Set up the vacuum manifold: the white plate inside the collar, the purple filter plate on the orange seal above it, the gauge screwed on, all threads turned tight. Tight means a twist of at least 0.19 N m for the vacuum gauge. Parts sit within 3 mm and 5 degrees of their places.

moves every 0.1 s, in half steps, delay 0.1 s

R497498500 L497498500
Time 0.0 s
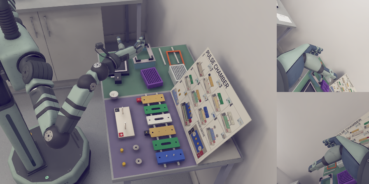C546 R493661476508490599599495491081t513490603i518589604m503590605r489590602e428706386 L437661596579482441439468428081t513510603i518411604m503411605r489410602e314672608

R499494499 L497494500
R499482499e500482500 L499482499e500482500
R497466500e500466500 L499466499e501466501
R496454499e501456501 L496454499e500456500
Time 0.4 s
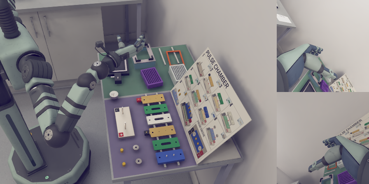C546 R493657476508490599600495491081t513490603i518589604m503590605r489590602e428702386 L437657596579482441439468428081t513510603i518411604m503411605r489410602e314668608

R496446499e504450501 L497448500e501452499
R499448499e506452500 L497448500e503454500
R499458499e501458501 L499458499e501460501
R499460499e500460500 L499460499e500458500
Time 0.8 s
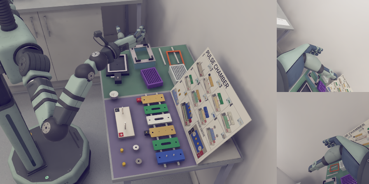C546 R493647476508490599599495491081t513490603i518589604m503590605r489590602e429695387 L437647596579482441439468428081t513510603i518411604m503411605r489410602e314661608

R497460500e500460500 L499460499e500458500
R497462500e500460500 L496460499e500460500
R497470500e496466499 L496468499e499464501
R499484499e493480499 L497484500e503478500
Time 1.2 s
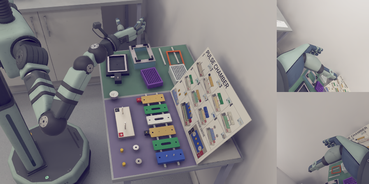C546 R493639476508490599599495491081t513490603i518589604m503590605r489590602e429686387 L437639596579482441439468428081t513510603i518411604m503411605r489410602e314652608

hold
R497498500
hold
hold
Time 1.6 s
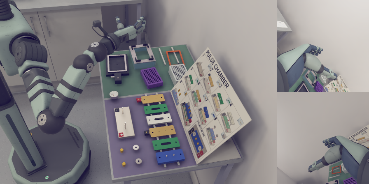C546 R493638476508490599600495491081t513490603i518589604m503590605r489590602e428683386 L437638596579482441439468428081t513510603i518411604m503411605r489410602e314649608

hold
B501498496
B503495487
R500500497 B505491475
B508486464
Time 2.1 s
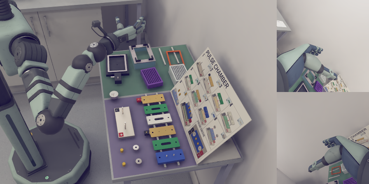C546 R494637472511490599599495489081t513490603i518589604m503590605r489590602e426683382 L440638593577482439437468429081t513510603i518411604m503411605r489410602e321649609

B510482454
B512478446
B513475438
B514473432
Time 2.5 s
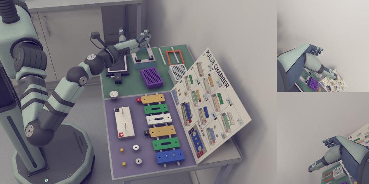C546 R498638451523490597597495476081t513490603i518589604m503590605r489590602e420683372 L461638578569482430429468438081t513510603i518411604m503411605r489410602e342649608

B514471427
B515470424
B515469423
L497498497 B515470423
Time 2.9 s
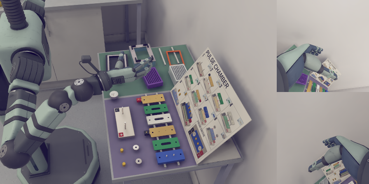C546 R499638412544490589589495456081t513490603i518589604m503590605r489590602e405683352 L490638544552482416417468455081t513510603i518411604m503411605r489410602e380649600

B515470425
B515472428
B514474434
B512476440
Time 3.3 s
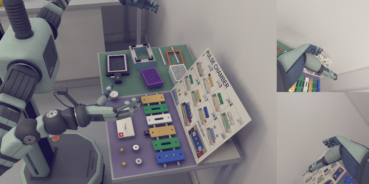C546 R491638372563490577577495436081t513490603i518589604m503590605r489590602e386683336 L512638503531482407408468475081t513510603i518411604m503411605r489410602e418649583

B510479448
B509483457
B507488467
B505492477
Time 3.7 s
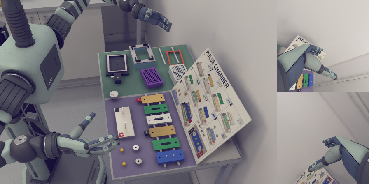C546 R479638346575490566565496425081t513490603i518589604m503590605r489590602e370683327 L521638471516483403406468490081t513510603i518411604m503411605r489410602e442649566

B503496489
hold
hold
hold
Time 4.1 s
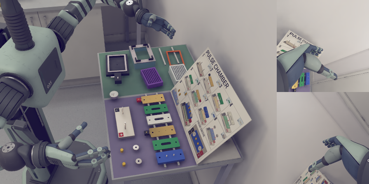C546 R475638340578490562562495422081t513490603i518589604m503590605r489590602e365683325 L523638463512482402405468494081t513510603i518411604m503411605r489410602e448649561

hold
hold
hold
Lt500503499i500496498m500498499
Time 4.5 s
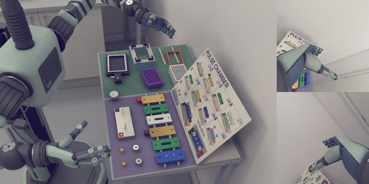C546 R475638340578490562562495422081t513490603i518589604m503590605r489590602e366683325 L523638463512482402405468494081t513510603i518411604m503411605r489410602e448649561

Lt500510495i500489494m500492496r500495498
Lt499516491i500485491m500488493r500490494
Lt499516488i500483489m500483488r500483488
Lt498511490i500486489r500487491
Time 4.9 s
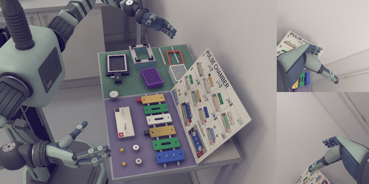C546 R475638340578490562562495422081t513490603i518589604m503590605r489590602e366683325 L523638463512482402405468494081t512520599i518404601m503403602r489405600e448649561

Li500491492m500491493
Lt501503497i500494493r500494495
Li500496495
Li500496495
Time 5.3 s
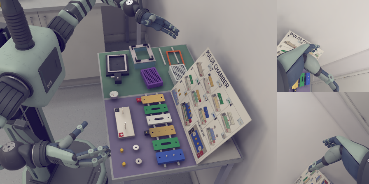C546 R475638340578490562562495422081t513490603i518589604m503590605r489590602e366683325 L523638463512482402405468494081t512531589i517391592m503390591r489390589e448649561

Lt501500501i500503502m500501501r500501501
L504512511506500500500t500496504i500511508m500505504r500505504
L513530525514500496500t500493506i500515510m500508506r500509507
L527548539522502496500t500490508i500507505m500510508r500510508
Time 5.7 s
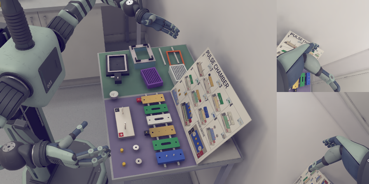C546 R475638340578490562562495422081t513490603i518589604m503590605r489590602e366683325 L524639464512484402405468494081t513530590i517393593m503391592r489391589e448650561

L536566553529502494500t500491507i500506504m500508506r500508506
L541574560534502492500t500493504r500505503
L541576560536502492500t500495502i500502501r500504502
L539578559538502493500t500495502i500507503m500505502
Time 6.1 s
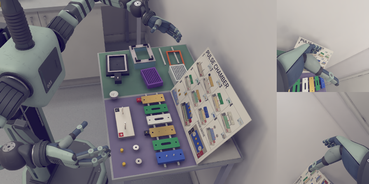C546 R476638340578490562562495422081t513490603i518589604m503590605r489590602e366683325 L531653474510504401404475489081t513520599i517404600m503401600r489401597e446653562

L540578557535502494500t500504497i501500500m500502501
L540578557535502494500t500502499i500499500
L539578556535502494500t500497501i500501500m500501500
L537580554534500492500t500484505i500509503m500505501
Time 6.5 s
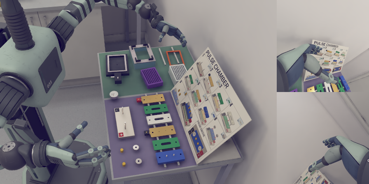C546 R475638340578490562562495422081t513490603i518589604m503590605r489590602e366683325 L541672487510531405403483485081t513519598i518405601m503404602r489404598e448653562

L536582550534500492500t500501499i500499499m500499500
L534584549532502494500t500505498m500498500
L533586548529502494500t500506498
L530592542527500494500t500502500
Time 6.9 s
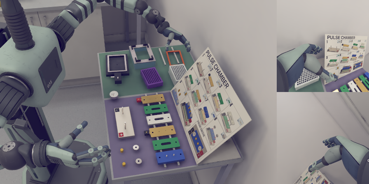C546 R475638340578490562562495422081t513490603i518589604m503590605r489590602e366683325 L549691499511553416402492483081t513515600i518407601m503404602r489404598e453651559

L526594537524500494500
L522594533520500496500
L517596526515500498500
L510578516510500498500
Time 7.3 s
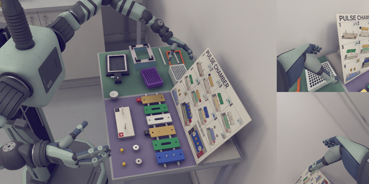C546 R476638340578490562562495422081t513490603i518589604m503590605r489590602e365683325 L556715509512568428402499483081t513517600i518405600m503404602r489404598e463655552

L502552507504500498500
L499530501
L499516501
hold
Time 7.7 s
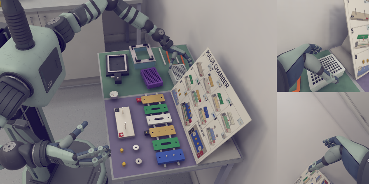C546 R476638340578490562562495422081t513490603i518589604m503590605r489590602e365683325 L557726511513570430401501483081t513517600i518405600m503404602r489404598e466659550

hold
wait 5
L496498502
hold
hold
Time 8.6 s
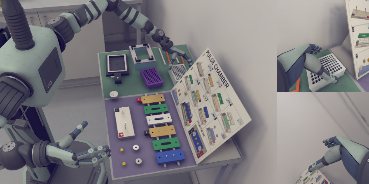C546 R476638340578490562562495422081t513490603i518589604m503590605r489590602e365683325 L557727511513570430401501483081t513517600i518405600m503404602r489404598e466659550

L493514507500498500500
L492532512
L495538512501498499500
L498534506
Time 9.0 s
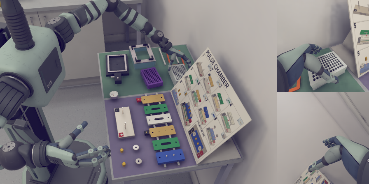C546 R475638340578490562562495422081t513490603i518589604m503590605r489590602e365683325 L556730512513571430402501482081t513517600i518405600m503404602r489404598e466660550

L496524502
L497512500
hold
hold
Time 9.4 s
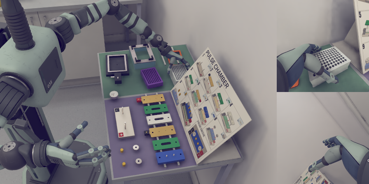C546 R476638340578490562562495422081t513490603i518589604m503590605r489590602e365683325 L556736513514571431402501482081t513517600i518405600m503404602r489404598e467663549

hold
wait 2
L499500499499500501500t500495502i500502501m500504502r500503502
L501500496t500492504i500505504m500508504r500506504
L501500496t500489504i500508505m500510503r500509503
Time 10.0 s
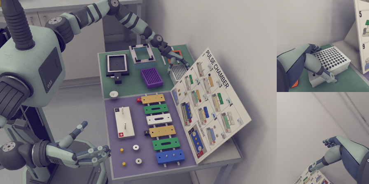C546 R475638340578490562562495422081t513490603i518589604m503590605r489590602e365683325 L556736513514571430402501481081t513515601i518406601m503406603r489405599e467664549

Lt500489503i500510504m500511502r500511502
L499498499t500490501i500511502m500511500r500499500
L497498497t500499500i500504501m500501500r500501500
L498500496t501489502i500503501m500501500r500502500
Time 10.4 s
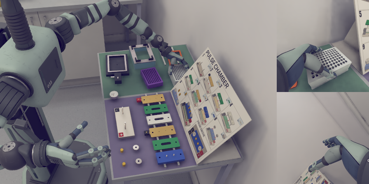C546 R476638340578490562562495422081t513490603i518589604m503590605r489590602e365683325 L557736512514571430402501481080t512508603i518415605m503416605r489412602e468664549

L500496497t501478504i500507502m500504501r500504501
L499484499t501476503i499511502m500506500r500504501
L496468502t501474503i499516503m500512500r500504501
L488446505i499517503e476474521
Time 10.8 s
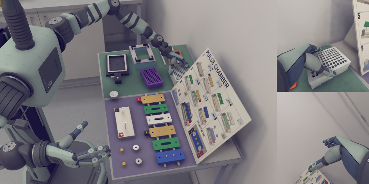C546 R476638340578490562562495422081t513490603i518589604m503590605r489590602e365683325 L557733511513571430402501481079t513505605i517414605m503414605r489414602e467662549

L475430510i500516503e460472534
L453424517499502501500t500473502e438476546
L431432524500504503500
L415446529499504501500
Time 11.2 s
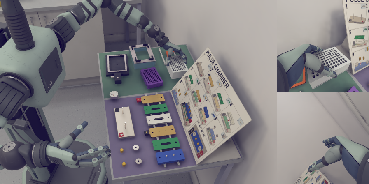C546 R476638340578490562562495422081t513490603i518589604m503590605r489590602e365684325 L549720514513570430402500482079t513506605i518414605m503415605r489414602e458657556

L406460531499504501500
L401474530497506503500e396604536
L400484529497506503500e406606516
L400492532499504504500
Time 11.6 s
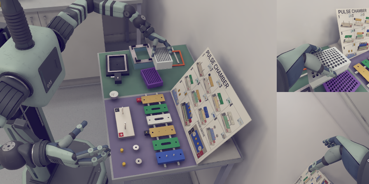C546 R475637340578490562562495422081t513490603i518589604m503590605r489590602e366683325 L529713520509569428401498485079t513506605i518414605m503415605r489414602e435671567

L397494535500504503500
L397498535499506501500
L397502535497506503500t499474502i499515502
L400504535499504504500
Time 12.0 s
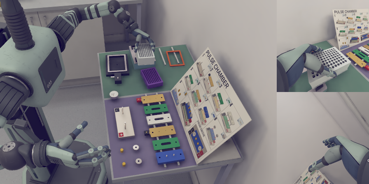C546 R475638340578490562562495422081t513490603i518589604m503590605r489590602e366683325 L507712526506568427401497489079t513506605i518414605m503415605r489414602e416688566

L400508535499504504500
L399516533497504503500e412504481
L401522530497504503500e408486480
L414532528e419480479
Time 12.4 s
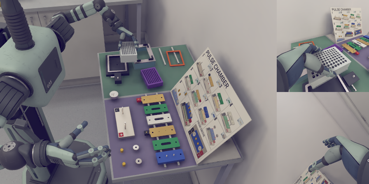C546 R476638340578490562562495422081t513490603i518589604m503590605r489590602e366683325 L485715533503567426401495491079t513506605i517415605m503415605r489414602e398693562

L432542523499502501500e439486481
L461542514e467496486
L486534507501502501500e490502494
L497522503
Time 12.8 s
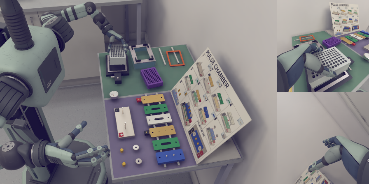C546 R475637340578490562562495422081t513490603i518589604m503590605r489590602e366683325 L473724537501567426400494493079t513506605i517415605m503415605r489414602e384690558

L500512500t498474502m501512500r501503501
L500504500
hold
hold
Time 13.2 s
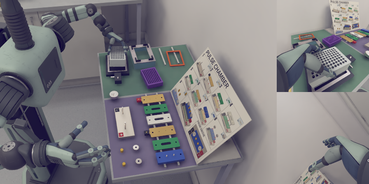C546 R475638340578490562562495422081t513490603i518589604m503590605r489590602e366683325 L473726537501567426400494493079t511506604i517415605m503415605r490414603e384691558

hold
hold
hold
L499500499t501474502i500513502
hold
L500500500
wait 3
L498504496499498501500
L495512493
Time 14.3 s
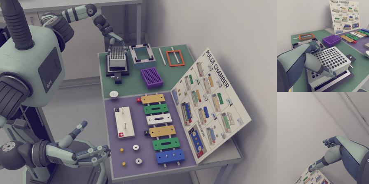C546 R475638340578490562562495422081t513490603i518589604m503590605r489590602e366683325 L473726537501567426400493493079t512506604i518415605m504415605r490414603e384691558

L495512493
L497510495499500501500
L498510496
L499510499
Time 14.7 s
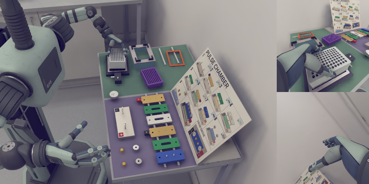C546 R475637340578490562562495422081t513490603i518589604m503590605r489590602e366683325 L473729536500566425401492493079t512506604i518415605m504415605r490414603e384692557

L502506504t502474503r500503500
L505502507
L502502504504500496500
L496504499507500493500
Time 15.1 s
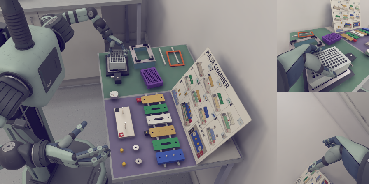C546 R475637340578490562562495422081t513490603i518589604m503590605r489590602e366683325 L473730536500566425401492493079t513507604i518415605m504415605r490415602e384692558

L496506496508500491500
L496506496507500493500t499473503m500511501r500503501e484500491
L497506497504498496500e487492497
L499506499e492488501
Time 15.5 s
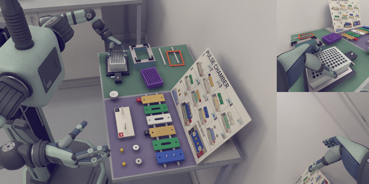C546 R475637340578490562562495422081t513490603i518589604m503590605r489590602e366683325 L472732536504570429400498492079t513507604i518415605m504415605r490415602e382693556

L499508499e497488503
L499508499e499488504
L499506499e499488504
L499504499e499490504
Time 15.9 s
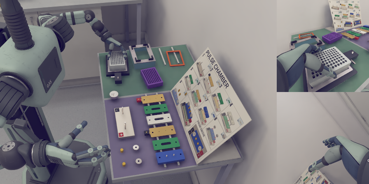C546 R475637340578490562562495422081t513490603i518589604m503590605r489590602e366683325 L472734536505570429400499492079t513507604i518415605m503415606r490414603e380690556

Le500492503
L500500500
hold
hold
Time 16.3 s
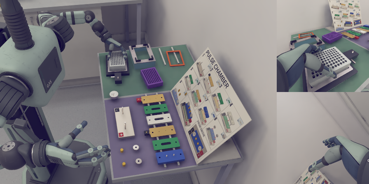C546 R475637340578490562562495422081t513490603i518589604m503590605r489590602e366683325 L472734536505571429400499492079t512507604i518415605m503415606r489414603e380688557

Lt500480503i500509502m500509500r500502500
L499498499t500494502i500503501m500503501r500501500e499488504
Lt500501500i500499500m500499500r500499500e499482507
L500500500
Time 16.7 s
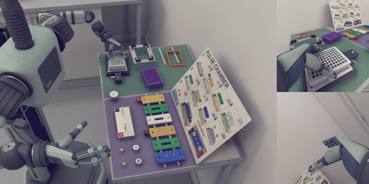C546 R475638340578490562562495422081t513490603i518589604m503590605r489590602e366683325 L472734536505571429400499492081t512508604i518414605m503414606r489414602e380687557

L500500500m500499500r500499500
L500498500t501500500i500499500m500499500r500499500
L500494500t500502499i500498499m500497499r500497500
L500490500t500508497i500493497m500494498r500493498
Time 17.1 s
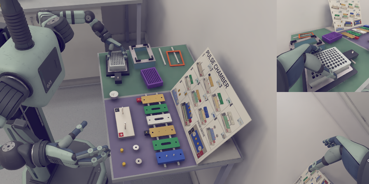C546 R475637340578490562562495422081t513490603i518589604m503590605r489590602e366683325 L472734535505570429400499492081t513509604i518412605m503413606r489412602e380686558

L500482500t500507496i500494496m500493497r500493497
L500472500t500504498
L499468499i500495497
L497472500
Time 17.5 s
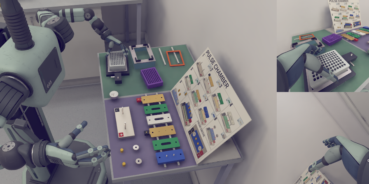C546 R475637340578490562562495422081t513490603i518589604m503590605r489590602e366683325 L473729535505571429400499492081t513516600i518409603m503406603r489405600e380685558

L499484501
L500494500
Lt500501499
hold
L501498501t500497501i500503501m500502501r500502501
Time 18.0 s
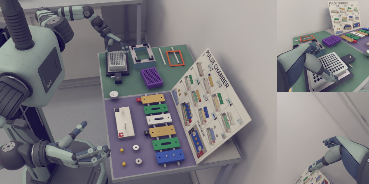C546 R475638340578490562562495422081t513490603i518589604m503590605r489590602e366683325 L472726535505571429400499491081t512516601i517408603m503405602r489405599e379683558

L514484505507502501500t500494503i500507502m500505503r500505503
L532470509513502503500t500491504i500510502m500508503r500509503
L552476517523500507500t500489503i500509500m500510502r500510502
L569488524532500509500t500489501i500506499m500511500r500511500
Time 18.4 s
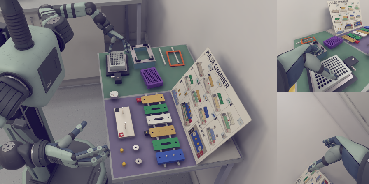C546 R475637340578490562562495422081t513490603i518589604m503590605r489590602e366683325 L479722538502577437400496492077t513507604i517421607m503413605r489414602e386679563

L575496524533502511500m500511500r500511500
L572498521535500512500t500493500i501504499m500511500r500511500
L568498520536500511500t500495500m500505500r500505500
L565500520537502509500t500495500i500504500m500505500r500504500
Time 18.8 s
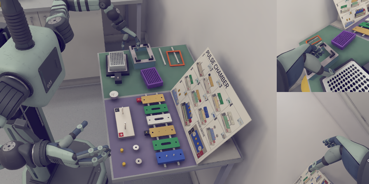C546 R476638340578490562562495422081t513490603i518589604m503590605r489590602e366683325 L493722543495590456401491491060t513498604i518426605m503425605r489426602e402673568

L565502520536502511500t500495500i500503500m500504500r500503500
L568504520536500511500t500495500r500503500
L574508522535500509500t500490500i500506500m500502500
L574512522532502509500t500499500i500501500
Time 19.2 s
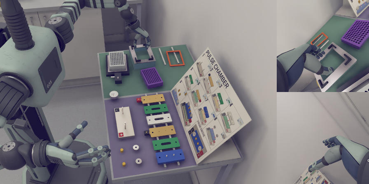C546 R475638340578490562562495422081t513490603i518589604m503590605r489590602e366683325 L508723548487598482402485489050t513492604i518430605m503429605r489429602e423667570

L555518516523500507500t500501500
L533518511514500502500
L512514508507500501500t500501500
L500508503
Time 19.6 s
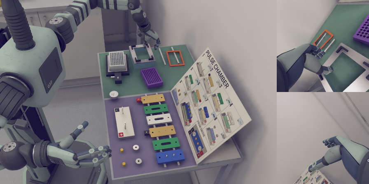C546 R476638340578490562562495422081t513490603i518589604m503590605r489590602e366683325 L519727552483598497402482487048t513491605i518431605m503430605r489429602e439665566

L497504500
hold
hold
hold
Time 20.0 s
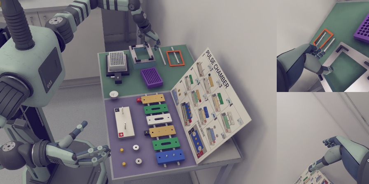C546 R475638340578490562562495422081t513490603i518589604m503590605r489590602e366683325 L519728553482598497403482486048t513491605i518431605m503430605r489429602e440665566

hold
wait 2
L496512507t500497500i500504500m500504500r500503500
L494528513501496499500t500495500i500505500m500505500r500505500
L494532510t500495500i500505500m500505500r500505500
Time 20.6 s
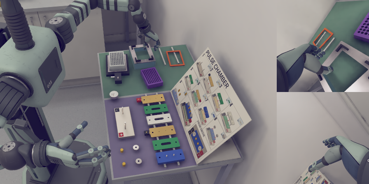C546 R476638340578490562562495422081t513490603i518589604m503590605r489590602e366683325 L519730554483598497403482486045t513490605i518433605m503432605r489431602e440665566

L496528504t500496500i500503500m500504500r500505500
L499520501499500499500t500496500i500503500m500502500
L499510499t501485498i500509499m500505499
Lt500499500i500501500m500501500
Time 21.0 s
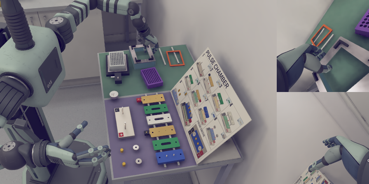C546 R476638340578490562562495422081t513490603i518589604m503590605r489590602e366683325 L518736555483599497403483485030t513481604i518439605m503437605r490437602e439666566

L497500500i500498500
L497500500i500496500
Li500498500
hold
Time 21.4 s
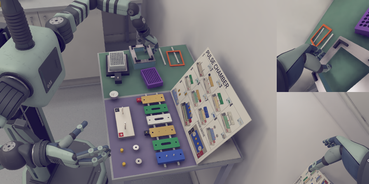C546 R476638340578490562562495422081t513490603i518589604m503590605r489590602e366683325 L518736555483599497403483485034t513484605i518437605m503438605r490437602e439666566

hold
L499500499t500496500i500503500m500504500r500504500
L498500496500500503500t500495500i500505500m500505500r500505500
L498500496t500495500m500505500r500505500
L500498497500500500500t500495500i500502500m500501500r500506500
Lt500496500i500499500r500505500
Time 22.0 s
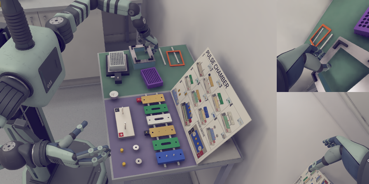C546 R476638340578490562562495422081t513490603i518589604m503590605r489590602e366683325 L518736554482598497403482485026t513479605i518441605m503442606r490441602e440666566

L497498497t500500499i499500500m500501500r500505500
Lt501486496i500508498m500505498r500503499
L500500497t503472489i500517495m500510497r500506498
L500498497t505463481i500521492m500512495r501507497
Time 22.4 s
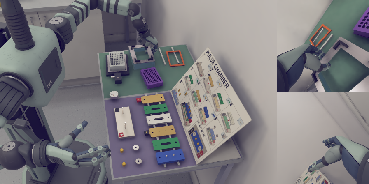C546 R475638340578490562562495422081t513490603i518589604m503590605r489590602e366683325 L518736554482598497403482485022t513477604i517442605m503443605r489445603e440666566

L498498496
Lt504464481i498521492m501511496
L499496499
L499486499r500505498
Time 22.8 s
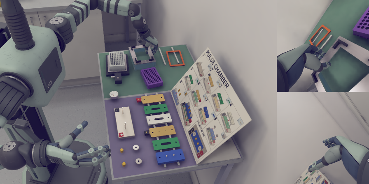C546 R476638340578490562562495422081t513490603i518589604m503590605r489590602e366683325 L518736553483598497403482485019t514476604i518444605m503445605r490446602e440666566

L500472500
L499454501
L497438500
L499436499
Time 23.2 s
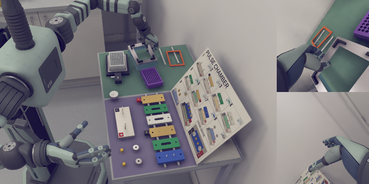C546 R476638340578490562562495422081t513490603i518589604m503590605r489590602e366683325 L518729553483598497403482485018t516475604i515443605m503445605r489448601e440665566

L499446499
L499468499t500465481i502523491r500502500
hold
hold
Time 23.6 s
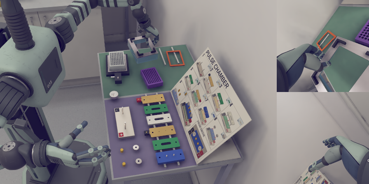C546 R476638340578490562562495422081t513490603i518589604m503590605r489590602e366683325 L518721553483598497403482485019t515475604i518443605m503445605r489447602e440664566

Li498522492r501505499
L497494500
L497484500
L493474496
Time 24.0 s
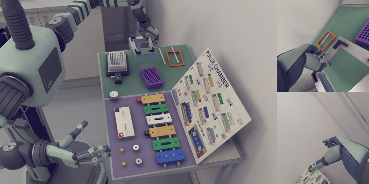C546 R476638340578490562562495422081t513490603i518589604m503590605r489590602e366683325 L518720553483598497403482485019t513475604i518443605m504444605r490446602e440664566

L472468486500502500500
L448470478500506500500
L424476468499510501500
L411486462499512501500
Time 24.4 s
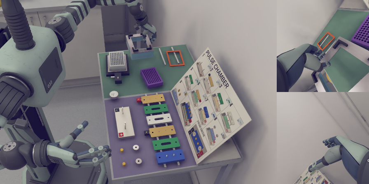C546 R476638340578490562562495422081t513490603i518589604m503590605r489590602e366683325 L513715550483599497402483487019t513475604i518443605m504444605r490446602e436664567

Re503498500 L407494460499512501500e434504511
L408500459499512501500e430496510
L417506464500508503500e437490505
L433512470499506501500e446488500
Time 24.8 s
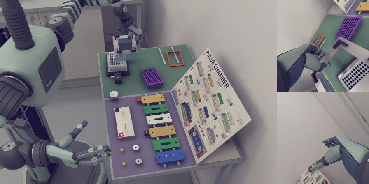C546 R475637340578490562562495422081t513490603i518589604m503590605r489590602e366683325 L493714542483599498402483496019t513475604i518443605m504444605r490446602e422665570

L462520483e465488501
L487522494e484486500
L497518500e496486499
L499510501e499490499
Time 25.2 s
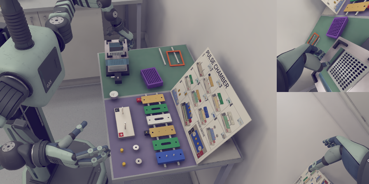C546 R475637340578490562562495422081t513490603i518589604m503590605r489590602e366683325 L484718538483598499402483498019t513475604i518443605m504444605r490446602e413663570

Le501496499
L497498500
hold
hold
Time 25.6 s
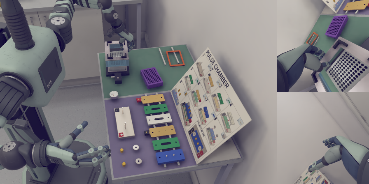C546 R476638340578490562562495422081t513490603i518589604m503590605r489590602e366683325 L484720538483598498402483498019t513475604i518443605m504444605r490446602e413662570

hold
L496514499497498500500
L493530499494498498500
L489530504493498493500
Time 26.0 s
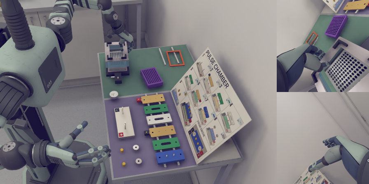C546 R476638340578490562562495422081t513490603i518589604m503590605r489590602e366683325 L484722538483598497402483497019t513475604i518443605m504444605r490446602e412662570

L485522508492498491500
L485514508494500492500
L489510506497500495500
L496508502498500496500
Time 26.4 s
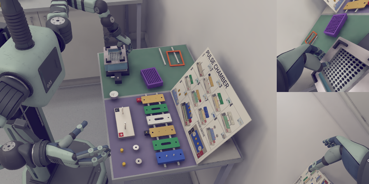C546 R475637340578490562562495422081t513490603i518589604m503590605r489590602e366683325 L482727539489599492401489498019t513475604i518444605m504444605r490446602e404662569

L500508500
L504504496
L508500491
L508498491500500503500
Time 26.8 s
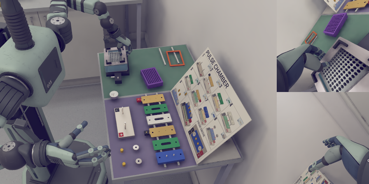C546 R475638340578490562562495422081t513490603i518589604m503590605r489590602e366683325 L483729538491599492400491498019t513475604i518444605m504444605r490446602e402663569

L507498495
L505502497503500505500
L504506496506500508500
L504508496505500510500
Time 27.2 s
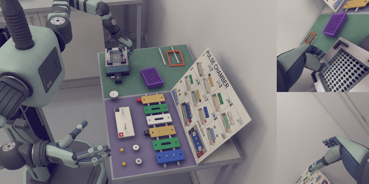C546 R475637340578490562562495422081t513490603i518589604m503590605r489590602e366683325 L484730537488599494401488498019t513475604i518444605m504444605r490446602e407663570

L501508496505500510500
L500506497
L497502500
L496500502
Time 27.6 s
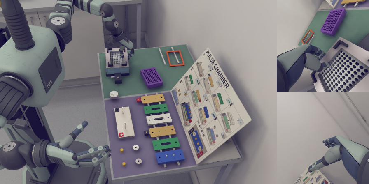C546 R476638340578490562562495422081t513490603i518589604m503590605r489590602e366683325 L485731537483598497402483497019t513475604i518444605m504444605r490446602e413663570

hold
hold
L497500500t500472488i499517494m500509497r500505499
Lt500490497i500506498m500503499r500502500
Lt500501500i500499500m500499500r500499500
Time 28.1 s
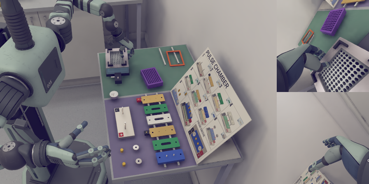C546 R476638340578490562562495422081t513490603i518589604m503590605r489590602e366683325 L485732537483598497402483497019t513475604i518444605m503444605r490446603e413663570

hold
Li500499500m500499500r500499500
L499498499t500500499m500499500r500499500
L499494499t500502500i500497500m500497500r500497500
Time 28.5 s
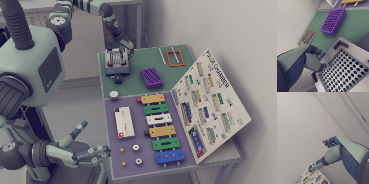C546 R475638340578490562562495422081t513490603i518589604m503590605r489590602e366683325 L484732537483598497402483497023t513478604i518442605m503442605r489444603e413663570

L499490499t500507500i500494500m500494500r501494499
L499480501m500496500r500494499
L499472501t500504500i500498500
L499468501t500500501i500501500m500501500r500499500
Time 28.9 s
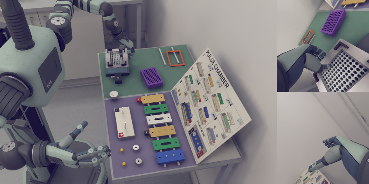C546 R475638340578490562562495422081t513490603i518589604m503590605r489590602e366683325 L484729537483598497402483497033t513483604i518436605m503437606r490439602e413663570

L497472500i500503500
L497482500t500499500
hold
hold
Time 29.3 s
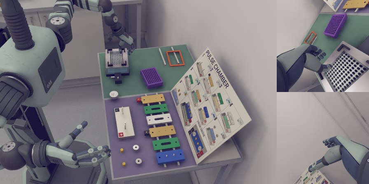C546 R475638340578490562562495422081t513490603i518589604m503590605r489590602e366683325 L484724537483598497402483497032t513483605i518438605m503438606r490438602e412663570

hold
Li500499500
Lt499503501i499496501m500503498r500501500
Lt500511501i498487501m500515489r500510496
Lt500520501i496479500m501523474r501522482
Lt500523498i496478497m502520467r501525465
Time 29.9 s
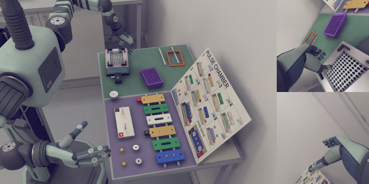C546 R475638340578490562562495422081t513490603i518589604m503590605r489590602e366683325 L484724537483598497402483497035t512487605i517433606m503444602r490441601e412663570

Lt500517497i497486497m501510473r501517464
Lt500509498r501506476
Lm500501494
Lm500500496r500500495
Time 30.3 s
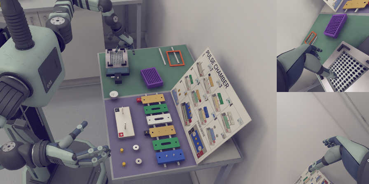C546 R475638340578490562562495422081t513490603i518589604m503590605r489590602e366683325 L484724537483598497402483497059t513509603i513411604m505464567r491466562e412663570

L503498500t500494501i500502500r500500496
L520496504501500499500t500491500i500505502m500499498
L543494509t500489495i500507500
L567496511503498497500t500489490i500509496
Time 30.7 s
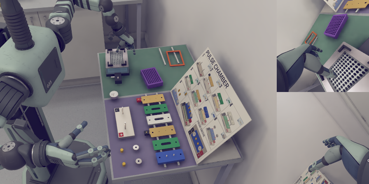C546 R475638340578490562562495422081t513490603i518589604m503590605r489590602e366683325 L486723537483599497402483497054t513505604i513413604m505464563r491466556e414663570

L586498515502498494500t500489488i500510491
L595500517502498494500t500490491i499509488
L598500519504496493500t501490495i500509491
L599502518505496491500t501490498i501509495
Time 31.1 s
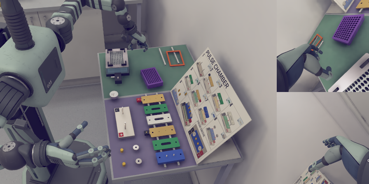C546 R476638340578490562562495422081t513490603i518589604m503590605r489590602e366683325 L504723541486599498401486496032t513490592i513427596m505463563r491467555e429664569

L596502518505496491500t500495499i501510498
L595504517505496491500t500498500i501505500
L597506517505498491500i500505500
L597508517504498493500i500504500
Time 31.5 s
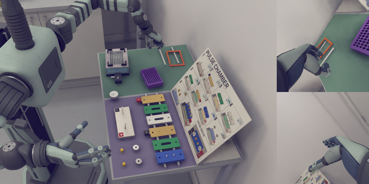C546 R476638340578490562562495422081t513490603i518589604m503590605r489590602e366683325 L526724545491600501401491492019t514482590i514438592m505463563r491467555e444665564

Re500498500 L596512518504496493500t500499500e571516459
L595516517505496491500t500498500i500501500
L592524517505496494500t501496499i501505499m500500499
L585532516505498494500t500499500i500501500m501500500
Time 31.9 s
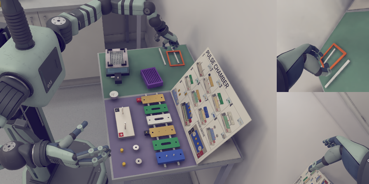C546 R476638340578490562562495422081t513490603i518589604m503590605r489590602e366683325 L548727549496600504401497490016t514481591i514442592m505463563r491467555e460667555

L569538513502498494500t500499500i500501500
L543536509501498496500i500498500
L519528506
L503518503i500499500m499500500
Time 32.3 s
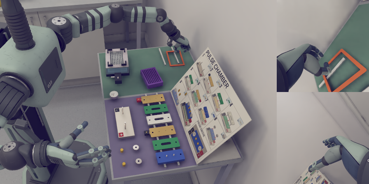C546 R476638340578490562562495422081t513490603i518589604m503590605r489590602e365683326 L564735551499600507401500488014t514479591i514443591m506463562r491467555e474671541

L497510500501500499500
L497504500
hold
hold
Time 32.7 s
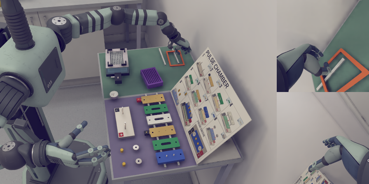C546 R475638340578490562562495422081t513490603i518589604m503590605r489590602e365683326 L564737552500600507401501488014t514479591i514442591m505463562r491467555e474672541

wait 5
L497498500
hold
hold
L497512503499498499500t500497500i500503500
L498528506499496499500t501495498i501505498m500500499
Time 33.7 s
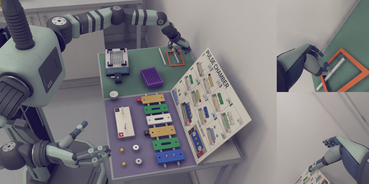C546 R475638340578490562562495422081t513490603i518589604m503590605r489590602e365683326 L564738552500600507401501488013t514479591i514443591m505463562r491467555e474673541

L496532504t500499500i500501500m501500500
L499526501t500499500i500502500
L497518500t501493497i501508497m500500498r500499498
L497510500t500499500i500500501m499500500r500499500
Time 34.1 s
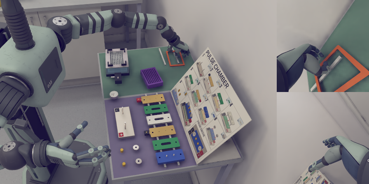C546 R476638340578490562562495422081t513490603i518589604m503590605r489590602e365683326 L565744553500600507401501487009t514476590i515446591m506463562r491467555e474675540

Lm500500501r500500501
Li499496502
Lt500502501
hold
hold
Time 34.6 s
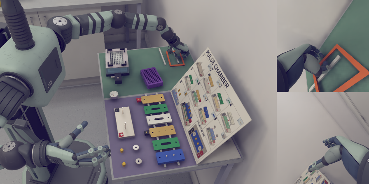C546 R476638340578490562562495422081t513490603i518589604m503590605r489590602e365683326 L564745553500600507401501487008t514476590i514445592m506463563r492466556e475676540

L497500500499500501500
L499502499
L499502499
L499502501
L499502501
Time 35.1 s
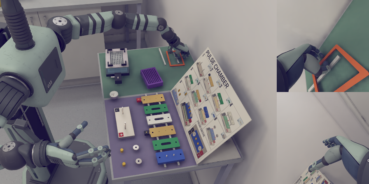C546 R476638340578490562562495422081t513490603i518589604m503590605r489590602e365683326 L565745552500600506401500487009t514476590i514445592m506463563r492466556e475676539

L497502500
L497504500
L497498500
hold
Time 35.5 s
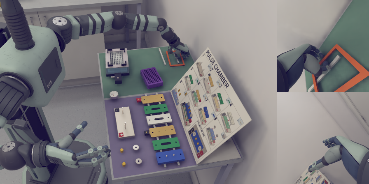C546 R475638340578490562562495422081t513490603i518589604m503590605r489590602e365683326 L565746552499600506401500487008t514476590i514445592m506463563r492466556e476676538

hold
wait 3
Li500501500
Lt500496500i500504500
Lt500495500i501505500
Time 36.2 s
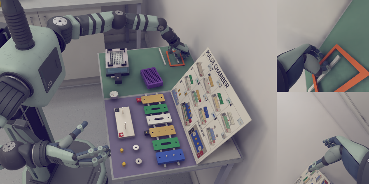C546 R476638340578490562562495422081t513490603i518589604m503590605r489590602e365683326 L565746553499600506401500487008t514476590i515446592m506463563r492466556e475676538

L497500500i501505500
Li501505500
Li500505500
Lt500498500i500505500
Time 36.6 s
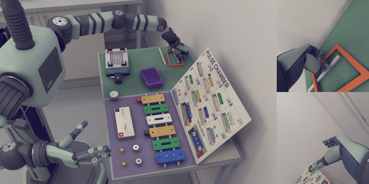C546 R476638340578490562562495422081t513490603i518589604m503590605r489590602e365683326 L565746553500600506401500487001t514471590i516452592m506463563r492466556e475676538

Lt500501500i500501499
L497500500t501497498i501504497m500500498r500500499
Lt501492495i502508494m500500497r500500497
Lt501490494i502509494
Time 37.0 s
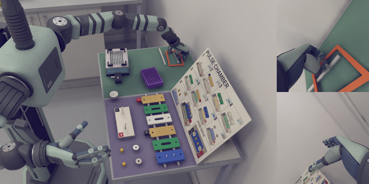C546 R476638340578490562562495422081t513490603i518589604m503590605r489590602e365683326 L565746553500600506401500487000t515471590i516454591m506463561r492466555e475676538

L497500500m500500497
Lt501489495i501511494m500500497r500500498
L497502500r500500498
Lm500500497r500500498
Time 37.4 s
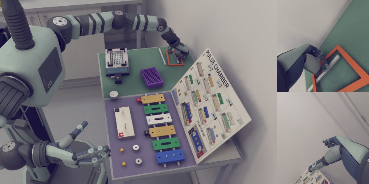C546 R475638340578490562562495422081t513490603i518589604m503590605r489590602e365683326 L565746553500600506401500487000t515471590i517454592m506463558r492466552e475677538

hold
Lm500500497r500500498
hold
hold
Li500511493m500499499r500499498
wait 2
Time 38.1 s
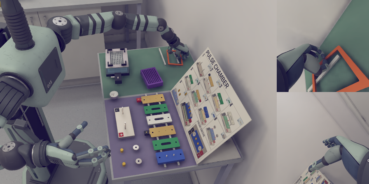C546 R475638340578490562562495422081t513490603i518589604m503590605r489590602e366683326 L565746553500600506401500487000t514470590i517454592m506463553r492466548e476677538

hold
L499494501t502490495r500499499
L499488501
L499480501
L497476500
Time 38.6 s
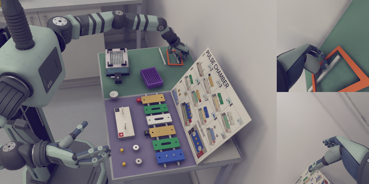C546 R476638340578490562562495422081t513490603i518589604m503590605r489590602e365683325 L565745553499600506401500487000t514470590i517455592m506462553r492464547e475676538

L499472499
L499470499
L499472499
L497478500
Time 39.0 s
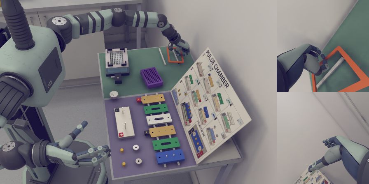C546 R475638340578490562562495422081t513490603i518589604m503590605r489590602e365683326 L565740553500600506401500487000t514470590i517455592m506462553r492464547e475673540

L497486500
L497494500
hold
Lt503489494
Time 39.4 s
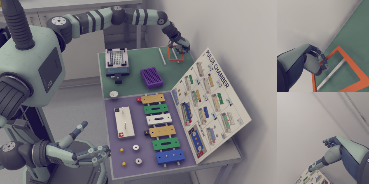C546 R475638340578490562562495422081t513490603i518589604m503590605r489590602e365683326 L565737553500600506401500487000t514470590i517455592m506462553r492464547e475672540

L497498500
hold
hold
L497486500
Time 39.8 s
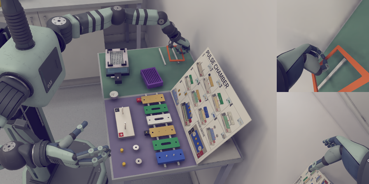C546 R476638340578490562562495422081t513490603i518589604m503590605r489590602e365683326 L565737553500600506401500487000t515471590i517455592m506462553r492464547e475672540

L496472499
L483456495
L467446489500498497500
L444446482500496494500
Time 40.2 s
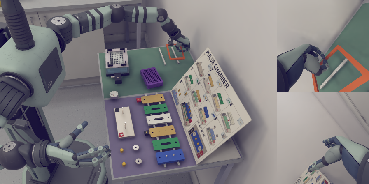C546 R476638340578490562562495422081t513490603i518589604m503590605r489590602e365683326 L563730552500600506401501486000t515471590i517455592m506462553r492464547e470668546

L422454476500496494500
L410466472500498494500
L409476467498498493500
L407484466498496493500
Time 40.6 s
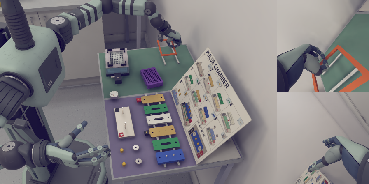C546 R475637340578490562562495422081t513490603i518589604m503590605r489590602e365683326 L548722548504600506401505484000t515471590i517455592m506462553r492464547e457665557

L407490466497496495500
L407494466497498495500
L406496468500498494500
L413498471498498496500
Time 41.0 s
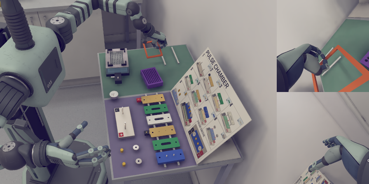C546 R476638340578490562562495422081t513490603i518589604m503590605r489590602e366683325 L529720540509599505402510481000t515471590i517455592m506462553r492464547e441665566

L428504476499498499500
L455514484
L480520493500500500500
L494516498
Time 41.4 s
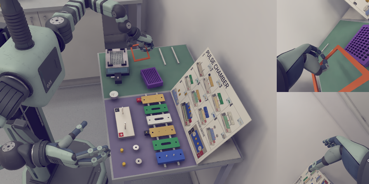C546 R475637340578490562562495422081t513490603i518589604m503590605r489590602e366683325 L514721535511599505403512479000t515471590i517455592m506462553r492464547e432665568

hold
hold
hold
B499500500
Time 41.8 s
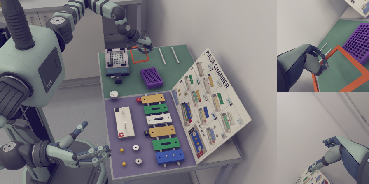C546 R476638340578490562562495422081t513490603i518589604m503590605r489590602e366683325 L513723535511599505403512479000t515471590i517455592m506462553r492464547e431665568

B491499500
B476497500
B461494499
B452493499
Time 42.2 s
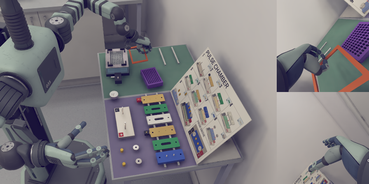C546 R473638341578490562562496422081t513490603i518589604m503590605r489590602e361683326 L510724535511599505403511479000t515471590i517455592m506462553r492464547e427665569

B450493500
B455494500
B466495499
B483497499
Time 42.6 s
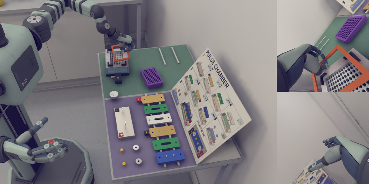C546 R448637343578489562562495422081t513490603i518589604m503590605r489590602e340683328 L486722537512599505403513479000t515471590i517455592m506462553r492464547e406665571

hold
hold
hold
hold
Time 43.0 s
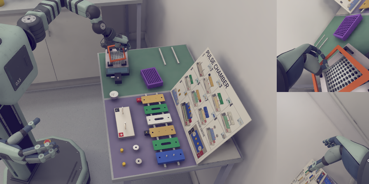C546 R446638342578490562562496422081t513490603i518589604m503590605r489590602e335683328 L484724537511599505403512480000t515471590i517455592m506462553r492464547e402665571

hold
hold
hold
hold
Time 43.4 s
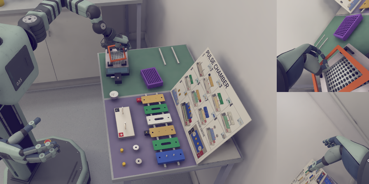C546 R445637343578490562562495422081t513490603i518589604m503590605r489590602e335683328 L483723537512599505403512479000t515471590i517455592m506462553r492464547e402665571

hold
L497498500
L496494499499502501500
L499492499497506503500
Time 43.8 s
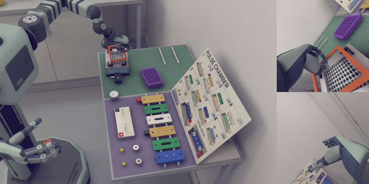C546 R445638343578490562562495422081t513490603i518589604m503590605r489590602e335683328 L484723537511599505403512479000t515471590i517455592m506462553r492464547e402665571

L500498497499510504500
L500506497498510506500
L499512499498508506500
L499512499497506503500
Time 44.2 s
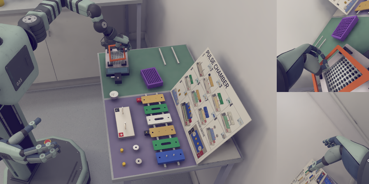C546 R445638343578490562562495422081t513490603i518589604m503590605r489590602e335683328 L484723536508600503401509485000t515471590i517455592m506462553r492464547e402665571

L497508500
L497504500
L497502500
hold
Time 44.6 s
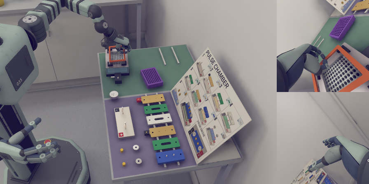C546 R445638343578490562562495422081t513490603i518589604m503590605r489590602e335683328 L483725536507600501401507488000t515471590i517455592m506462553r492464547e401665571

hold
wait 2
L497504500
L496510502501500501500
L497514503
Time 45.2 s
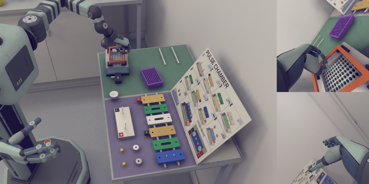C546 R445638343578490562562495422081t513490603i518589604m503590605r489590602e335683328 L483726536507600501401507488000t515471590i517455592m506462553r492464547e401665571

L499512501
L496506496
L494502495
L496506496497500503500
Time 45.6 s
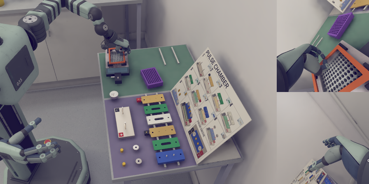C546 R445638343578490562562495422081t513490603i518589604m503590605r489590602e335683328 L483729536506600502401507488000t515471590i517455592m506462553r492464547e402665571

L497512500493500507500
L499514501492500509500
L499512501493500507500
L500508500
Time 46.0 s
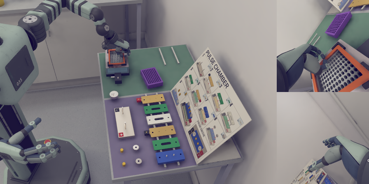C546 R445638343578490562562495422081t513490603i518589604m503590605r489590602e335683328 L483731536501600498401501488000t515471590i517455592m506462553r492464547e403665571

L500506500
L499502501
hold
hold
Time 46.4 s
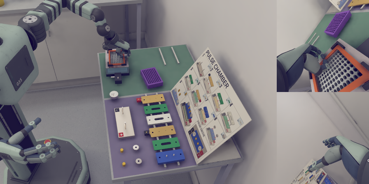C546 R445638342578490562562495422081t513490603i518589604m503590605r489590602e335683328 L483732536500600497401500488000t515471590i517455592m506462553r492464547e403665571

hold
Lt501494497i500506496
Lt500499500i500501500
Lt500501500i500499500
hold
Lt500501500i500499500
Lt500502500i500498500
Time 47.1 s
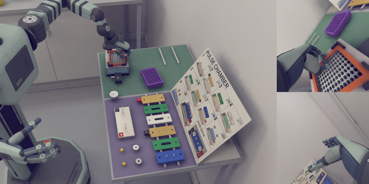C546 R445638343578490562562495422081t513490603i518589604m503590605r489590602e335683328 L483732536500600497401500488002t515472590i516453592m506462553r492464547e403665571

Lt500506501i500494500
Lt499509500i499489499m500501504r500501504
Lt499508500i498489500m500500505r500502505
Lt499504500i498494500m500500505r500502506
Lt499500500m500500505r500501505
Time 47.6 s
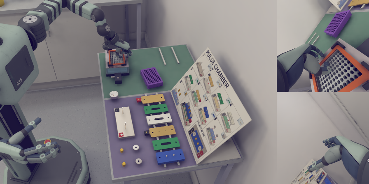C546 R445638343578490562562495422081t513490603i518589604m503590605r489590602e335683328 L483732536500600497401500488014t514480591i515443592m506463556r492466550e403665571

Lt500499500i499499500
Lm500500503
hold
L497496500r500500501
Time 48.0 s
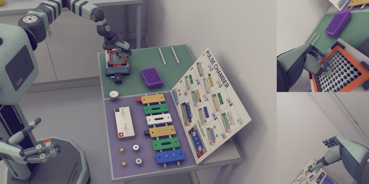C546 R445638343578490562562495422081t513490603i518589604m503590605r489590602e335683328 L483732536500600497401500488015t514480591i514441592m506463562r492467555e403665571

L497492500
L500482500
L500468500
L497460500
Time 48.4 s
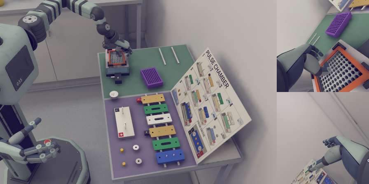C546 R445638343578490562562495422081t513490603i518589604m503590605r489590602e335683328 L483730536500600497401500487015t514480591i514441592m506463562r492467556e403665571

L497460500
L499470501
L500486500
hold
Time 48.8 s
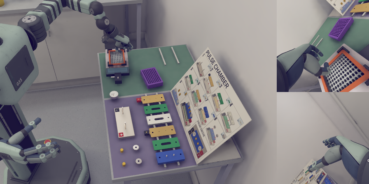C546 R445638343578490562562495422081t513490603i518589604m503590605r489590602e335683328 L483723536500600497401500488015t514480591i514441592m506463562r492467556e403665571

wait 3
L497498500
Lt500504504i499494503m499500504r500500501
Lt500518511i499477506m498490521r499498513
Lt500534509i502460502m498461534r498478536
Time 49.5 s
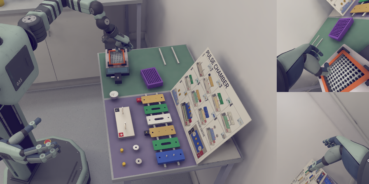C546 R445638343578490562562495422081t513490603i518589604m503590605r489590602e335683328 L483723536500600497401500488020t514482593i513437594m505463565r492467557e403665571

Lt499541497i504461495m498434524r498447538
Lt497533488i505475492m500437505r499426515
Lt498519488i503487494r500444496
Lt500507493
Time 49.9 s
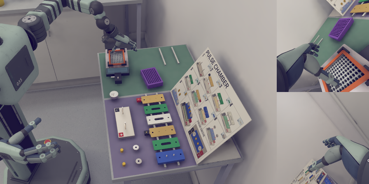C546 R445638343578490562562495422081t513490603i518589604m503590605r489590602e335683328 L483723536500600497401500488081t512527593i517394591m503397594r489405596e403665571

Lr500491495
L500498500t501499501i500501501m500501501r500501502
L511488491494500498500t500495505i500505504m500506505r500506505
L526478477487498497500t500492507i500508507m500509507r500510508
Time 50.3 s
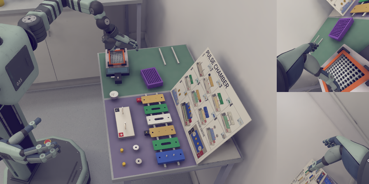C546 R445638343578490562562495422081t513490603i518589604m503590605r489590602e335683328 L483722535500600496401500488081t513530590i518391590m504390591r490391590e403665571

L543478463479496497500t500490508i500510508m500510508r500511508
L557486454471494493500t500492506i500507505m500505504r500506504
L561492452467492492500t500495503i500506503m500505503r500504502
L555498455466492494500i500504502m500502501
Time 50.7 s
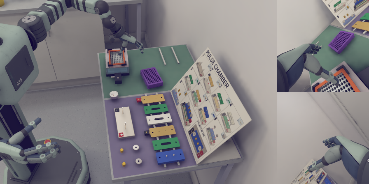C546 R445638342578490562562495422081t513490603i518589604m503590605r489590602e335683328 L494718526505598479401501484081t513519599i518401598m504400599r490402598e409664569

L551500457467494492500t500494501i500511504m500506502
L550502459465494491500t500503497i500502501m500502501
L551508457465492491500t500501499i500499500m500501501
L553514456467492492500t500496502i500499500m499500500
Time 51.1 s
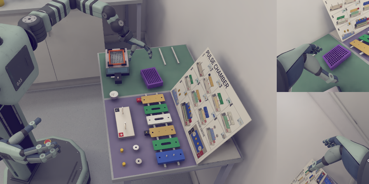C546 R445638343578490562562495422081t513490603i518589604m503590605r489590602e335683328 L506718516512588455402502478081t513518599i518407601m504404601r490403598e416665566

L553528456468492493500t500481506i500508503m500505501
L547538462471494493500t500501500i500499500m500500501
L530538475478496494500t500501500i500501500m500501501
L512530489487496497500t500509497i500495498m500498500
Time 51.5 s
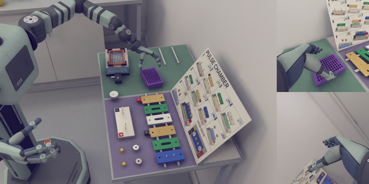C546 R445638342578490562562495422081t513490603i518589604m503590605r489590602e335683328 L518725507518576437404501474081t513511602i518408602m503405602r490403598e424668562

L500518497
L497510500e503512497
L497504500
Lm500499500
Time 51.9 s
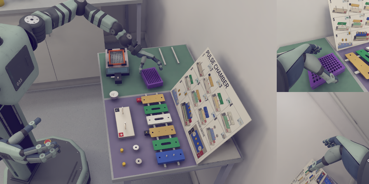C546 R445638343578490562562495422081t513490603i518589604m503590605r489590602e335683328 L519729506520573435404501472081t513516600i518405601m503405602r490403598e426671561

L500498500
hold
hold
L499516507
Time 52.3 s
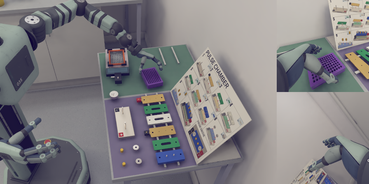C546 R445638343578490562562495422081t513490603i518589604m503590605r489590602e335683328 L519729506520573435404501472081t513517600i518405601m503404602r490403598e426671561

L499532513
L499538510500498500500
L499536507
L497526503
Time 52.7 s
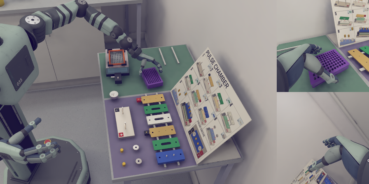C546 R445638343578490562562495422081t513490603i518589604m503590605r489590602e335683328 L519737508520573435404501471081t513517600i518405601m503404602r490403598e427674560

L497512500
L499504499
hold
hold
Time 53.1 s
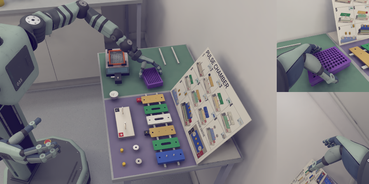C546 R445638343578490562562495422081t513490603i518589604m503590605r489590602e335683328 L519739508520573435404501471081t513517600i518405601m503404602r490403598e427674559

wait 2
Lt500497502i500503502m500504502r500503502
L496500499t500494503i500506503m500508503r500507504
L497500497t500491504i500509504m500511503r500510503
Lt500489503i500510503m500511501r500511502
L500498497t500490502i500509502m500511501r500511501
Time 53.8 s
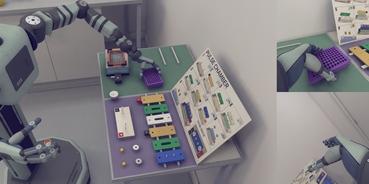C546 R445638343578490562562495422081t513490603i518589604m503590605r489590602e335683328 L519739507520573435404501471081t513512603i518410604m503411605r490410601e427674559

Lt500501500i500504501m500501500
L500500497t500494501i500505501m500501500r500501500
L499498499t500482503i500509502m500503500r500501500
L499486499t500473503i500513502m500506500r500502500
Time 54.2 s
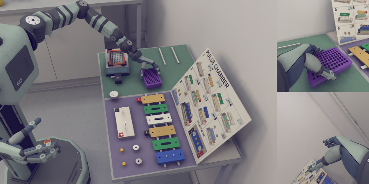C546 R445638343578490562562495422081t513490603i518589604m503590605r489590602e335683328 L519739507520573435404501471081t513511603i517417605m503416605r490417602e428674559

L497468500t500476503m500507501r500504501
L493442505500502500500t500473503i500519501m500512500
L485426511500506500500
L469418523499508499500
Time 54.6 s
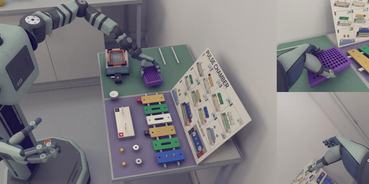C546 R445638343578490562562495422081t513490603i518589604m503590605r489590602e335683328 L519732507520573435404501472078t513507604i517417605m503416605r490416602e426672560

L448420534500510500500i500517501r500502500
L432436547500510500500
L421456553500512500500
L414478558500512500500
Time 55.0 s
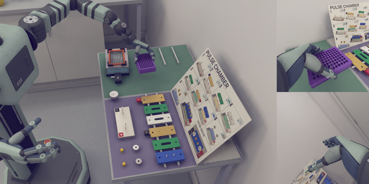C546 R445638343578490562562495422081t513490603i518589604m503590605r489590602e335683328 L506715515515573433402501479078t513509604i518418605m503417605r490417602e408666569

L413490559500512500500e408488520
L413498559500512500500i500516501r499503501e413484514
L413500559500510500500
L417504555500508500500
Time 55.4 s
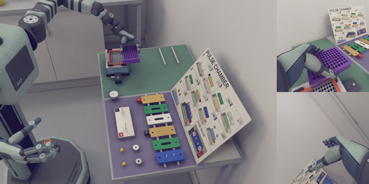C546 R445637343578490562562495422081t513490603i518589604m503590605r489590602e335683328 L489714527510573433401501487078t513509604i518418605m503417605r490417602e393664572

L427508550499508501500
L450516533
L475522516500502500500
L490516505
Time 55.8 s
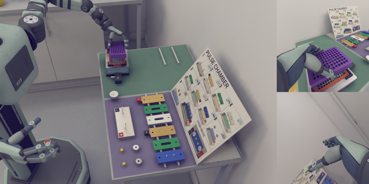C546 R445637343578490562562495422081t513490603i518589604m503590605r489590602e335683328 L473716537506573432400501492078t513509604i518418605m503417605r489417602e379662572

L499510501
L500504500
hold
hold
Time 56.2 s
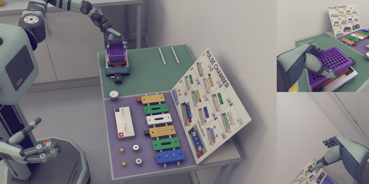C546 R445638343578490562562495422081t513490603i518589604m503590605r489590602e335683328 L473719538506573432400501492078t513509604i518418605m503417605r489417602e379662572

Lt499471503m501510500r500502500
hold
hold
hold
L497504495504500501500
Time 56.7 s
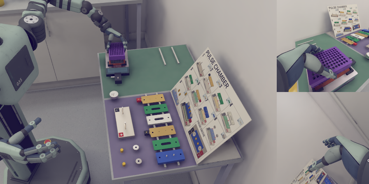C546 R445638343578490562562495422081t513490603i518589604m503590605r489590602e335683328 L473719538506573432400501492078t512509604i518418605m504417605r490416602e379662572

L495508490507500501500
L497510492
L499512499
L499514501t501472503
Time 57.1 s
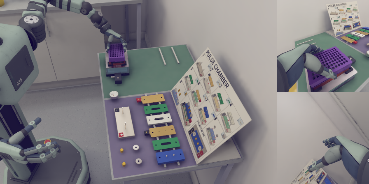C546 R445638343578490562562495422081t513490603i518589604m503590605r489590602e335683328 L473720536506575434400501492078t512509604i518418605m504417605r490416602e379662572

L497512500
L499512499
L499510499
L497508500
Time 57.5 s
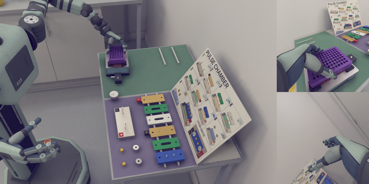C546 R445638343578490562562495422081t513490603i518589604m503590605r489590602e335683328 L473724536506575434400501492078t512509604i518418605m504417605r490416602e380662572

L499506501
hold
hold
hold
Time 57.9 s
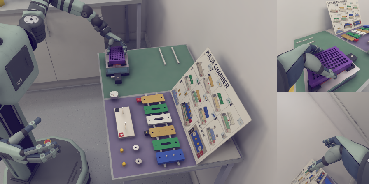C546 R445638343578490562562495422081t513490603i518589604m503590605r489590602e335683328 L473725536506575434400501492079t513509604i518418605m504417605r490417602e381663572

hold
L499500499
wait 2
Lt501479503i499512501m500508500
Lt500493502i500504501m500503500r500501500
Lt500501500i500499500m500499500r500499500
hold
Lt499500500m500499500r500499500
Li500499500m500499500r500498500
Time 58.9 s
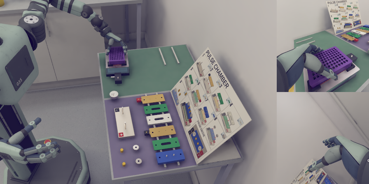C546 R445638343578490562562495422081t513490603i518589604m503590605r489590602e335683328 L473725536506575434400501492081t513511603i518416605m503416605r490416602e381663572

L499494501t500501499i500497500m500497500r500496500
L499488501t500505497i500492498m500493499r500493499
L499476499t500507496i500491496m500491497r500491497
L499464499t500504498i500494497m500493497
L499460499t501501499m500496498
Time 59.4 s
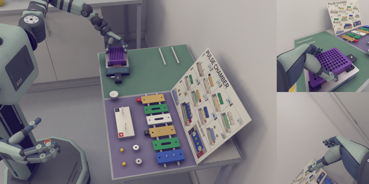C546 R445638343578490562562495422081t513490603i518589604m503590605r489590602e335683328 L473723536506575434400501492081t513515601i518408603m503409604r490408601e380662572

L497462500t501499500
L499476501
hold
hold
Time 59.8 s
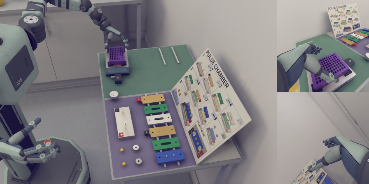C546 R445638343578490562562495422081t513490603i518589604m503590605r489590602e335683328 L473715536506575434400501492081t514516600i518405601m503405602r490405599e378662572

Lt499500500
hold
Li500501500r500501500
Lt499498502i501503502m501501501r500519503
Lt499496502i502504502m501503502r500546493
Lt500495503i502505503m502505503r501557467
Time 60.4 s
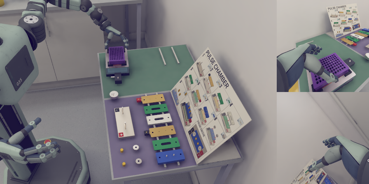C546 R445638343578490562562495422081t513490603i518589604m503590605r489590602e335683328 L473715536506575434400501492081t513516601i518406602m504405602r490410600e378662572

Lr502538458
Lr502515469
hold
Lr500501494
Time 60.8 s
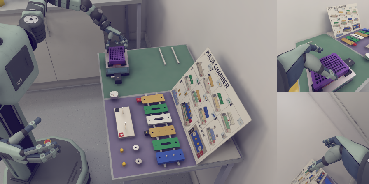C546 R445638343578490562562495422081t513490603i518589604m503590605r489590602e335683328 L473715536506575434400501492081t513511603i520411604m505410605r491466562e378662572

L498498496501500501500t500498501i500504501m500502500r500499496
L496494475506500500500t500495501i500508501m500505500r500499497
L495492448510502501500t500492501i500510501m500508500
L495492421518504500500t500490501i500510500m500510500
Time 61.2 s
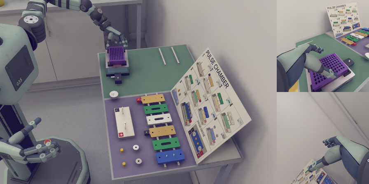C546 R445638343578490562562495422081t513490603i518589604m503590605r489590602e335683328 L473715534506576436400501492081t513508604i520416605m505412605r492466556e378661572

L495496400527504500500t500490500i500504500m500511500
L495500388533504502500t500496500i500504500m500505500
L493504387536504502500t500496500m500504500
L495506394537504501500t500496500
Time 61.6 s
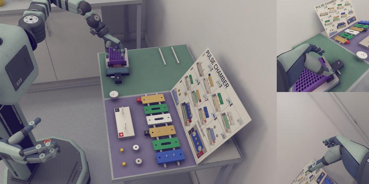C546 R445638343578490562562495422081t513490603i518589604m503590605r489590602e335683328 L472715511502589454400500496060t513497605i520425606m505424605r492466556e394663572

L495508403537506501500t500499500i500499500m500501500
L497508422530504500500t500497500i500501500m500502500
L498510442520502499500t499500500i500501500m500501500
L494510452516502500500
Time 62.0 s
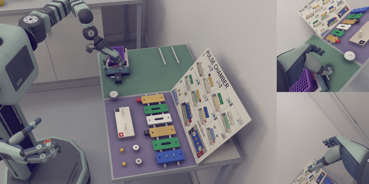C546 R446638342578490562562495422081t513490603i518589604m503590605r489590602e335683328 L471717493501597475400501499056t513495605i520426606m505426605r492466556e420665565

L491510452514502502500t500501500e589476429
L494518447517502502500e592438411
L497536436523504501500e599426376
L496548435523504501500e587434356
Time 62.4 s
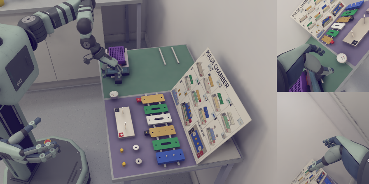C546 R445637343578490562562495422081t513490603i518589604m503590605r489590602e335683328 L470720482500599486400500501056t513495605i520427606m505426605r492466556e440659549

L496548456517502502500e555460386
L496536483510500501500e527486433
L494524498503500500500e512498468
L496512504e503500487
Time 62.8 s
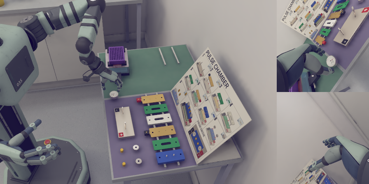C546 R445638342578490562562496422081t513490603i518589604m503590605r489590602e335683328 L471730473499600500400499502056t513495605i520427606m505426605r492466556e453649525

L497504503e500498497
hold
hold
hold
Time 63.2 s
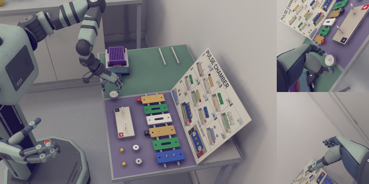C546 R445638342578490562562495422081t513490603i518589604m503590605r489590602e335683328 L470731473500600500400500502056t513495605i520427606m505426605r492466556e454649524

hold
hold
hold
hold
L499500504
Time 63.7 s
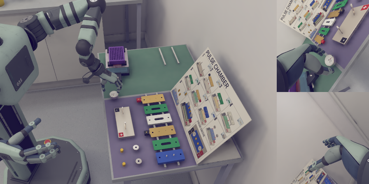C546 R445638342578490562562495422081t513490603i518589604m503590605r489590602e335683328 L470731473500600500400500502056t513495605i520427606m505426605r492466556e454649524

hold
hold
hold
L504514504m500501500e501502496
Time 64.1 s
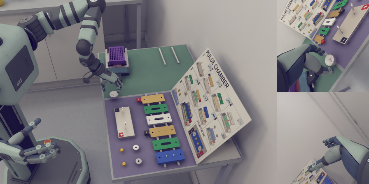C546 R445638342578490562562495422081t513490603i518589604m503590605r489590602e335683328 L470731473500600500400500502056t513495605i520427606m505426605r492466556e453649525

L510528506501500499500t500497500i500503500m500503500e503502497
L510530506t500495500i500502500e503502497
L504526504t501482499i500508500m500509499r500500498e504500490
L500518503t500499500i500501500m500501500r500501500e502500494
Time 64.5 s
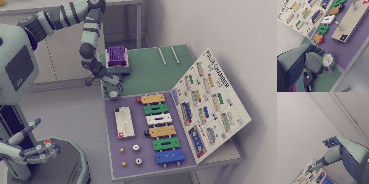C546 R445638342578490562562495422081t513490603i518589604m503590605r489590602e335683328 L472737474500600501400500502049t513491605i520429606m505429605r492466556e454649524

L499510501r500500501e501502499
Lt499507500r500500501
L499502501
Lt500501500
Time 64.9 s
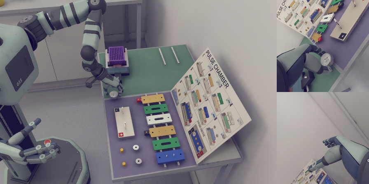C546 R445638342578490562562495422081t513490603i518589604m503590605r489590602e335683328 L473739474500600501400500502048t513491605i520430606m505430605r492466556e454650522

hold
hold
L499500501497500500500t500497500i500503500m500504500
L500500500t500495500i500504500m500505500
Li500504500m500505500
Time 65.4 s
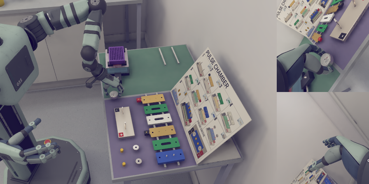C546 R445638342578490562562495422081t513490603i518589604m503590605r489590602e335683328 L473739474500600500400500502046t513490605i520431606m505432605r492466556e454650523

L499502501t500496500i500505500m500505500
Lt500496500i500505500m500505500
Lt500494499i500503499m500503499
L497490503t502478495i499509498m500509497r500500498
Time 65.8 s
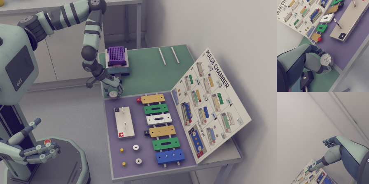C546 R445638342578490562562495422081t513490603i518589604m503590605r489590602e335683328 L473740474500600500400500502039t513488605i520436606m505436606r492466556e454650523

L499476504t503464488i499516496m499516494
L501456511500502500500t504461485i498519495m499519493r500500497
L501442523500504500500i498521495m499520493
L506440548500504500500t504466487i498519495m500518493r500500498
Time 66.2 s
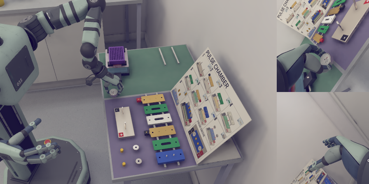C546 R445638342578490562562495422081t513490603i518589604m503590605r489590602e335683328 L473735475500600500400500503035t512484604i520436605m505437605r492466554e453647525

L509448572500506500500t503470490i498517496m500516495r500500498
L510464589500506500500t502476493i499513497m501513496r500500498
L511478593500506500500t501480495i499511498m500510497r500500498
L511490584501504499500t501484497i499509499m500508498r500500498
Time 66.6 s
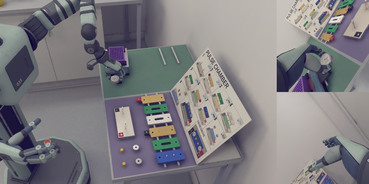C546 R445638342578490562562495422081t513490603i518589604m503590605r489590602e335683328 L475723491500600499400500507036t513485604i520436605m505437605r492466551e433647553

L509500572501502499500t501486497i499507499m500507498r500500498
L506510545t501488498m500506499r500499498
L501516520t501486498m500507499
L500514506t501480495i499510498m500510497
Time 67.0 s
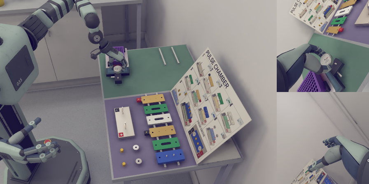C546 R445637343578490562562495422081t513490603i518589604m503590605r489590602e335683328 L477724503500600499400500509037t513486604i520436605m505437605r492466548e423655562

L500508500t502474493i499513497m500512496r500499499
Lt502474493
Lt502473493i499514497m500513496
Lt502474493i498513497r500499500
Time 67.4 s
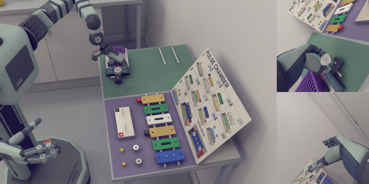C546 R445638342578490562562495422081t513490603i518589604m503590605r489590602e335683328 L477726504500600500400500509036t513485604i520437605m505437605r492465547e423656562

L499498501500502500500t502475494i498512498m500512497
Lt502477494i498511498m500511497
Lt502479495m500510497
Lt502480495i499510498
Lt501481496m500509497
hold
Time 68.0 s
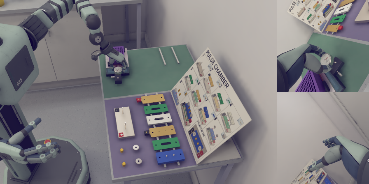C546 R445638342578490562562495422081t513490603i518589604m503590605r489590602e335683328 L477726504500600500400500510036t513486604i520436605m505437605r492464547e423656562

hold
L496502499
L494506498t502480496
L494508498t502478495m500510497
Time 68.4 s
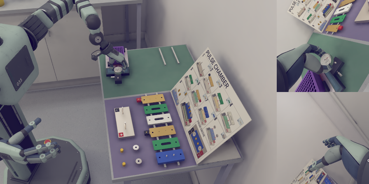C546 R445638342578490562562495422081t513490603i518589604m503590605r489590602e335683328 L477727504500600500400500510036t512486604i520437605m505437605r492464547e423656562

L496508499i499511498
L497510500t502477495
L499510501
L499510501
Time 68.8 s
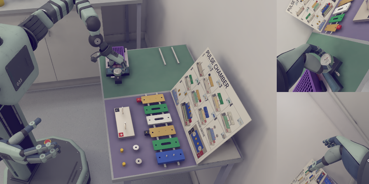C546 R445638342578490562562495422081t513490603i518589604m503590605r489590602e335683328 L476729503500600500400500510036t512486604i520437605m505437605r492464547e423656562

L497508500
L497508500t502479495
L499508501
L499508501
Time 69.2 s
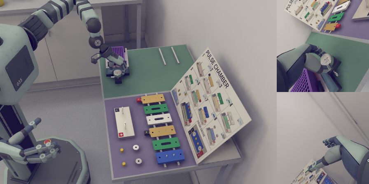C546 R445638342578490562562495422081t513490603i518589604m503590605r489590602e335683328 L476731503500600500400500510036t513486605i520437605m505437605r492464547e424657562

L497508500
L497506500
hold
hold
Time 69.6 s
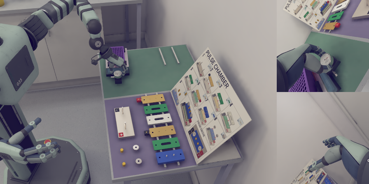C546 R445638342578490562562495422081t513490603i518589604m503590605r489590602e335683328 L476732503500600500400500510036t513486605i520436605m505437605r492464547e424657562

hold
L497502500500502500500t501481496i499510499m500509498
L497502500500512500500t501482497i499509499
L497502500499538501500t501483497m500508498
L497502500499564501500t501484497
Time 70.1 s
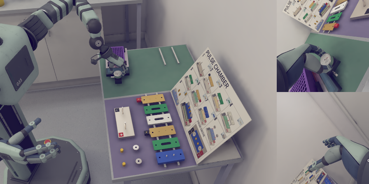C546 R445638342578490562562495422081t513490603i518589604m503590605r489590602e335683328 L476732503500600500401500517036t512486605i520436606m505437605r492464547e422658563

L496502502500580500500t502484497i499508499
L496502502500594500500m500507498
L497502500500602500500t501485497
L496502502500604500500
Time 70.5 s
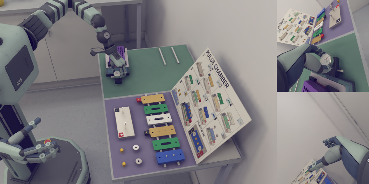C546 R445638343578490562562495422081t513490603i518589604m503590605r489590602e335683328 L476732503500600500430500572037t513486605i520436606m505437605r492464547e413664567

L496502502500602500500e556472470
L496504502500602503500
L496504502500604503500
L496504502501604501500
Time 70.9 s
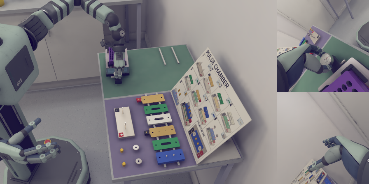C546 R445638342578490562562495422081t513490603i518589604m503590605r489590602e335683328 L477732503500600500500500600037t513486604i520436606m505437605r492464547e424658561

L495504503500602500500
L494504500499602501500e588440380
L496506502501596501500e575426358
L496506504501586501500
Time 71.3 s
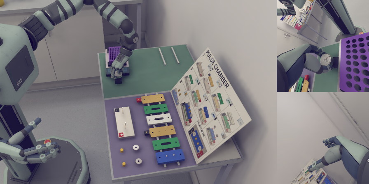C546 R445637343578490562562495422081t513490603i518589604m503590605r489590602e335683328 L477732503500600499569500572037t513486604i520437606m505438605r492464547e443646541

L496504504501580501500
L496504504500578500500
L496504507500578500500
L496504504500556500500
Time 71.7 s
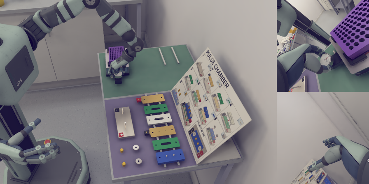C546 R445638342578490562562495422081t513490603i518589604m503590605r489590602e335683328 L476732503501600500598499520036t513486604i520437606m505438605r492464547e452633511

L496502504500524500500
L498504506499506501500
hold
hold
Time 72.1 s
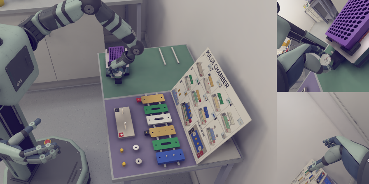C546 R445638342578490562562495422081t513490603i518589604m503590605r489590602e335683328 L476732503500600500600500501037t512486604i520437606m505438605r492464547e453632497

L499500501500500500500
hold
hold
hold
hold
L499500501
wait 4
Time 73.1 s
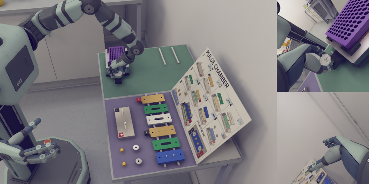C546 R445638342578490562562495422081t513490603i518589604m503590605r489590602e335683328 L476732503500600500600500501037t512486604i520437606m505437605r492464547e453632497

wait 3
L497502503500496500500t500490499i499505499m501504499
L496504504500486500500t500497500i500501500m500501500
L496504504501450499500t500501500i500499500m500499500e502508558
L499504504501410499500
L499502504500392500500t501500500i500499500m500499500
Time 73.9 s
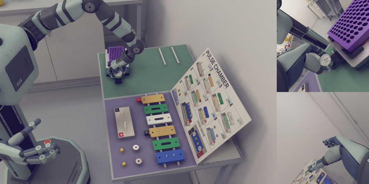C546 R445638342578490562562496422081t513490603i518589604m503590605r489590602e335683328 L476732503501600501598499518039t511488604i520436606m505437605r492464547e452633503

L499498504499388501500t501500500i500499500m500499500
L499496501499390499500t501502500i500497500m500498500
L499498499501390499500
L499498499500390500500t500501500m499499500
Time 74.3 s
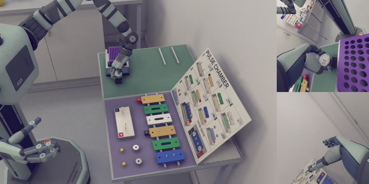C546 R445637343578490562562495422081t513490603i518589604m503590605r489590602e335683328 L476733504500600500553500585043t512489604i520434606m505433605r492464547e444633531

L499498501500392500500i500499500r500500501
L500498503500392500500m500499500r500501504
L499498501501390499500t500499500r500501504
L499498501501390499500r500501504
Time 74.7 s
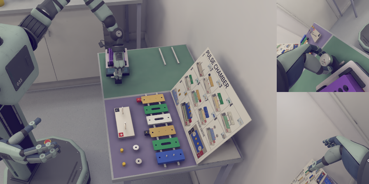C546 R445638343578490562562495422081t513490603i518589604m503590605r489590602e335683328 L476733503499600500473500596045t512490604i520432606m505432605r492464549e430633549

L499500501501392499500r500501504e478498516
L501500501501402499500
L501498501501410499500r500501502
L500500503501418499500
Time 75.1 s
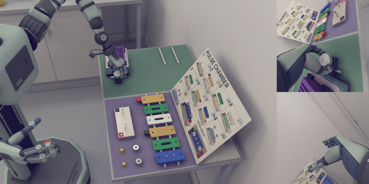C546 R445638342578490562562495422081t513490603i518589604m503590605r489590602e335683328 L476733503499600500412499548045t512489604i520432606m505432605r492465554e425632552

L499500501499428499500
L499498499499434499500r500500501e562470400
L497500500500434500500
L499500501500432500500
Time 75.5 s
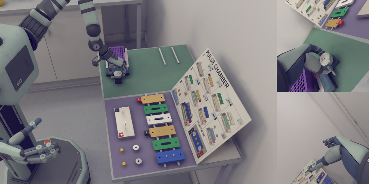C546 R445638342578490562562495422081t513490603i518589604m503590605r489590602e335683328 L476733503500600500400500493045t512489604i520432606m505432605r492466555e437625535

L500500500499430499500
L500498500500426497500
L500498503501420499500
L499500504500418500500
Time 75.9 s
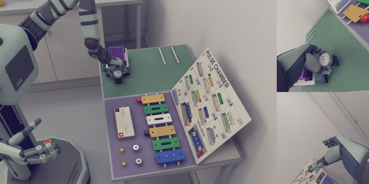C546 R445638342578490562562495422081t513490603i518589604m503590605r489590602e335683328 L476733503500600500417500444045t512489604i520432606m505432605r492466555e446623508

L497500503500446500500
L497500503500480500500
hold
hold
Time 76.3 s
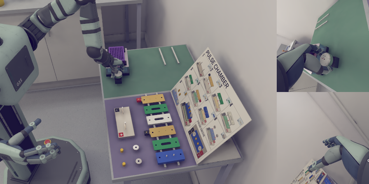C546 R445638342578490562562496422081t513490603i518589604m503590605r489590602e335683328 L476733503500600500445500416045t512489604i520432606m505432605r492466555e448624499

L501500501499504499500t500498500i500501500m500502500
L501500501499514499500t500495500i500505500m500505500e499502513
L499500501500550500500t500492500i500508500m500508500
L497500503500586500500i500510500m500510500
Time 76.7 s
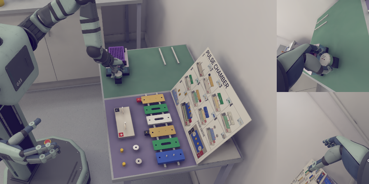C546 R445638342578490562562495422081t513490603i518589604m503590605r489590602e335683328 L476733503501600500442500419041t512488604i520433606m505434605r492466555e448624500

L495500503500590500500t500498500i500502499m500501499e477480581
L495500503499578501500t500492499i499503499m500503498r500500499e470480570
L494502500499570501500t499487498i499505499m500505498r500500497e467482567
L497500500499568501500i499508499e466490569
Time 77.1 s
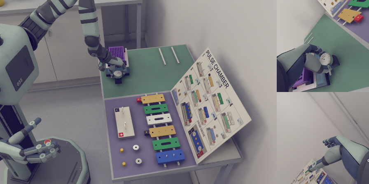C546 R445637343578490562562495422081t513490603i518589604m503590605r489590602e335683328 L476733503500600500403500474038t514486605i520435606m505435605r492466555e441620518

L497500500499568501500e468496563
L497500500497568500500m500507498r500500498e480502544
L497498500497580500500r500500498e488506535
L499498501497598500500r500500498
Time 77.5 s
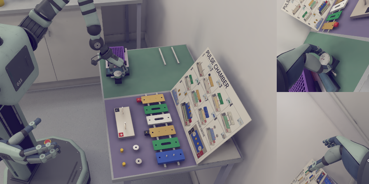C546 R445638342578490562562495422081t513490603i518589604m503590605r489590602e335683328 L476733503500600500402500518037t513485605i520435606m505435605r492466552e437619526

L497498500497608500500
L497496500499612499500r500500498
L499496499499612499500
L499496499500610500500
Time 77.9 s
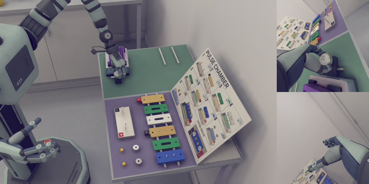C546 R445638343578490562562495422081t513490603i518589604m503590605r489590602e335683328 L476733503500600500443500582037t512485605i520435606m505435605r492466550e437623533

L499496499500610500500i499507499r500499498
L496496499499610501500
L496496499499610501500
L496496499500610500500
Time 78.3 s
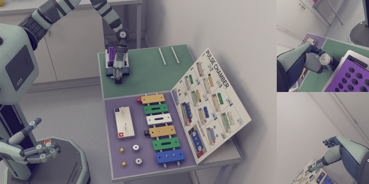C546 R445638343578490562562495422081t513490603i518589604m503590605r489590602e335683328 L477733503500600500523500597037t513486605i520436606m505436605r492465548e445630525

L496496499500610500500r499499499
L496496499499608501500
L496496499499602501500
L497496500500594500500
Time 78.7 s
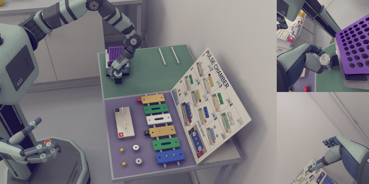C546 R445638343578490562562495422081t513490603i518589604m503590605r489590602e335683328 L477733503500600500592500540037t513486605i520436606m505436605r491464547e455637501

L497496500500566500500t498487498
L497496500500528500500
L496496502
hold
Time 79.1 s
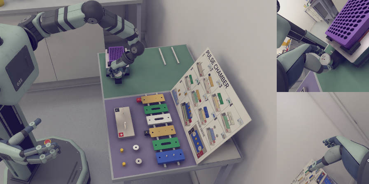C546 R445638342578490562562495422081t513490603i518589604m503590605r489590602e335683328 L477733503500600501600500501037t514486605i520436606m505436605r491464546e455639490

Lt498488498i499506499m500505499
L497496500500496500500t499494499i500503499m500502499
L497496500500494500500t501500500i500499500m500500499
L496496502500466500500t500501500m500499500
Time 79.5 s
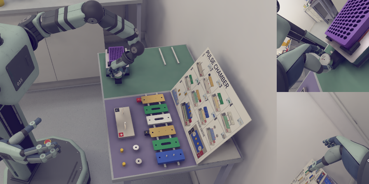C546 R445638342578490562562495422081t513490603i518589604m503590605r489590602e335683328 L477733503500600500600500502038t513487605i520436605m505436605r491464546e455638491

L496498502500422500500i500499500
L499500504501396499500t500501500i500499500m500499500
L498500506500390500500i500498500m500498500
L497498503500390500500t501502500i500497500
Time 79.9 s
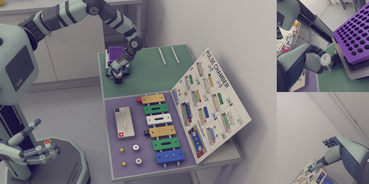C546 R445638342578490562562495422081t513490603i518589604m503590605r489590602e335683328 L477733503500600501587499548042t513489605i520434606m505435605r491464546e454636507

L499498501500390500500m500498500r500501502
L497498500501390499500t500501500r500501504
L497500500501390499500r500501504
L499500501500392500500t499499500r501501505
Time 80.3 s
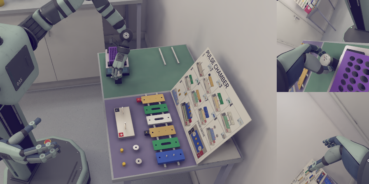C546 R445638342578490562562495422081t513490603i518589604m503590605r489590602e335683328 L476733503500600500522500598046t513490605i520432606m505432605r491465548e446629525

L500500503500392500500i500501500r501501504
L500498503501390499500r500501504
L499498501501390499500
L497500503501398499500
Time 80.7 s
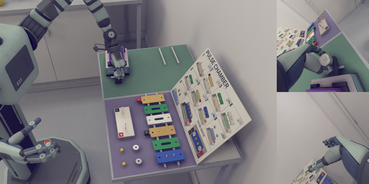C546 R445638343578490562562495422081t513490603i518589604m503590605r489590602e335683328 L476733503499600500442500582045t513490605i520432606m505432605r492466554e437623532

L500500503501408499500
L500500503501416499500e516482439
L500500503500424500500
L499498501500430500500
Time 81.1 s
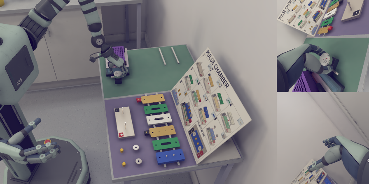C546 R445638342578490562562495422081t513490603i518589604m503590605r489590602e335683328 L476733503500600500403500524045t512489605i520432606m505432605r491467555e438618524

L499496501500432500500
L499498501500432500500
L499498501501430499500i499500500
L499498504501428499500
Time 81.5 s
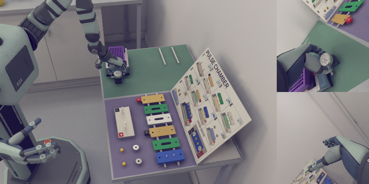C546 R445638342578490562562495422081t513490603i518589604m503590605r489590602e335683328 L476733503499600499404499473045t512489605i520432606m505432605r491467555e442616499

L500496506501422499500
L500498506500416500500
L500498503499436499500
L499500501499470499500
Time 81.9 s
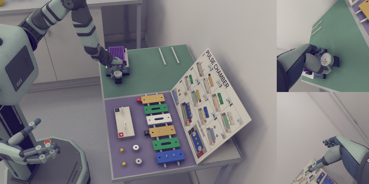C546 R445638342578490562562495422081t513490603i518589604m503590605r489590602e335683328 L476732503500600500435500424045t512489605i519432606m505432605r491467555e441619480

hold
L497498503500500500500
L499498501
L500500503500502500500t500496500i500504500m500504500
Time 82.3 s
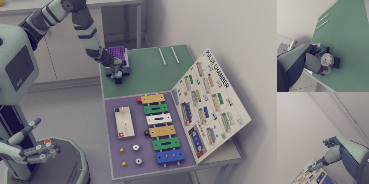C546 R445638342578490562562495422081t513490603i518589604m503590605r489590602e335683328 L476732503500600500446500416045t512490605i519432606m505432605r491467555e441620479

L500500503500506500500t500493500i500507500m500507500
L499502501500536500500t500498500i500510500m500510500e504496520
L499502501500576500500t500501499i500503499m500505500
L496504502497590500500t500496499i500502499m500500499e502486558
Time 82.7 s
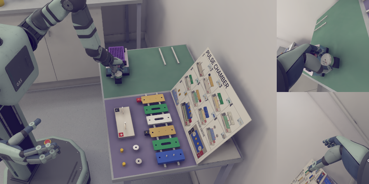C546 R445638342578490562562495422081t513490603i518589604m503590605r489590602e335683328 L477732503500600500436500423038t513488605i520436606m505437605r491467555e442619480

L494504500497580500500t500490499i500504499m500501499r500499499e500488551
L496502499497570500500t501486498i500508499m500504498r500500497e500492551
L497500497499568501500i499509499m500506499
L497500497500568500500t501490499i499510499r500500498
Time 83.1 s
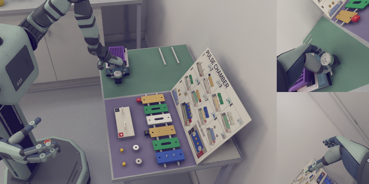C546 R445638343578490562562495422081t513490603i518589604m503590605r489590602e335683328 L476733504500600500404500474037t513485604i520435605m505437605r491466554e442617492

L497502497497566500500r500500498e494508615
L496500499497570500500r500500498
L496500496499584501500t502489498r500500498
L496500496499598501500
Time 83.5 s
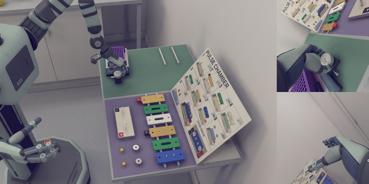C546 R445637343578490562562495422081t513490603i518589604m503590605r489590602e335683328 L477733504501600500403501524036t512485605i520435606m505438605r491466551e440617516

L496500496499608501500r500499498
L494500498499612501500
L493500496499612501500
L493500499500610503500t503488498r500499498e539538471
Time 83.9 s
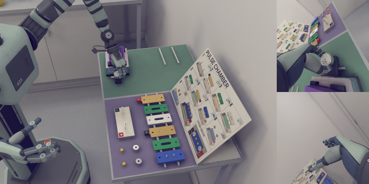C546 R445638343578490562562495422081t513490603i518589604m503590605r489590602e335683328 L477733503501600500448500585036t511486604i519436606m505438605r491465549e441623525

L493500499500610503500
L492500501500612503500
L492498501500612503500
L493500502500612503500
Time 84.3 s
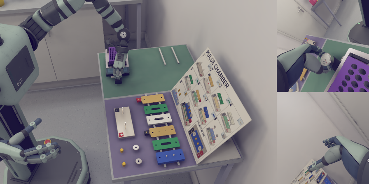C546 R445638342578490562562495422081t513490603i518589604m503590605r489590602e335683328 L477733503501600500528500596036t512487604i519437606m505439605r491464547e449631518

L493500502501612501500
L493498505501610501500
L496500504501602501500
L496500504501588501500
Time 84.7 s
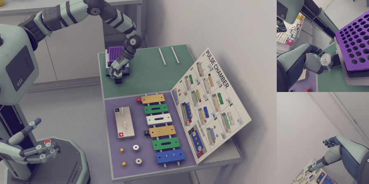C546 R445638342578490562562495422081t513490603i518589604m503590605r489590602e335684328 L477733502501600500590499543036t512487604i519437606m505439605r491464547e455639503

L496498504501556501500
hold
hold
hold
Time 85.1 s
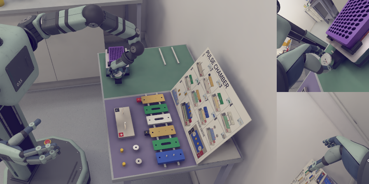C546 R445638342578490562562496422081t513490603i518589604m503590605r489590602e335684328 L476733502500600500600500501036t513487604i520437606m505439605r491464547e456642489

L497500503500500500500
hold
hold
hold
L497500503500500500500
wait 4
L499498504500496500500t501494499i500504499m500502499
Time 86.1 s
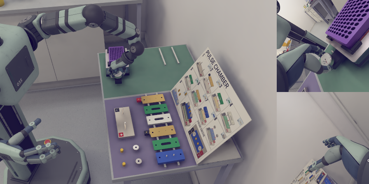C546 R445638342578490562562495422081t513490603i518589604m503590605r489590602e335683328 L476733502500600500600500501036t513487604i520437606m505439605r491464547e456642489

L500498506501484499500t500499500i500500501m500501500
L500500506501448499500t500501500i500499500m500499500
L499500504501410499500
L499500504500394500500t501501500i500499500m500499500
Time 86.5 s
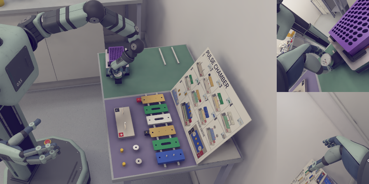C546 R445638342578490562562496422081t513490603i518589604m503590605r489590602e335683328 L476733503501600501596499528039t512488604i520436606m505437605r491464547e456641495

L497498503500390500500t501501500i500499500
L499498501500390500500t501503500i500496500m500498500
L499498501500392500500i500497499m500498499
L499500501500392500500t500501500i500498500
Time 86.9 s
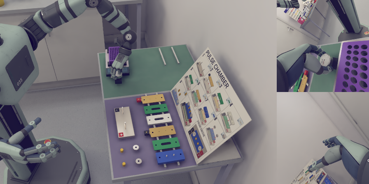C546 R445638342578490562562495422081t513490603i518589604m503590605r489590602e335683328 L476733503500600500534500594045t513491604i520432606m505434605r491464547e450632517

L499500501500392500500t500499500i500499500m500498500r500501502
L499500501501390499500r500501504
L497498503501390499500r500501504
L497498503501392499500t500499500i500501500r500501505
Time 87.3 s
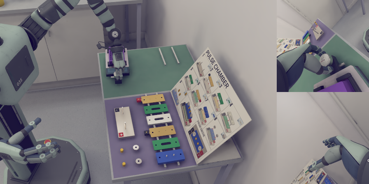C546 R445638343578490562562495422081t513490603i518589604m503590605r489590602e335683328 L476733503500600500462500593046t513490604i520431606m505433605r491466550e444625523

L499500501501394499500r500501505
L500500503501398499500
L500500503500404500500e501480453
L499500501500416500500m501500500e502484459
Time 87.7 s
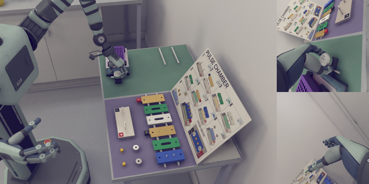C546 R445638342578490562562495422081t513490603i518589604m503590605r489590602e335683328 L476733503500600500408500538045t513490604i520432606m505432605r491467555e440619520

L499498501501426499500e504488453
L500496503501432499500
L502498504500432500500m500501500
L500498503501430501500
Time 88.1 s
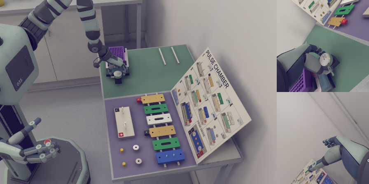C546 R445638343578490562562495422081t513490603i518589604m503590605r489590602e335683328 L476733503500600499401500484045t513490604i520432606m506431605r491467555e441616508

L500498503501428499500e502512392
L500498503501426499500
L500498506500420500500
L500496506501424499500
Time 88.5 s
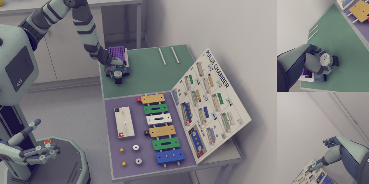C546 R445638342578490562562495422081t513490603i518589604m503590605r489590602e335683328 L476733503500600500424500435045t513490604i520432606m506432605r491467555e442618484

L499498501501456499500
L499500501499486499500
hold
L497498503500500500500
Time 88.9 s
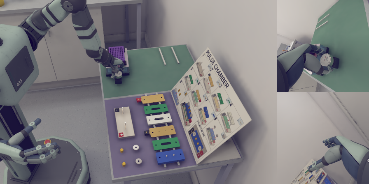C546 R445638342578490562562495422081t513490603i518589604m503590605r489590602e335683328 L477732503501600500446500416045t513490604i520432606m506432605r491467555e441620479

hold
L499500501
L500500503500502500500t500497500i500503500m500503500
L500500503500504500500t500494500i500507500m500506500
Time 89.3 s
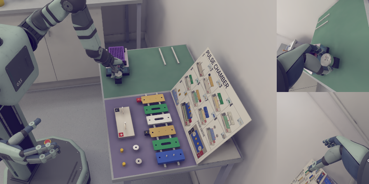C546 R445638342578490562562495422081t513490603i518589604m503590605r489590602e335683328 L477732503501600500445500416045t513490604i520432606m506432605r491467555e441620478

L497500503500520500500t500491500i500509500m500509500
L497502503497560500500t500501500i500503500m500505500
L496504502497588500500t499496500i499503499m500501499
L496504502499586501500t499490498i499505498m500503498r500499498e503488554
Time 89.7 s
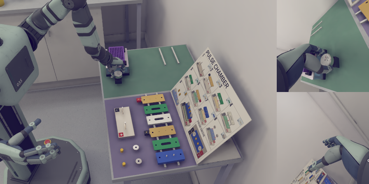C546 R445638342578490562562495422081t513490603i518589604m503590605r489590602e335683328 L477732503500600500423500437039t514489605i520436606m506437606r491467555e441619482

L494504500499574501500t500485498i499508498m500505498r500500497e501492541
L496502499497568500500t500487498e504494562
L497502497499566499500t500489498i499509499r500500498
L497502500500566500500m500506499r500500498
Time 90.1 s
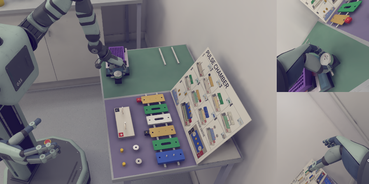C546 R445638342578490562562495422081t513490603i518589604m503590605r489590602e335683328 L477733504500600500401500488037t512485604i520435605m505436605r491466552e442617494

L497500500499568501500r500500498
L496500499499578501500
L497502497499594501500r500499498
L497500497499604501500
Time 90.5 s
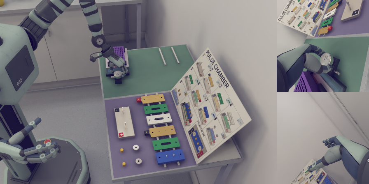C546 R445638343578490562562495422081t513490603i518589604m503590605r489590602e335683328 L477733504500600501409500542037t512486604i519436605m505437605r491466550e440618517

L496500499499610501500
L494500498499612501500r500499498
L496500499499610501500e534538482
L494500500499610501500
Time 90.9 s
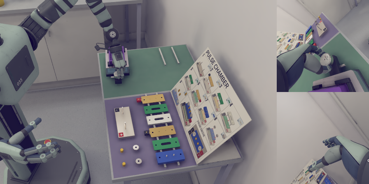C546 R445638343578490562562495422081t513490603i518589604m503590605r489590602e335683328 L477733503501600500469500595037t511486604i519436605m505437605r491465548e442624524

L494500500500610500500
L494500500500610500500
L494500500501610501500t503488499i500508499r500499499
L496500502501610501500
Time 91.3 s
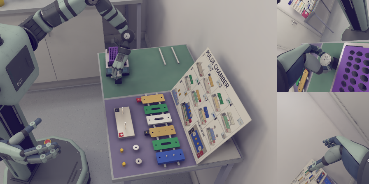C546 R445638342578490562562495422081t513490603i518589604m503590605r489590602e335683328 L477733503501600500550500587037t511486604i519437605m505437605r491464547e450633517

L496500502500610500500
L495500503500604500500
L496500504501594501500
L497500503501570501500
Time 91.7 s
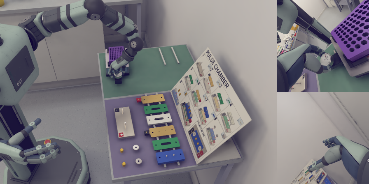C546 R445638342578490562562495422081t513490603i518589604m503590605r489590602e335684328 L476733503501600500597500524037t512487605i520437606m505438605r491464546e456640500

L497500503500532500500
L499500504
Lt501488498i499506499m500503499
Lt502487498i499507499
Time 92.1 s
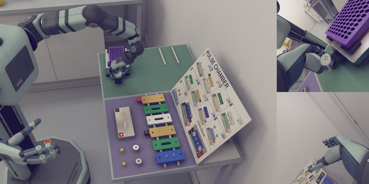C546 R445638342578490562562495422081t513490603i518589604m503590605r489590602e335683328 L476733503500600500600500501037t513487605i520437606m505438605r491464546e456642489

L499500501500500500500
Lm500504499
hold
L497500503
L497500503500500500500
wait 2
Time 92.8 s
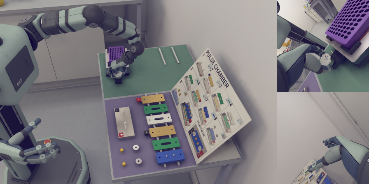C546 R445638342578490562562495422081t513490603i518589604m503590605r489590602e335683328 L476733503500600499600500501037t513487605i519437606m505438605r491464546e456642489

hold
L499500504500496500500t501491499i500505499m500503499
L499500504501484499500t500497500i500502500m500501500
L499500504501448499500t500501500i500499500m500499500
L499500504501410499500
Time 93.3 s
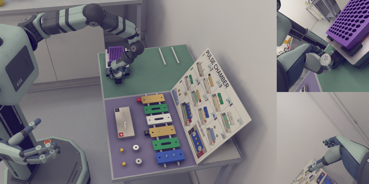C546 R445638342578490562562495422081t513490603i518589604m503590605r489590602e335683328 L476733503501600500599499511038t512487605i520436606m505437605r491464546e456642491

L499500504500394500500t501501500i500499500m500499500
L497500503500392500500i500499500
L499498499500390500500t501503500i499497500m500498500
L499498499500390500500
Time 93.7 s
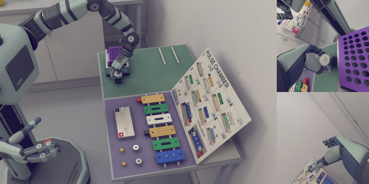C546 R445637343578490562562495422081t513490603i518589604m503590605r489590602e335683328 L476733503500600501561499579042t512489605i520435606m505435605r491464546e453636510

L499498501500392500500t500501500i500498500
L497498503500392500500m500498500r500502504
L497500503501390499500t500499500m500499500r500501504
L499500504501390499500t500499500r500501504
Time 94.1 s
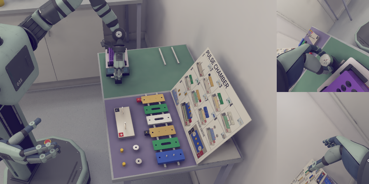C546 R445638342578490562562495422081t513490603i518589604m503590605r489590602e335683328 L476733503499600500482500598046t513491605i519432606m505432605r491465548e446628521

L500498503501392499500r500501505
L499500501501394499500
L499500501501400499500r500501503
L499500501500406500500e500480455
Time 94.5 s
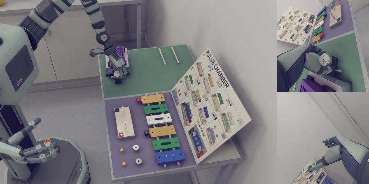C546 R445638342578490562562495422081t513490603i518589604m503590605r489590602e335683328 L476733503500600500416500555045t513490605i520432606m505432606r491466554e440621522

L499500501500414500500e500484457
L500498503501424499500e504488453
L500496506501432499500
L499498504500434500500
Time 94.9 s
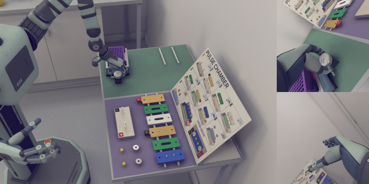C546 R445638343578490562562495422081t513490603i518589604m503590605r489590602e335683328 L476733503500600499401500490045t513490605i520432606m505432606r491466555e441616508

L499498501501430501500
L501496501501428499500
L500496503501426499500
L499498504500418500500
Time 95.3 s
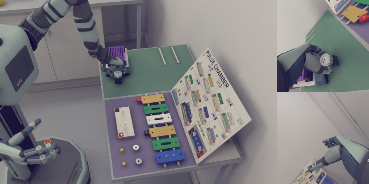C546 R445638342578490562562496422081t513490603i518589604m503590605r489590602e335683328 L476733503500600500415500447045t513490605i520432606m505432606r491466555e442618488

L500498506501424499500r500500501
L500498503501456499500
hold
hold
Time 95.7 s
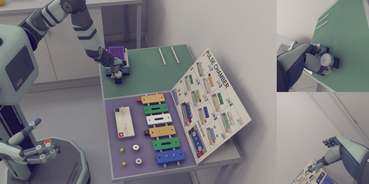C546 R445638342578490562562495422081t513490603i518589604m503590605r489590602e335683328 L477732503500600500445501416045t513490605i520432606m505432606r491467555e441620477

L497500503499504499500t500499500m500501500
L497500503499514499500t500496500i500504500m500505500
L499502504499550501500t500492500i500507500m500508500e505492531
L500502503499586501500t500490500i500510500m500510500
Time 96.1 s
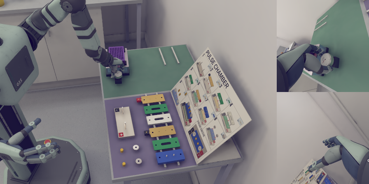C546 R445638342578490562562495422081t513490603i518589604m503590605r489590602e335683328 L476732503501600500437500422041t513488605i520434606m505435606r491466555e441620478

L497504503497588500500t499499500i500501500m500501500e505486558
L496504502499576499500t500494499i500503499m500502499r500500499e502490555
L496502499500568500500t500489498i499505499m500504498r500500497
L497502497499566501500t500487498i499508499m500506498
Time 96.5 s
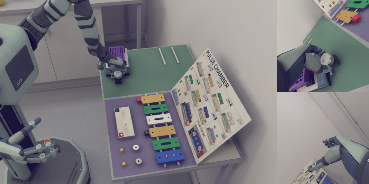C546 R445638342578490562562495422081t513490603i518589604m503590605r489590602e335683328 L476733504500600500404500473037t513486605i520435606m505436606r491466555e442617490

L497502500499568501500t501489498
L497500500500568500500i500508498r500500498
L496500499500576500500r500500498
L497500497499590501500r500500498
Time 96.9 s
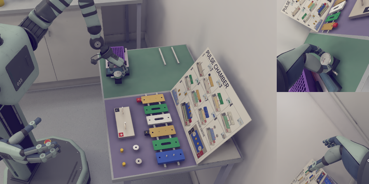C546 R445638343578490562562495422081t513490603i518589604m503590605r489590602e335683328 L477733504500600500405500530036t513485604i520435605m505437605r491466551e439618521

L497500497499602501500i499508499r500500498
L496500496499610501500
L496498496499612501500r500499498
L494498498499612501500
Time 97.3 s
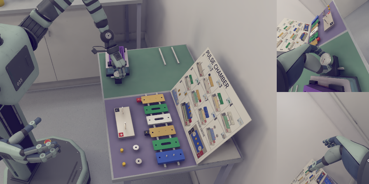C546 R445637343578490562562495422081t513490603i518589604m503590605r489590602e335683328 L477733503500600500446500584037t512485604i519435605m505437605r491466550e439622528

L494498498499612501500
L493498499500612500500t503488498r500499499e548540449
L493498499500612500500
L493498499501610501500
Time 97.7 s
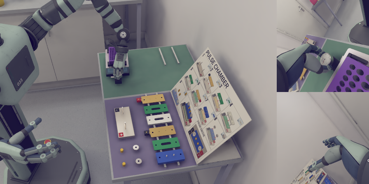C546 R446638343578490562562495422081t513490603i518589604m503590605r489590602e335683328 L477733503501600500526500596037t512486604i519436605m505437605r491465548e447630522

L494498500501610501500
L494498500501612501500
L495500503501608501500
L495500503501598501500
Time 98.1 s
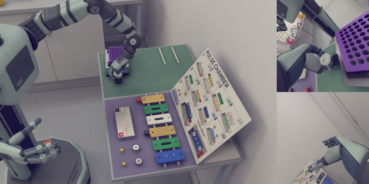C546 R445638342578490562562495422081t513490603i518589604m503590605r489590602e335684328 L477733503501600499589499545037t513486604i519436605m505437605r491465548e454637507

L497498503501578501500
L497498503501540501500
L499498504501512501500
hold
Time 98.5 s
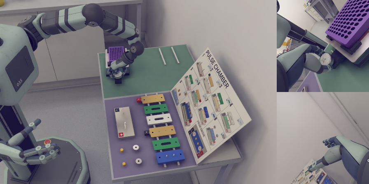C546 R445638342578490562562496422081t513490603i518589604m503590605r489590602e335684328 L477733502500600500600500502037t514486604i519436605m505438605r491465548e455641490

hold
L499500501500500500500
hold
Lt500488498r500499499
hold
Lt500492499i500505500m500503499
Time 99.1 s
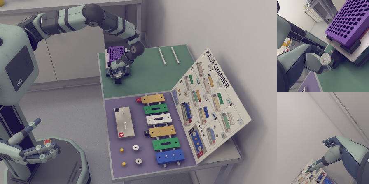C546 R445638342578490562562495422081t513490603i518589604m503590605r489590602e335683328 L477733502500600499600500501036t513486604i519436605m505438605r491464547e456641490

L499498504501496499500t500498500i500501500m500501500r500501501
L498498506501482499500t500501500i500499500m500499500
L498500506503444500500
L499500504500408500500t501501500i500499500
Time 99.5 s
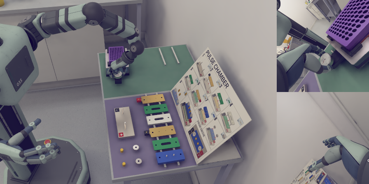C546 R445638342578490562562496422081t513490603i518589604m503590605r489590602e335683328 L477733503501600501599499512039t512487604i520434605m505436606r491465548e456641491

L499498504500392500500m500499500
L497498503500390500500t501502500i500497500m500498500
L497498500500392500500i500498500
L499498499500392500500i500499500
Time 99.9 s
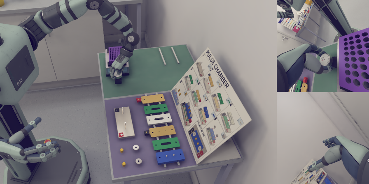C546 R445637343578490562562495422081t513490603i518589604m503590605r489590602e335683328 L476733503500600500551500586044t513489604i520432606m505433606r491465548e451634516

L497500500500390500500m500499500r500500501
L497500503501390499500r500501504
L500500503501392499500r500501505
L500498503501392499500t499500500r500501505
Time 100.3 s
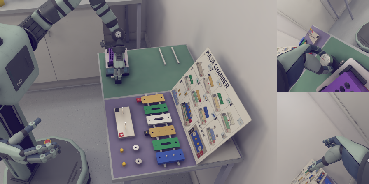C546 R445638342578490562562495422081t513490603i518589604m503590605r489590602e335683328 L476733503500600500480500598045t513490604i520432606m505433606r491466550e445627523

L499498501501392499500
L499500501501392499500r500500502
L499500501501400499500
L499500501500406500500r500500501e503482460
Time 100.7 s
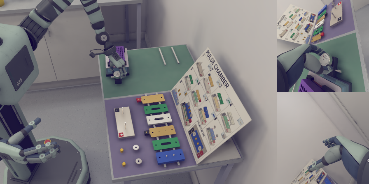C546 R445638342578490562562495422081t513490603i518589604m503590605r489590602e335683328 L476734503500600500415500553045t512490604i520432606m505432606r491466554e439621525

L500500503500416500500e502486464
L500498503501426499500e508490451
L500496503501432499500
L500496503500432500500
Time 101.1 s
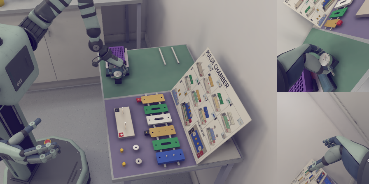C546 R445638343578490562562495422081t513490603i518589604m503590605r489590602e335683328 L476733503500600499401500488045t512490604i520432606m505432606r491466555e441617510

L500498503500430500500
L501498501501428499500
L500498503501426499500
L499498504501420499500
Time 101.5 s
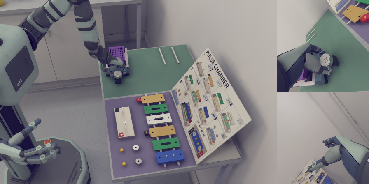C546 R445638342578490562562496422081t513490603i518589604m503590605r489590602e335683328 L476733503500600500416500445045t512490604i520432606m505432606r491466555e443618490

L500496503501426499500
L500498503500458500500
hold
hold
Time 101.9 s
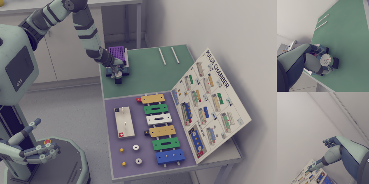C546 R445638342578490562562495422081t513490603i518589604m503590605r489590602e335683328 L477733503500600500446500416045t512490604i520432606m505432606r491466555e442620480

hold
L499500501500504500500t500497500i500503500m500503500
L499500501500514500500t500493500i500506500m500507500
L497500503499550499500t500490500i500509500m500510500e502492531
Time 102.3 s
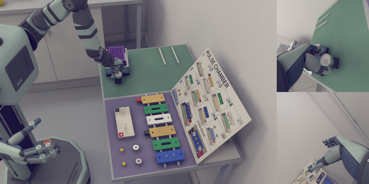C546 R445638342578490562562495422081t513490603i518589604m503590605r489590602e335683328 L477733503500600500442500419040t513488605i520435606m505435606r491466555e442620481

L497502503497586500500t500501500i500503500m500501500
L495504503499588501500t500496499m500502498e501486559
L495504503499576501500t499490498i499503499m500505498r500500498e498490541
L497502500499568499500t499486498i499506499m500506498e499492555
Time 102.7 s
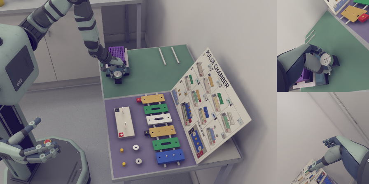C546 R445637343578490562562495422081t513490603i518589604m503590605r489590602e335683328 L476733503500600500408500461039t514487605i520435606m505436605r491466555e442618490

L497500500499566499500i499507499r500500497
L499500501499566501500
L499500501499568501500t500489498m500507498r500500498
L499500501499576499500t500490499r500500498
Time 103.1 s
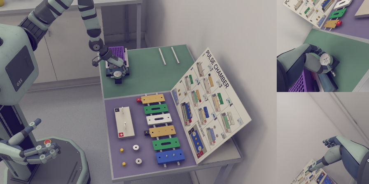C546 R445638343578490562562495422081t513490603i518589604m503590605r489590602e335683328 L476733503499600500401499516038t513486604i520435606m505436605r491466552e440617515

L499500501499590499500t500491499i500506499m501506499r500500498
L497500500500602500500t500489498i500507499r500499498
L499500499500610500500t500488498r500499498
L499500499500612500500t500492499i499505499m500505499r500499498
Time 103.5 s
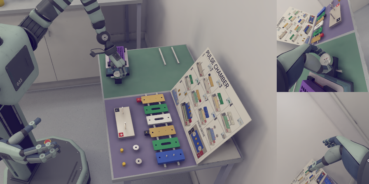C546 R445638343578490562562495422081t513490603i518589604m503590605r489590602e335683328 L476733503500600500430500571038t512486604i520436605m505436605r491466549e439621526

L497498500499610499500i499504499m500504499r500499498
L497498500499610499500t500491499e540538466
L496500499500610500500r500499499
L496498499500610500500
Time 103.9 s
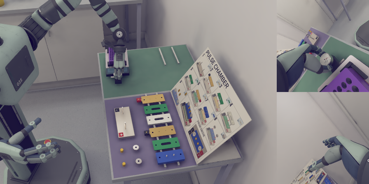C546 R445638342578490562562495422081t513490603i518589604m503590605r489590602e335683328 L477733503501600500506500600038t513486605i520435605m505436605r491464547e445628524

L496498499499610501500
L496500499499610501500
L497498500500608500500
L497498500500604500500
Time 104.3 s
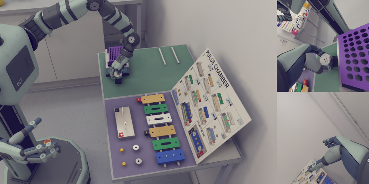C546 R445638343578490562562495422081t513490603i518589604m503590605r489590602e335683328 L477733503501600500578499562038t513487605i520436605m505436605r491464547e453636511

L497500500500596500500
L496498502500576500500
L497498500500540500500
hold
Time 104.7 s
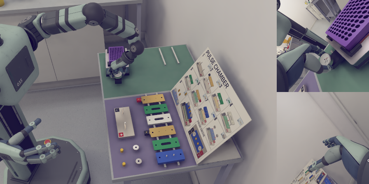C546 R445638342578490562562495422081t513490603i518589604m503590605r489590602e335684328 L477733503501600500600499503038t513487605i520435605m505436605r491464547e455641491

Lt498489498i500506499m500505499
Lt498488498
Lt499493499i500504500m500503499
L496498502500496500500t500499500i499500500m500501500
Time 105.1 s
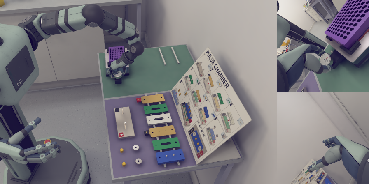C546 R445638342578490562562495422081t513490603i518589604m503590605r489590602e335684328 L477733503501600500600499501038t513486604i520436605m505436605r491464547e455641489

L496498502500478500500t501501500i499499500m500499500
L497500503500438500500
L499500504500408500500t501500500i500499500m500499500
L499500504500396500500t500501500i500498500m500498500
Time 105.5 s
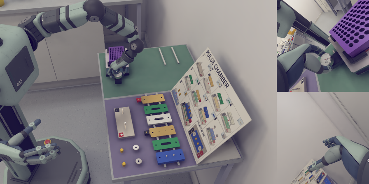C546 R445638342578490562562495422081t513490603i518589604m503590605r489590602e335684328 L477733503501600501591499542041t513489605i520434605m505435605r491464547e455639502

L497500503500394500500t500502500m500498500
L497498500500396500500
L499498499500396500500t500501500m500498500r500501503
L499498501500396500500m500499500r500502505
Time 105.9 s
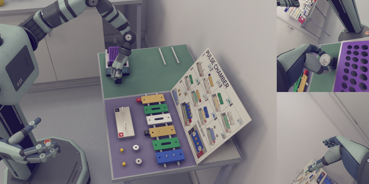C546 R445638342578490562562495422081t513490603i518589604m503590605r489590602e335684328 L476733503500600500533500594045t513490605i520433605m505433605r491464548e449632518

L497498503500396500500t499499500r500502506
L499500501501396499500r500501505
L500500503501396499500
L500498503501396499500r500500502
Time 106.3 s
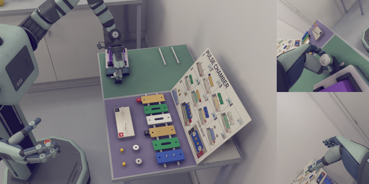C546 R445638343578490562562495422081t513490603i518589604m503590605r489590602e335684328 L476734503500600500465500593044t513489605i520433605m505432605r491466554e443626524

L500498503501396499500
L499500501501396499500
L497500503500402500500e504480456
L500498503500416500500e505484459
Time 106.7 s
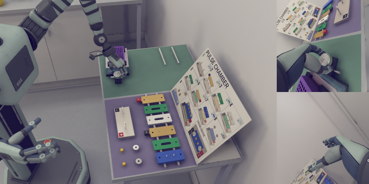C546 R445638342578490562562495422081t513490603i518589604m503590605r489590602e335683328 L476734503499600500409500541044t513489605i520432605m505432605r491466555e440620522

L500498503501428499500e509488439
L499498504501432499500
L499498501500434500500
L500498500500434500500
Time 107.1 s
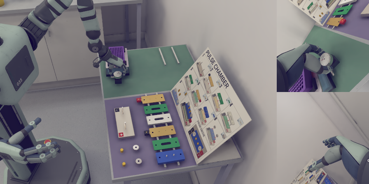C546 R445638342578490562562495422081t513490603i518589604m503590605r489590602e335683328 L476733503500600500402500481044t513489605i520432605m505432605r491466555e442617501

L500498503500432500500
L499498504501424499500
L499498504501424499500
L500498503501450499500
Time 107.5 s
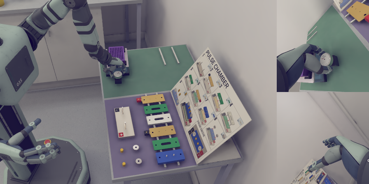C546 R445638342578490562562495422081t513490603i518589604m503590605r489590602e335683328 L476733503500600500426500433044t513489605i520432605m505432605r491466555e441619480

hold
L499500504
hold
Lt500498500i500502500m500502500
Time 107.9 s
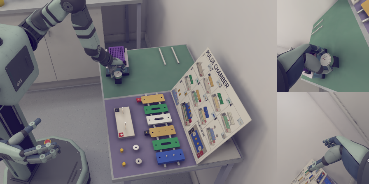C546 R445638342578490562562495422081t513490603i518589604m503590605r489590602e335683328 L476733503500600500431500427044t513489605i520432605m505432605r491466555e441620478

L499498501499504499500t500495500i500505500m500505500
L499500501499512499500t500492500i500508500m500508500
L497502503499544501500t500496500i500507500m500507500
L497502503499576501500t500496499i500501499m500501499
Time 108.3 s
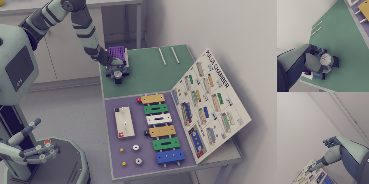C546 R445638342578490562562495422081t513490603i518589604m503590605r489590602e335683328 L477733503501600500425501434038t513487605i520436606m505436606r491466555e441620479

L496504502497580500500t500490498i500503499m500502498r500500498e509486593
L496504502499572499500t500486498i499505499m500504498
L497502500500568500500t500488498i499507499r500500498
L497502500500568500500t500488498i499508499m500507499r500500498
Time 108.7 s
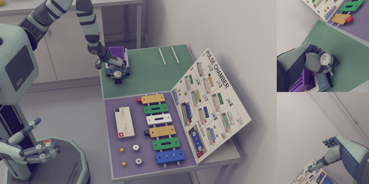C546 R445638342578490562562495422081t513490603i518589604m503590605r489590602e335683328 L476733503500600500401500485037t513485604i520434605m505435605r491466553e442617498

L499502501499570501500r500500498
L499502501499572501500r500500498
L499502499499582501500
L499502499499594501500r500500498
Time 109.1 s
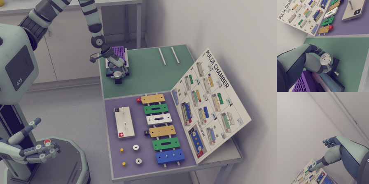C546 R445638342578490562562495422081t513490603i518589604m503590605r489590602e335683328 L477733503500600500411500545037t513485604i519435605m505436605r491466551e438620526

L497500500497600500500
L496500499497602500500r500499498
L496502499500600500500
L496500499500598500500
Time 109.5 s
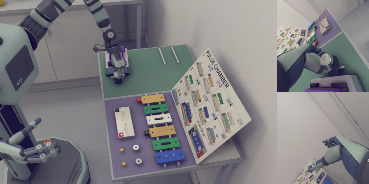C546 R445638343578490562562495422081t513490603i518589604m503590605r489590602e335683328 L477733503500600500466500594037t512486604i519435605m505436605r491465549e441625529

L496500499500592500500r500499498
L496500499500578500500
L497500500500546500500
L497500500500516503500
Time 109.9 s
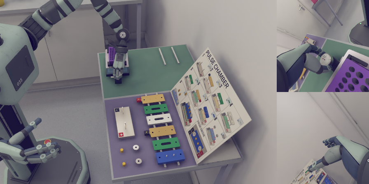C546 R445638342578490562562495422081t513490603i518589604m503590605r489590602e335683328 L477733503501600500518500598037t512486604i519436605m505437605r491464547e446629524

hold
L496500502500500500500
hold
L497500500
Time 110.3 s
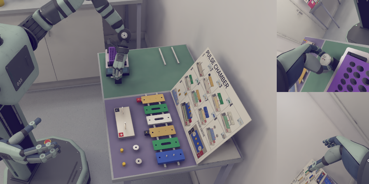C546 R445638342578490562562495422081t513490603i518589604m503590605r489590602e335683328 L477733503500600500522500598037t512486604i519436605m505437605r491464547e447630523

Lt502484497i500507499m500507498
L497500500500502500500t503475494i499511498m500510497
L497500500500506500500t503474493i499512498m500511497
L497500500500516500500t503473493i499513498m500512497
L497500500500526500500
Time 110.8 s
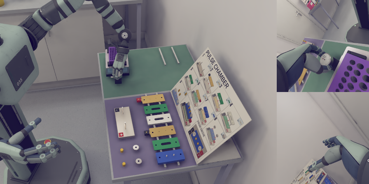C546 R445638342578490562562495422081t513490603i518589604m503590605r489590602e335683328 L477733503500600500528500596036t513485604i519436605m505437605r491464547e447631522

L497500500500530500500
L497500500500532500500
L496500502500532500500
L496500502500532500500
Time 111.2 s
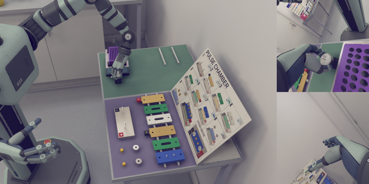C546 R445638342578490562562495422081t513490603i518589604m503590605r489590602e335683328 L477733503500600500550500586036t515486604i519436605m505438605r491464547e450633518

L496500502501532501500t499473492
L496500502500530500500
L496500502500524500500t497473492
L496500502500516500500
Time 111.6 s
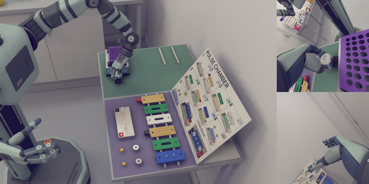C546 R445638342578490562562495422081t513490603i518589604m503590605r489590602e335683328 L477733503500600500567500574036t517485604i519436605m504438605r491464547e452635514

L496500502500512500500t495474493i499514497m501510497
L499498501500496500500
Lt494474493
hold
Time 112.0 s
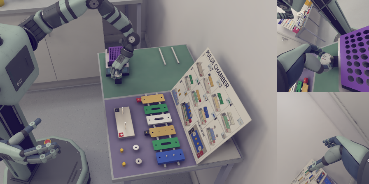C546 R445638342578490562562495422081t513490603i518589604m503590605r489590602e335683328 L477733503500600500567500574036t516485604i520436605m505438605r491464547e452635514

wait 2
Lt496484497i500508499m501507498
L497496500t499497500i500501500m500501500
L499488501t500501500i500499500m500499500
L499478501
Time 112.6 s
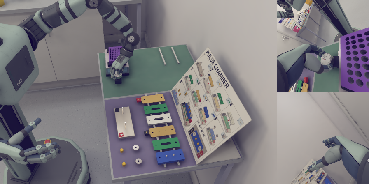C546 R445638342578490562562495422081t513490603i518589604m503590605r489590602e335683328 L477732503500600500567500574039t516487605i520435606m504437606r491464547e452634514

L497462503i500499500m500499500
L494448500t500501500
L486438498t499504500i500496500m500496500r500501503
L477432499t498506500i500493500m500493500r500502505
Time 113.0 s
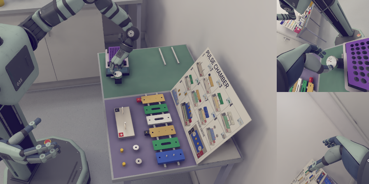C546 R445638342578490562562495422081t513490603i518589604m503590605r489590602e335683328 L476724503500600500568500574040t515488605i520434606m504436606r491464547e449629514

L466438496t498508500i500490500m501490500r500502506
L458450493t498508500i500492500m501491500r500501505
L463466494
L473480497i500499500r500500502
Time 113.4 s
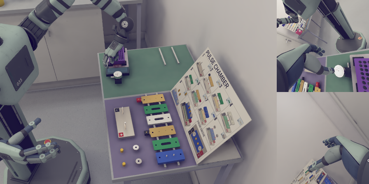C546 R445638342578490562562495422081t513490603i518589604m503590605r489590602e335683328 L469711501501600500568500574060t513496605i520424606m505425606r491467554e442618512

L484490500
L492496501
L494498500
hold
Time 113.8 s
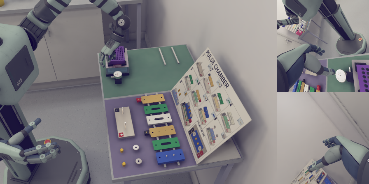C546 R445638342578490562562495422081t513490603i518589604m503590605r489590602e335683328 L466709501500600500568500574062t513498605i520423606m505424606r491467555e439614510

hold
hold
hold
hold
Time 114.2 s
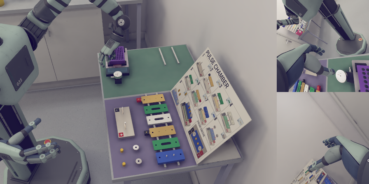C546 R445638342578490562562495422081t513490603i518589604m503590605r489590602e335683328 L466709501500600500568500574062t513498605i520423606m505424606r491467555e439614510

hold
hold
hold
hold
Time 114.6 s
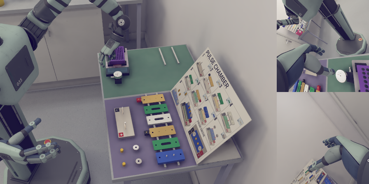C546 R445638342578490562562495422081t513490603i518589604m503590605r489590602e335683328 L466709501500600500568500574062t513498605i520423606m505424606r491467555e439614510

done
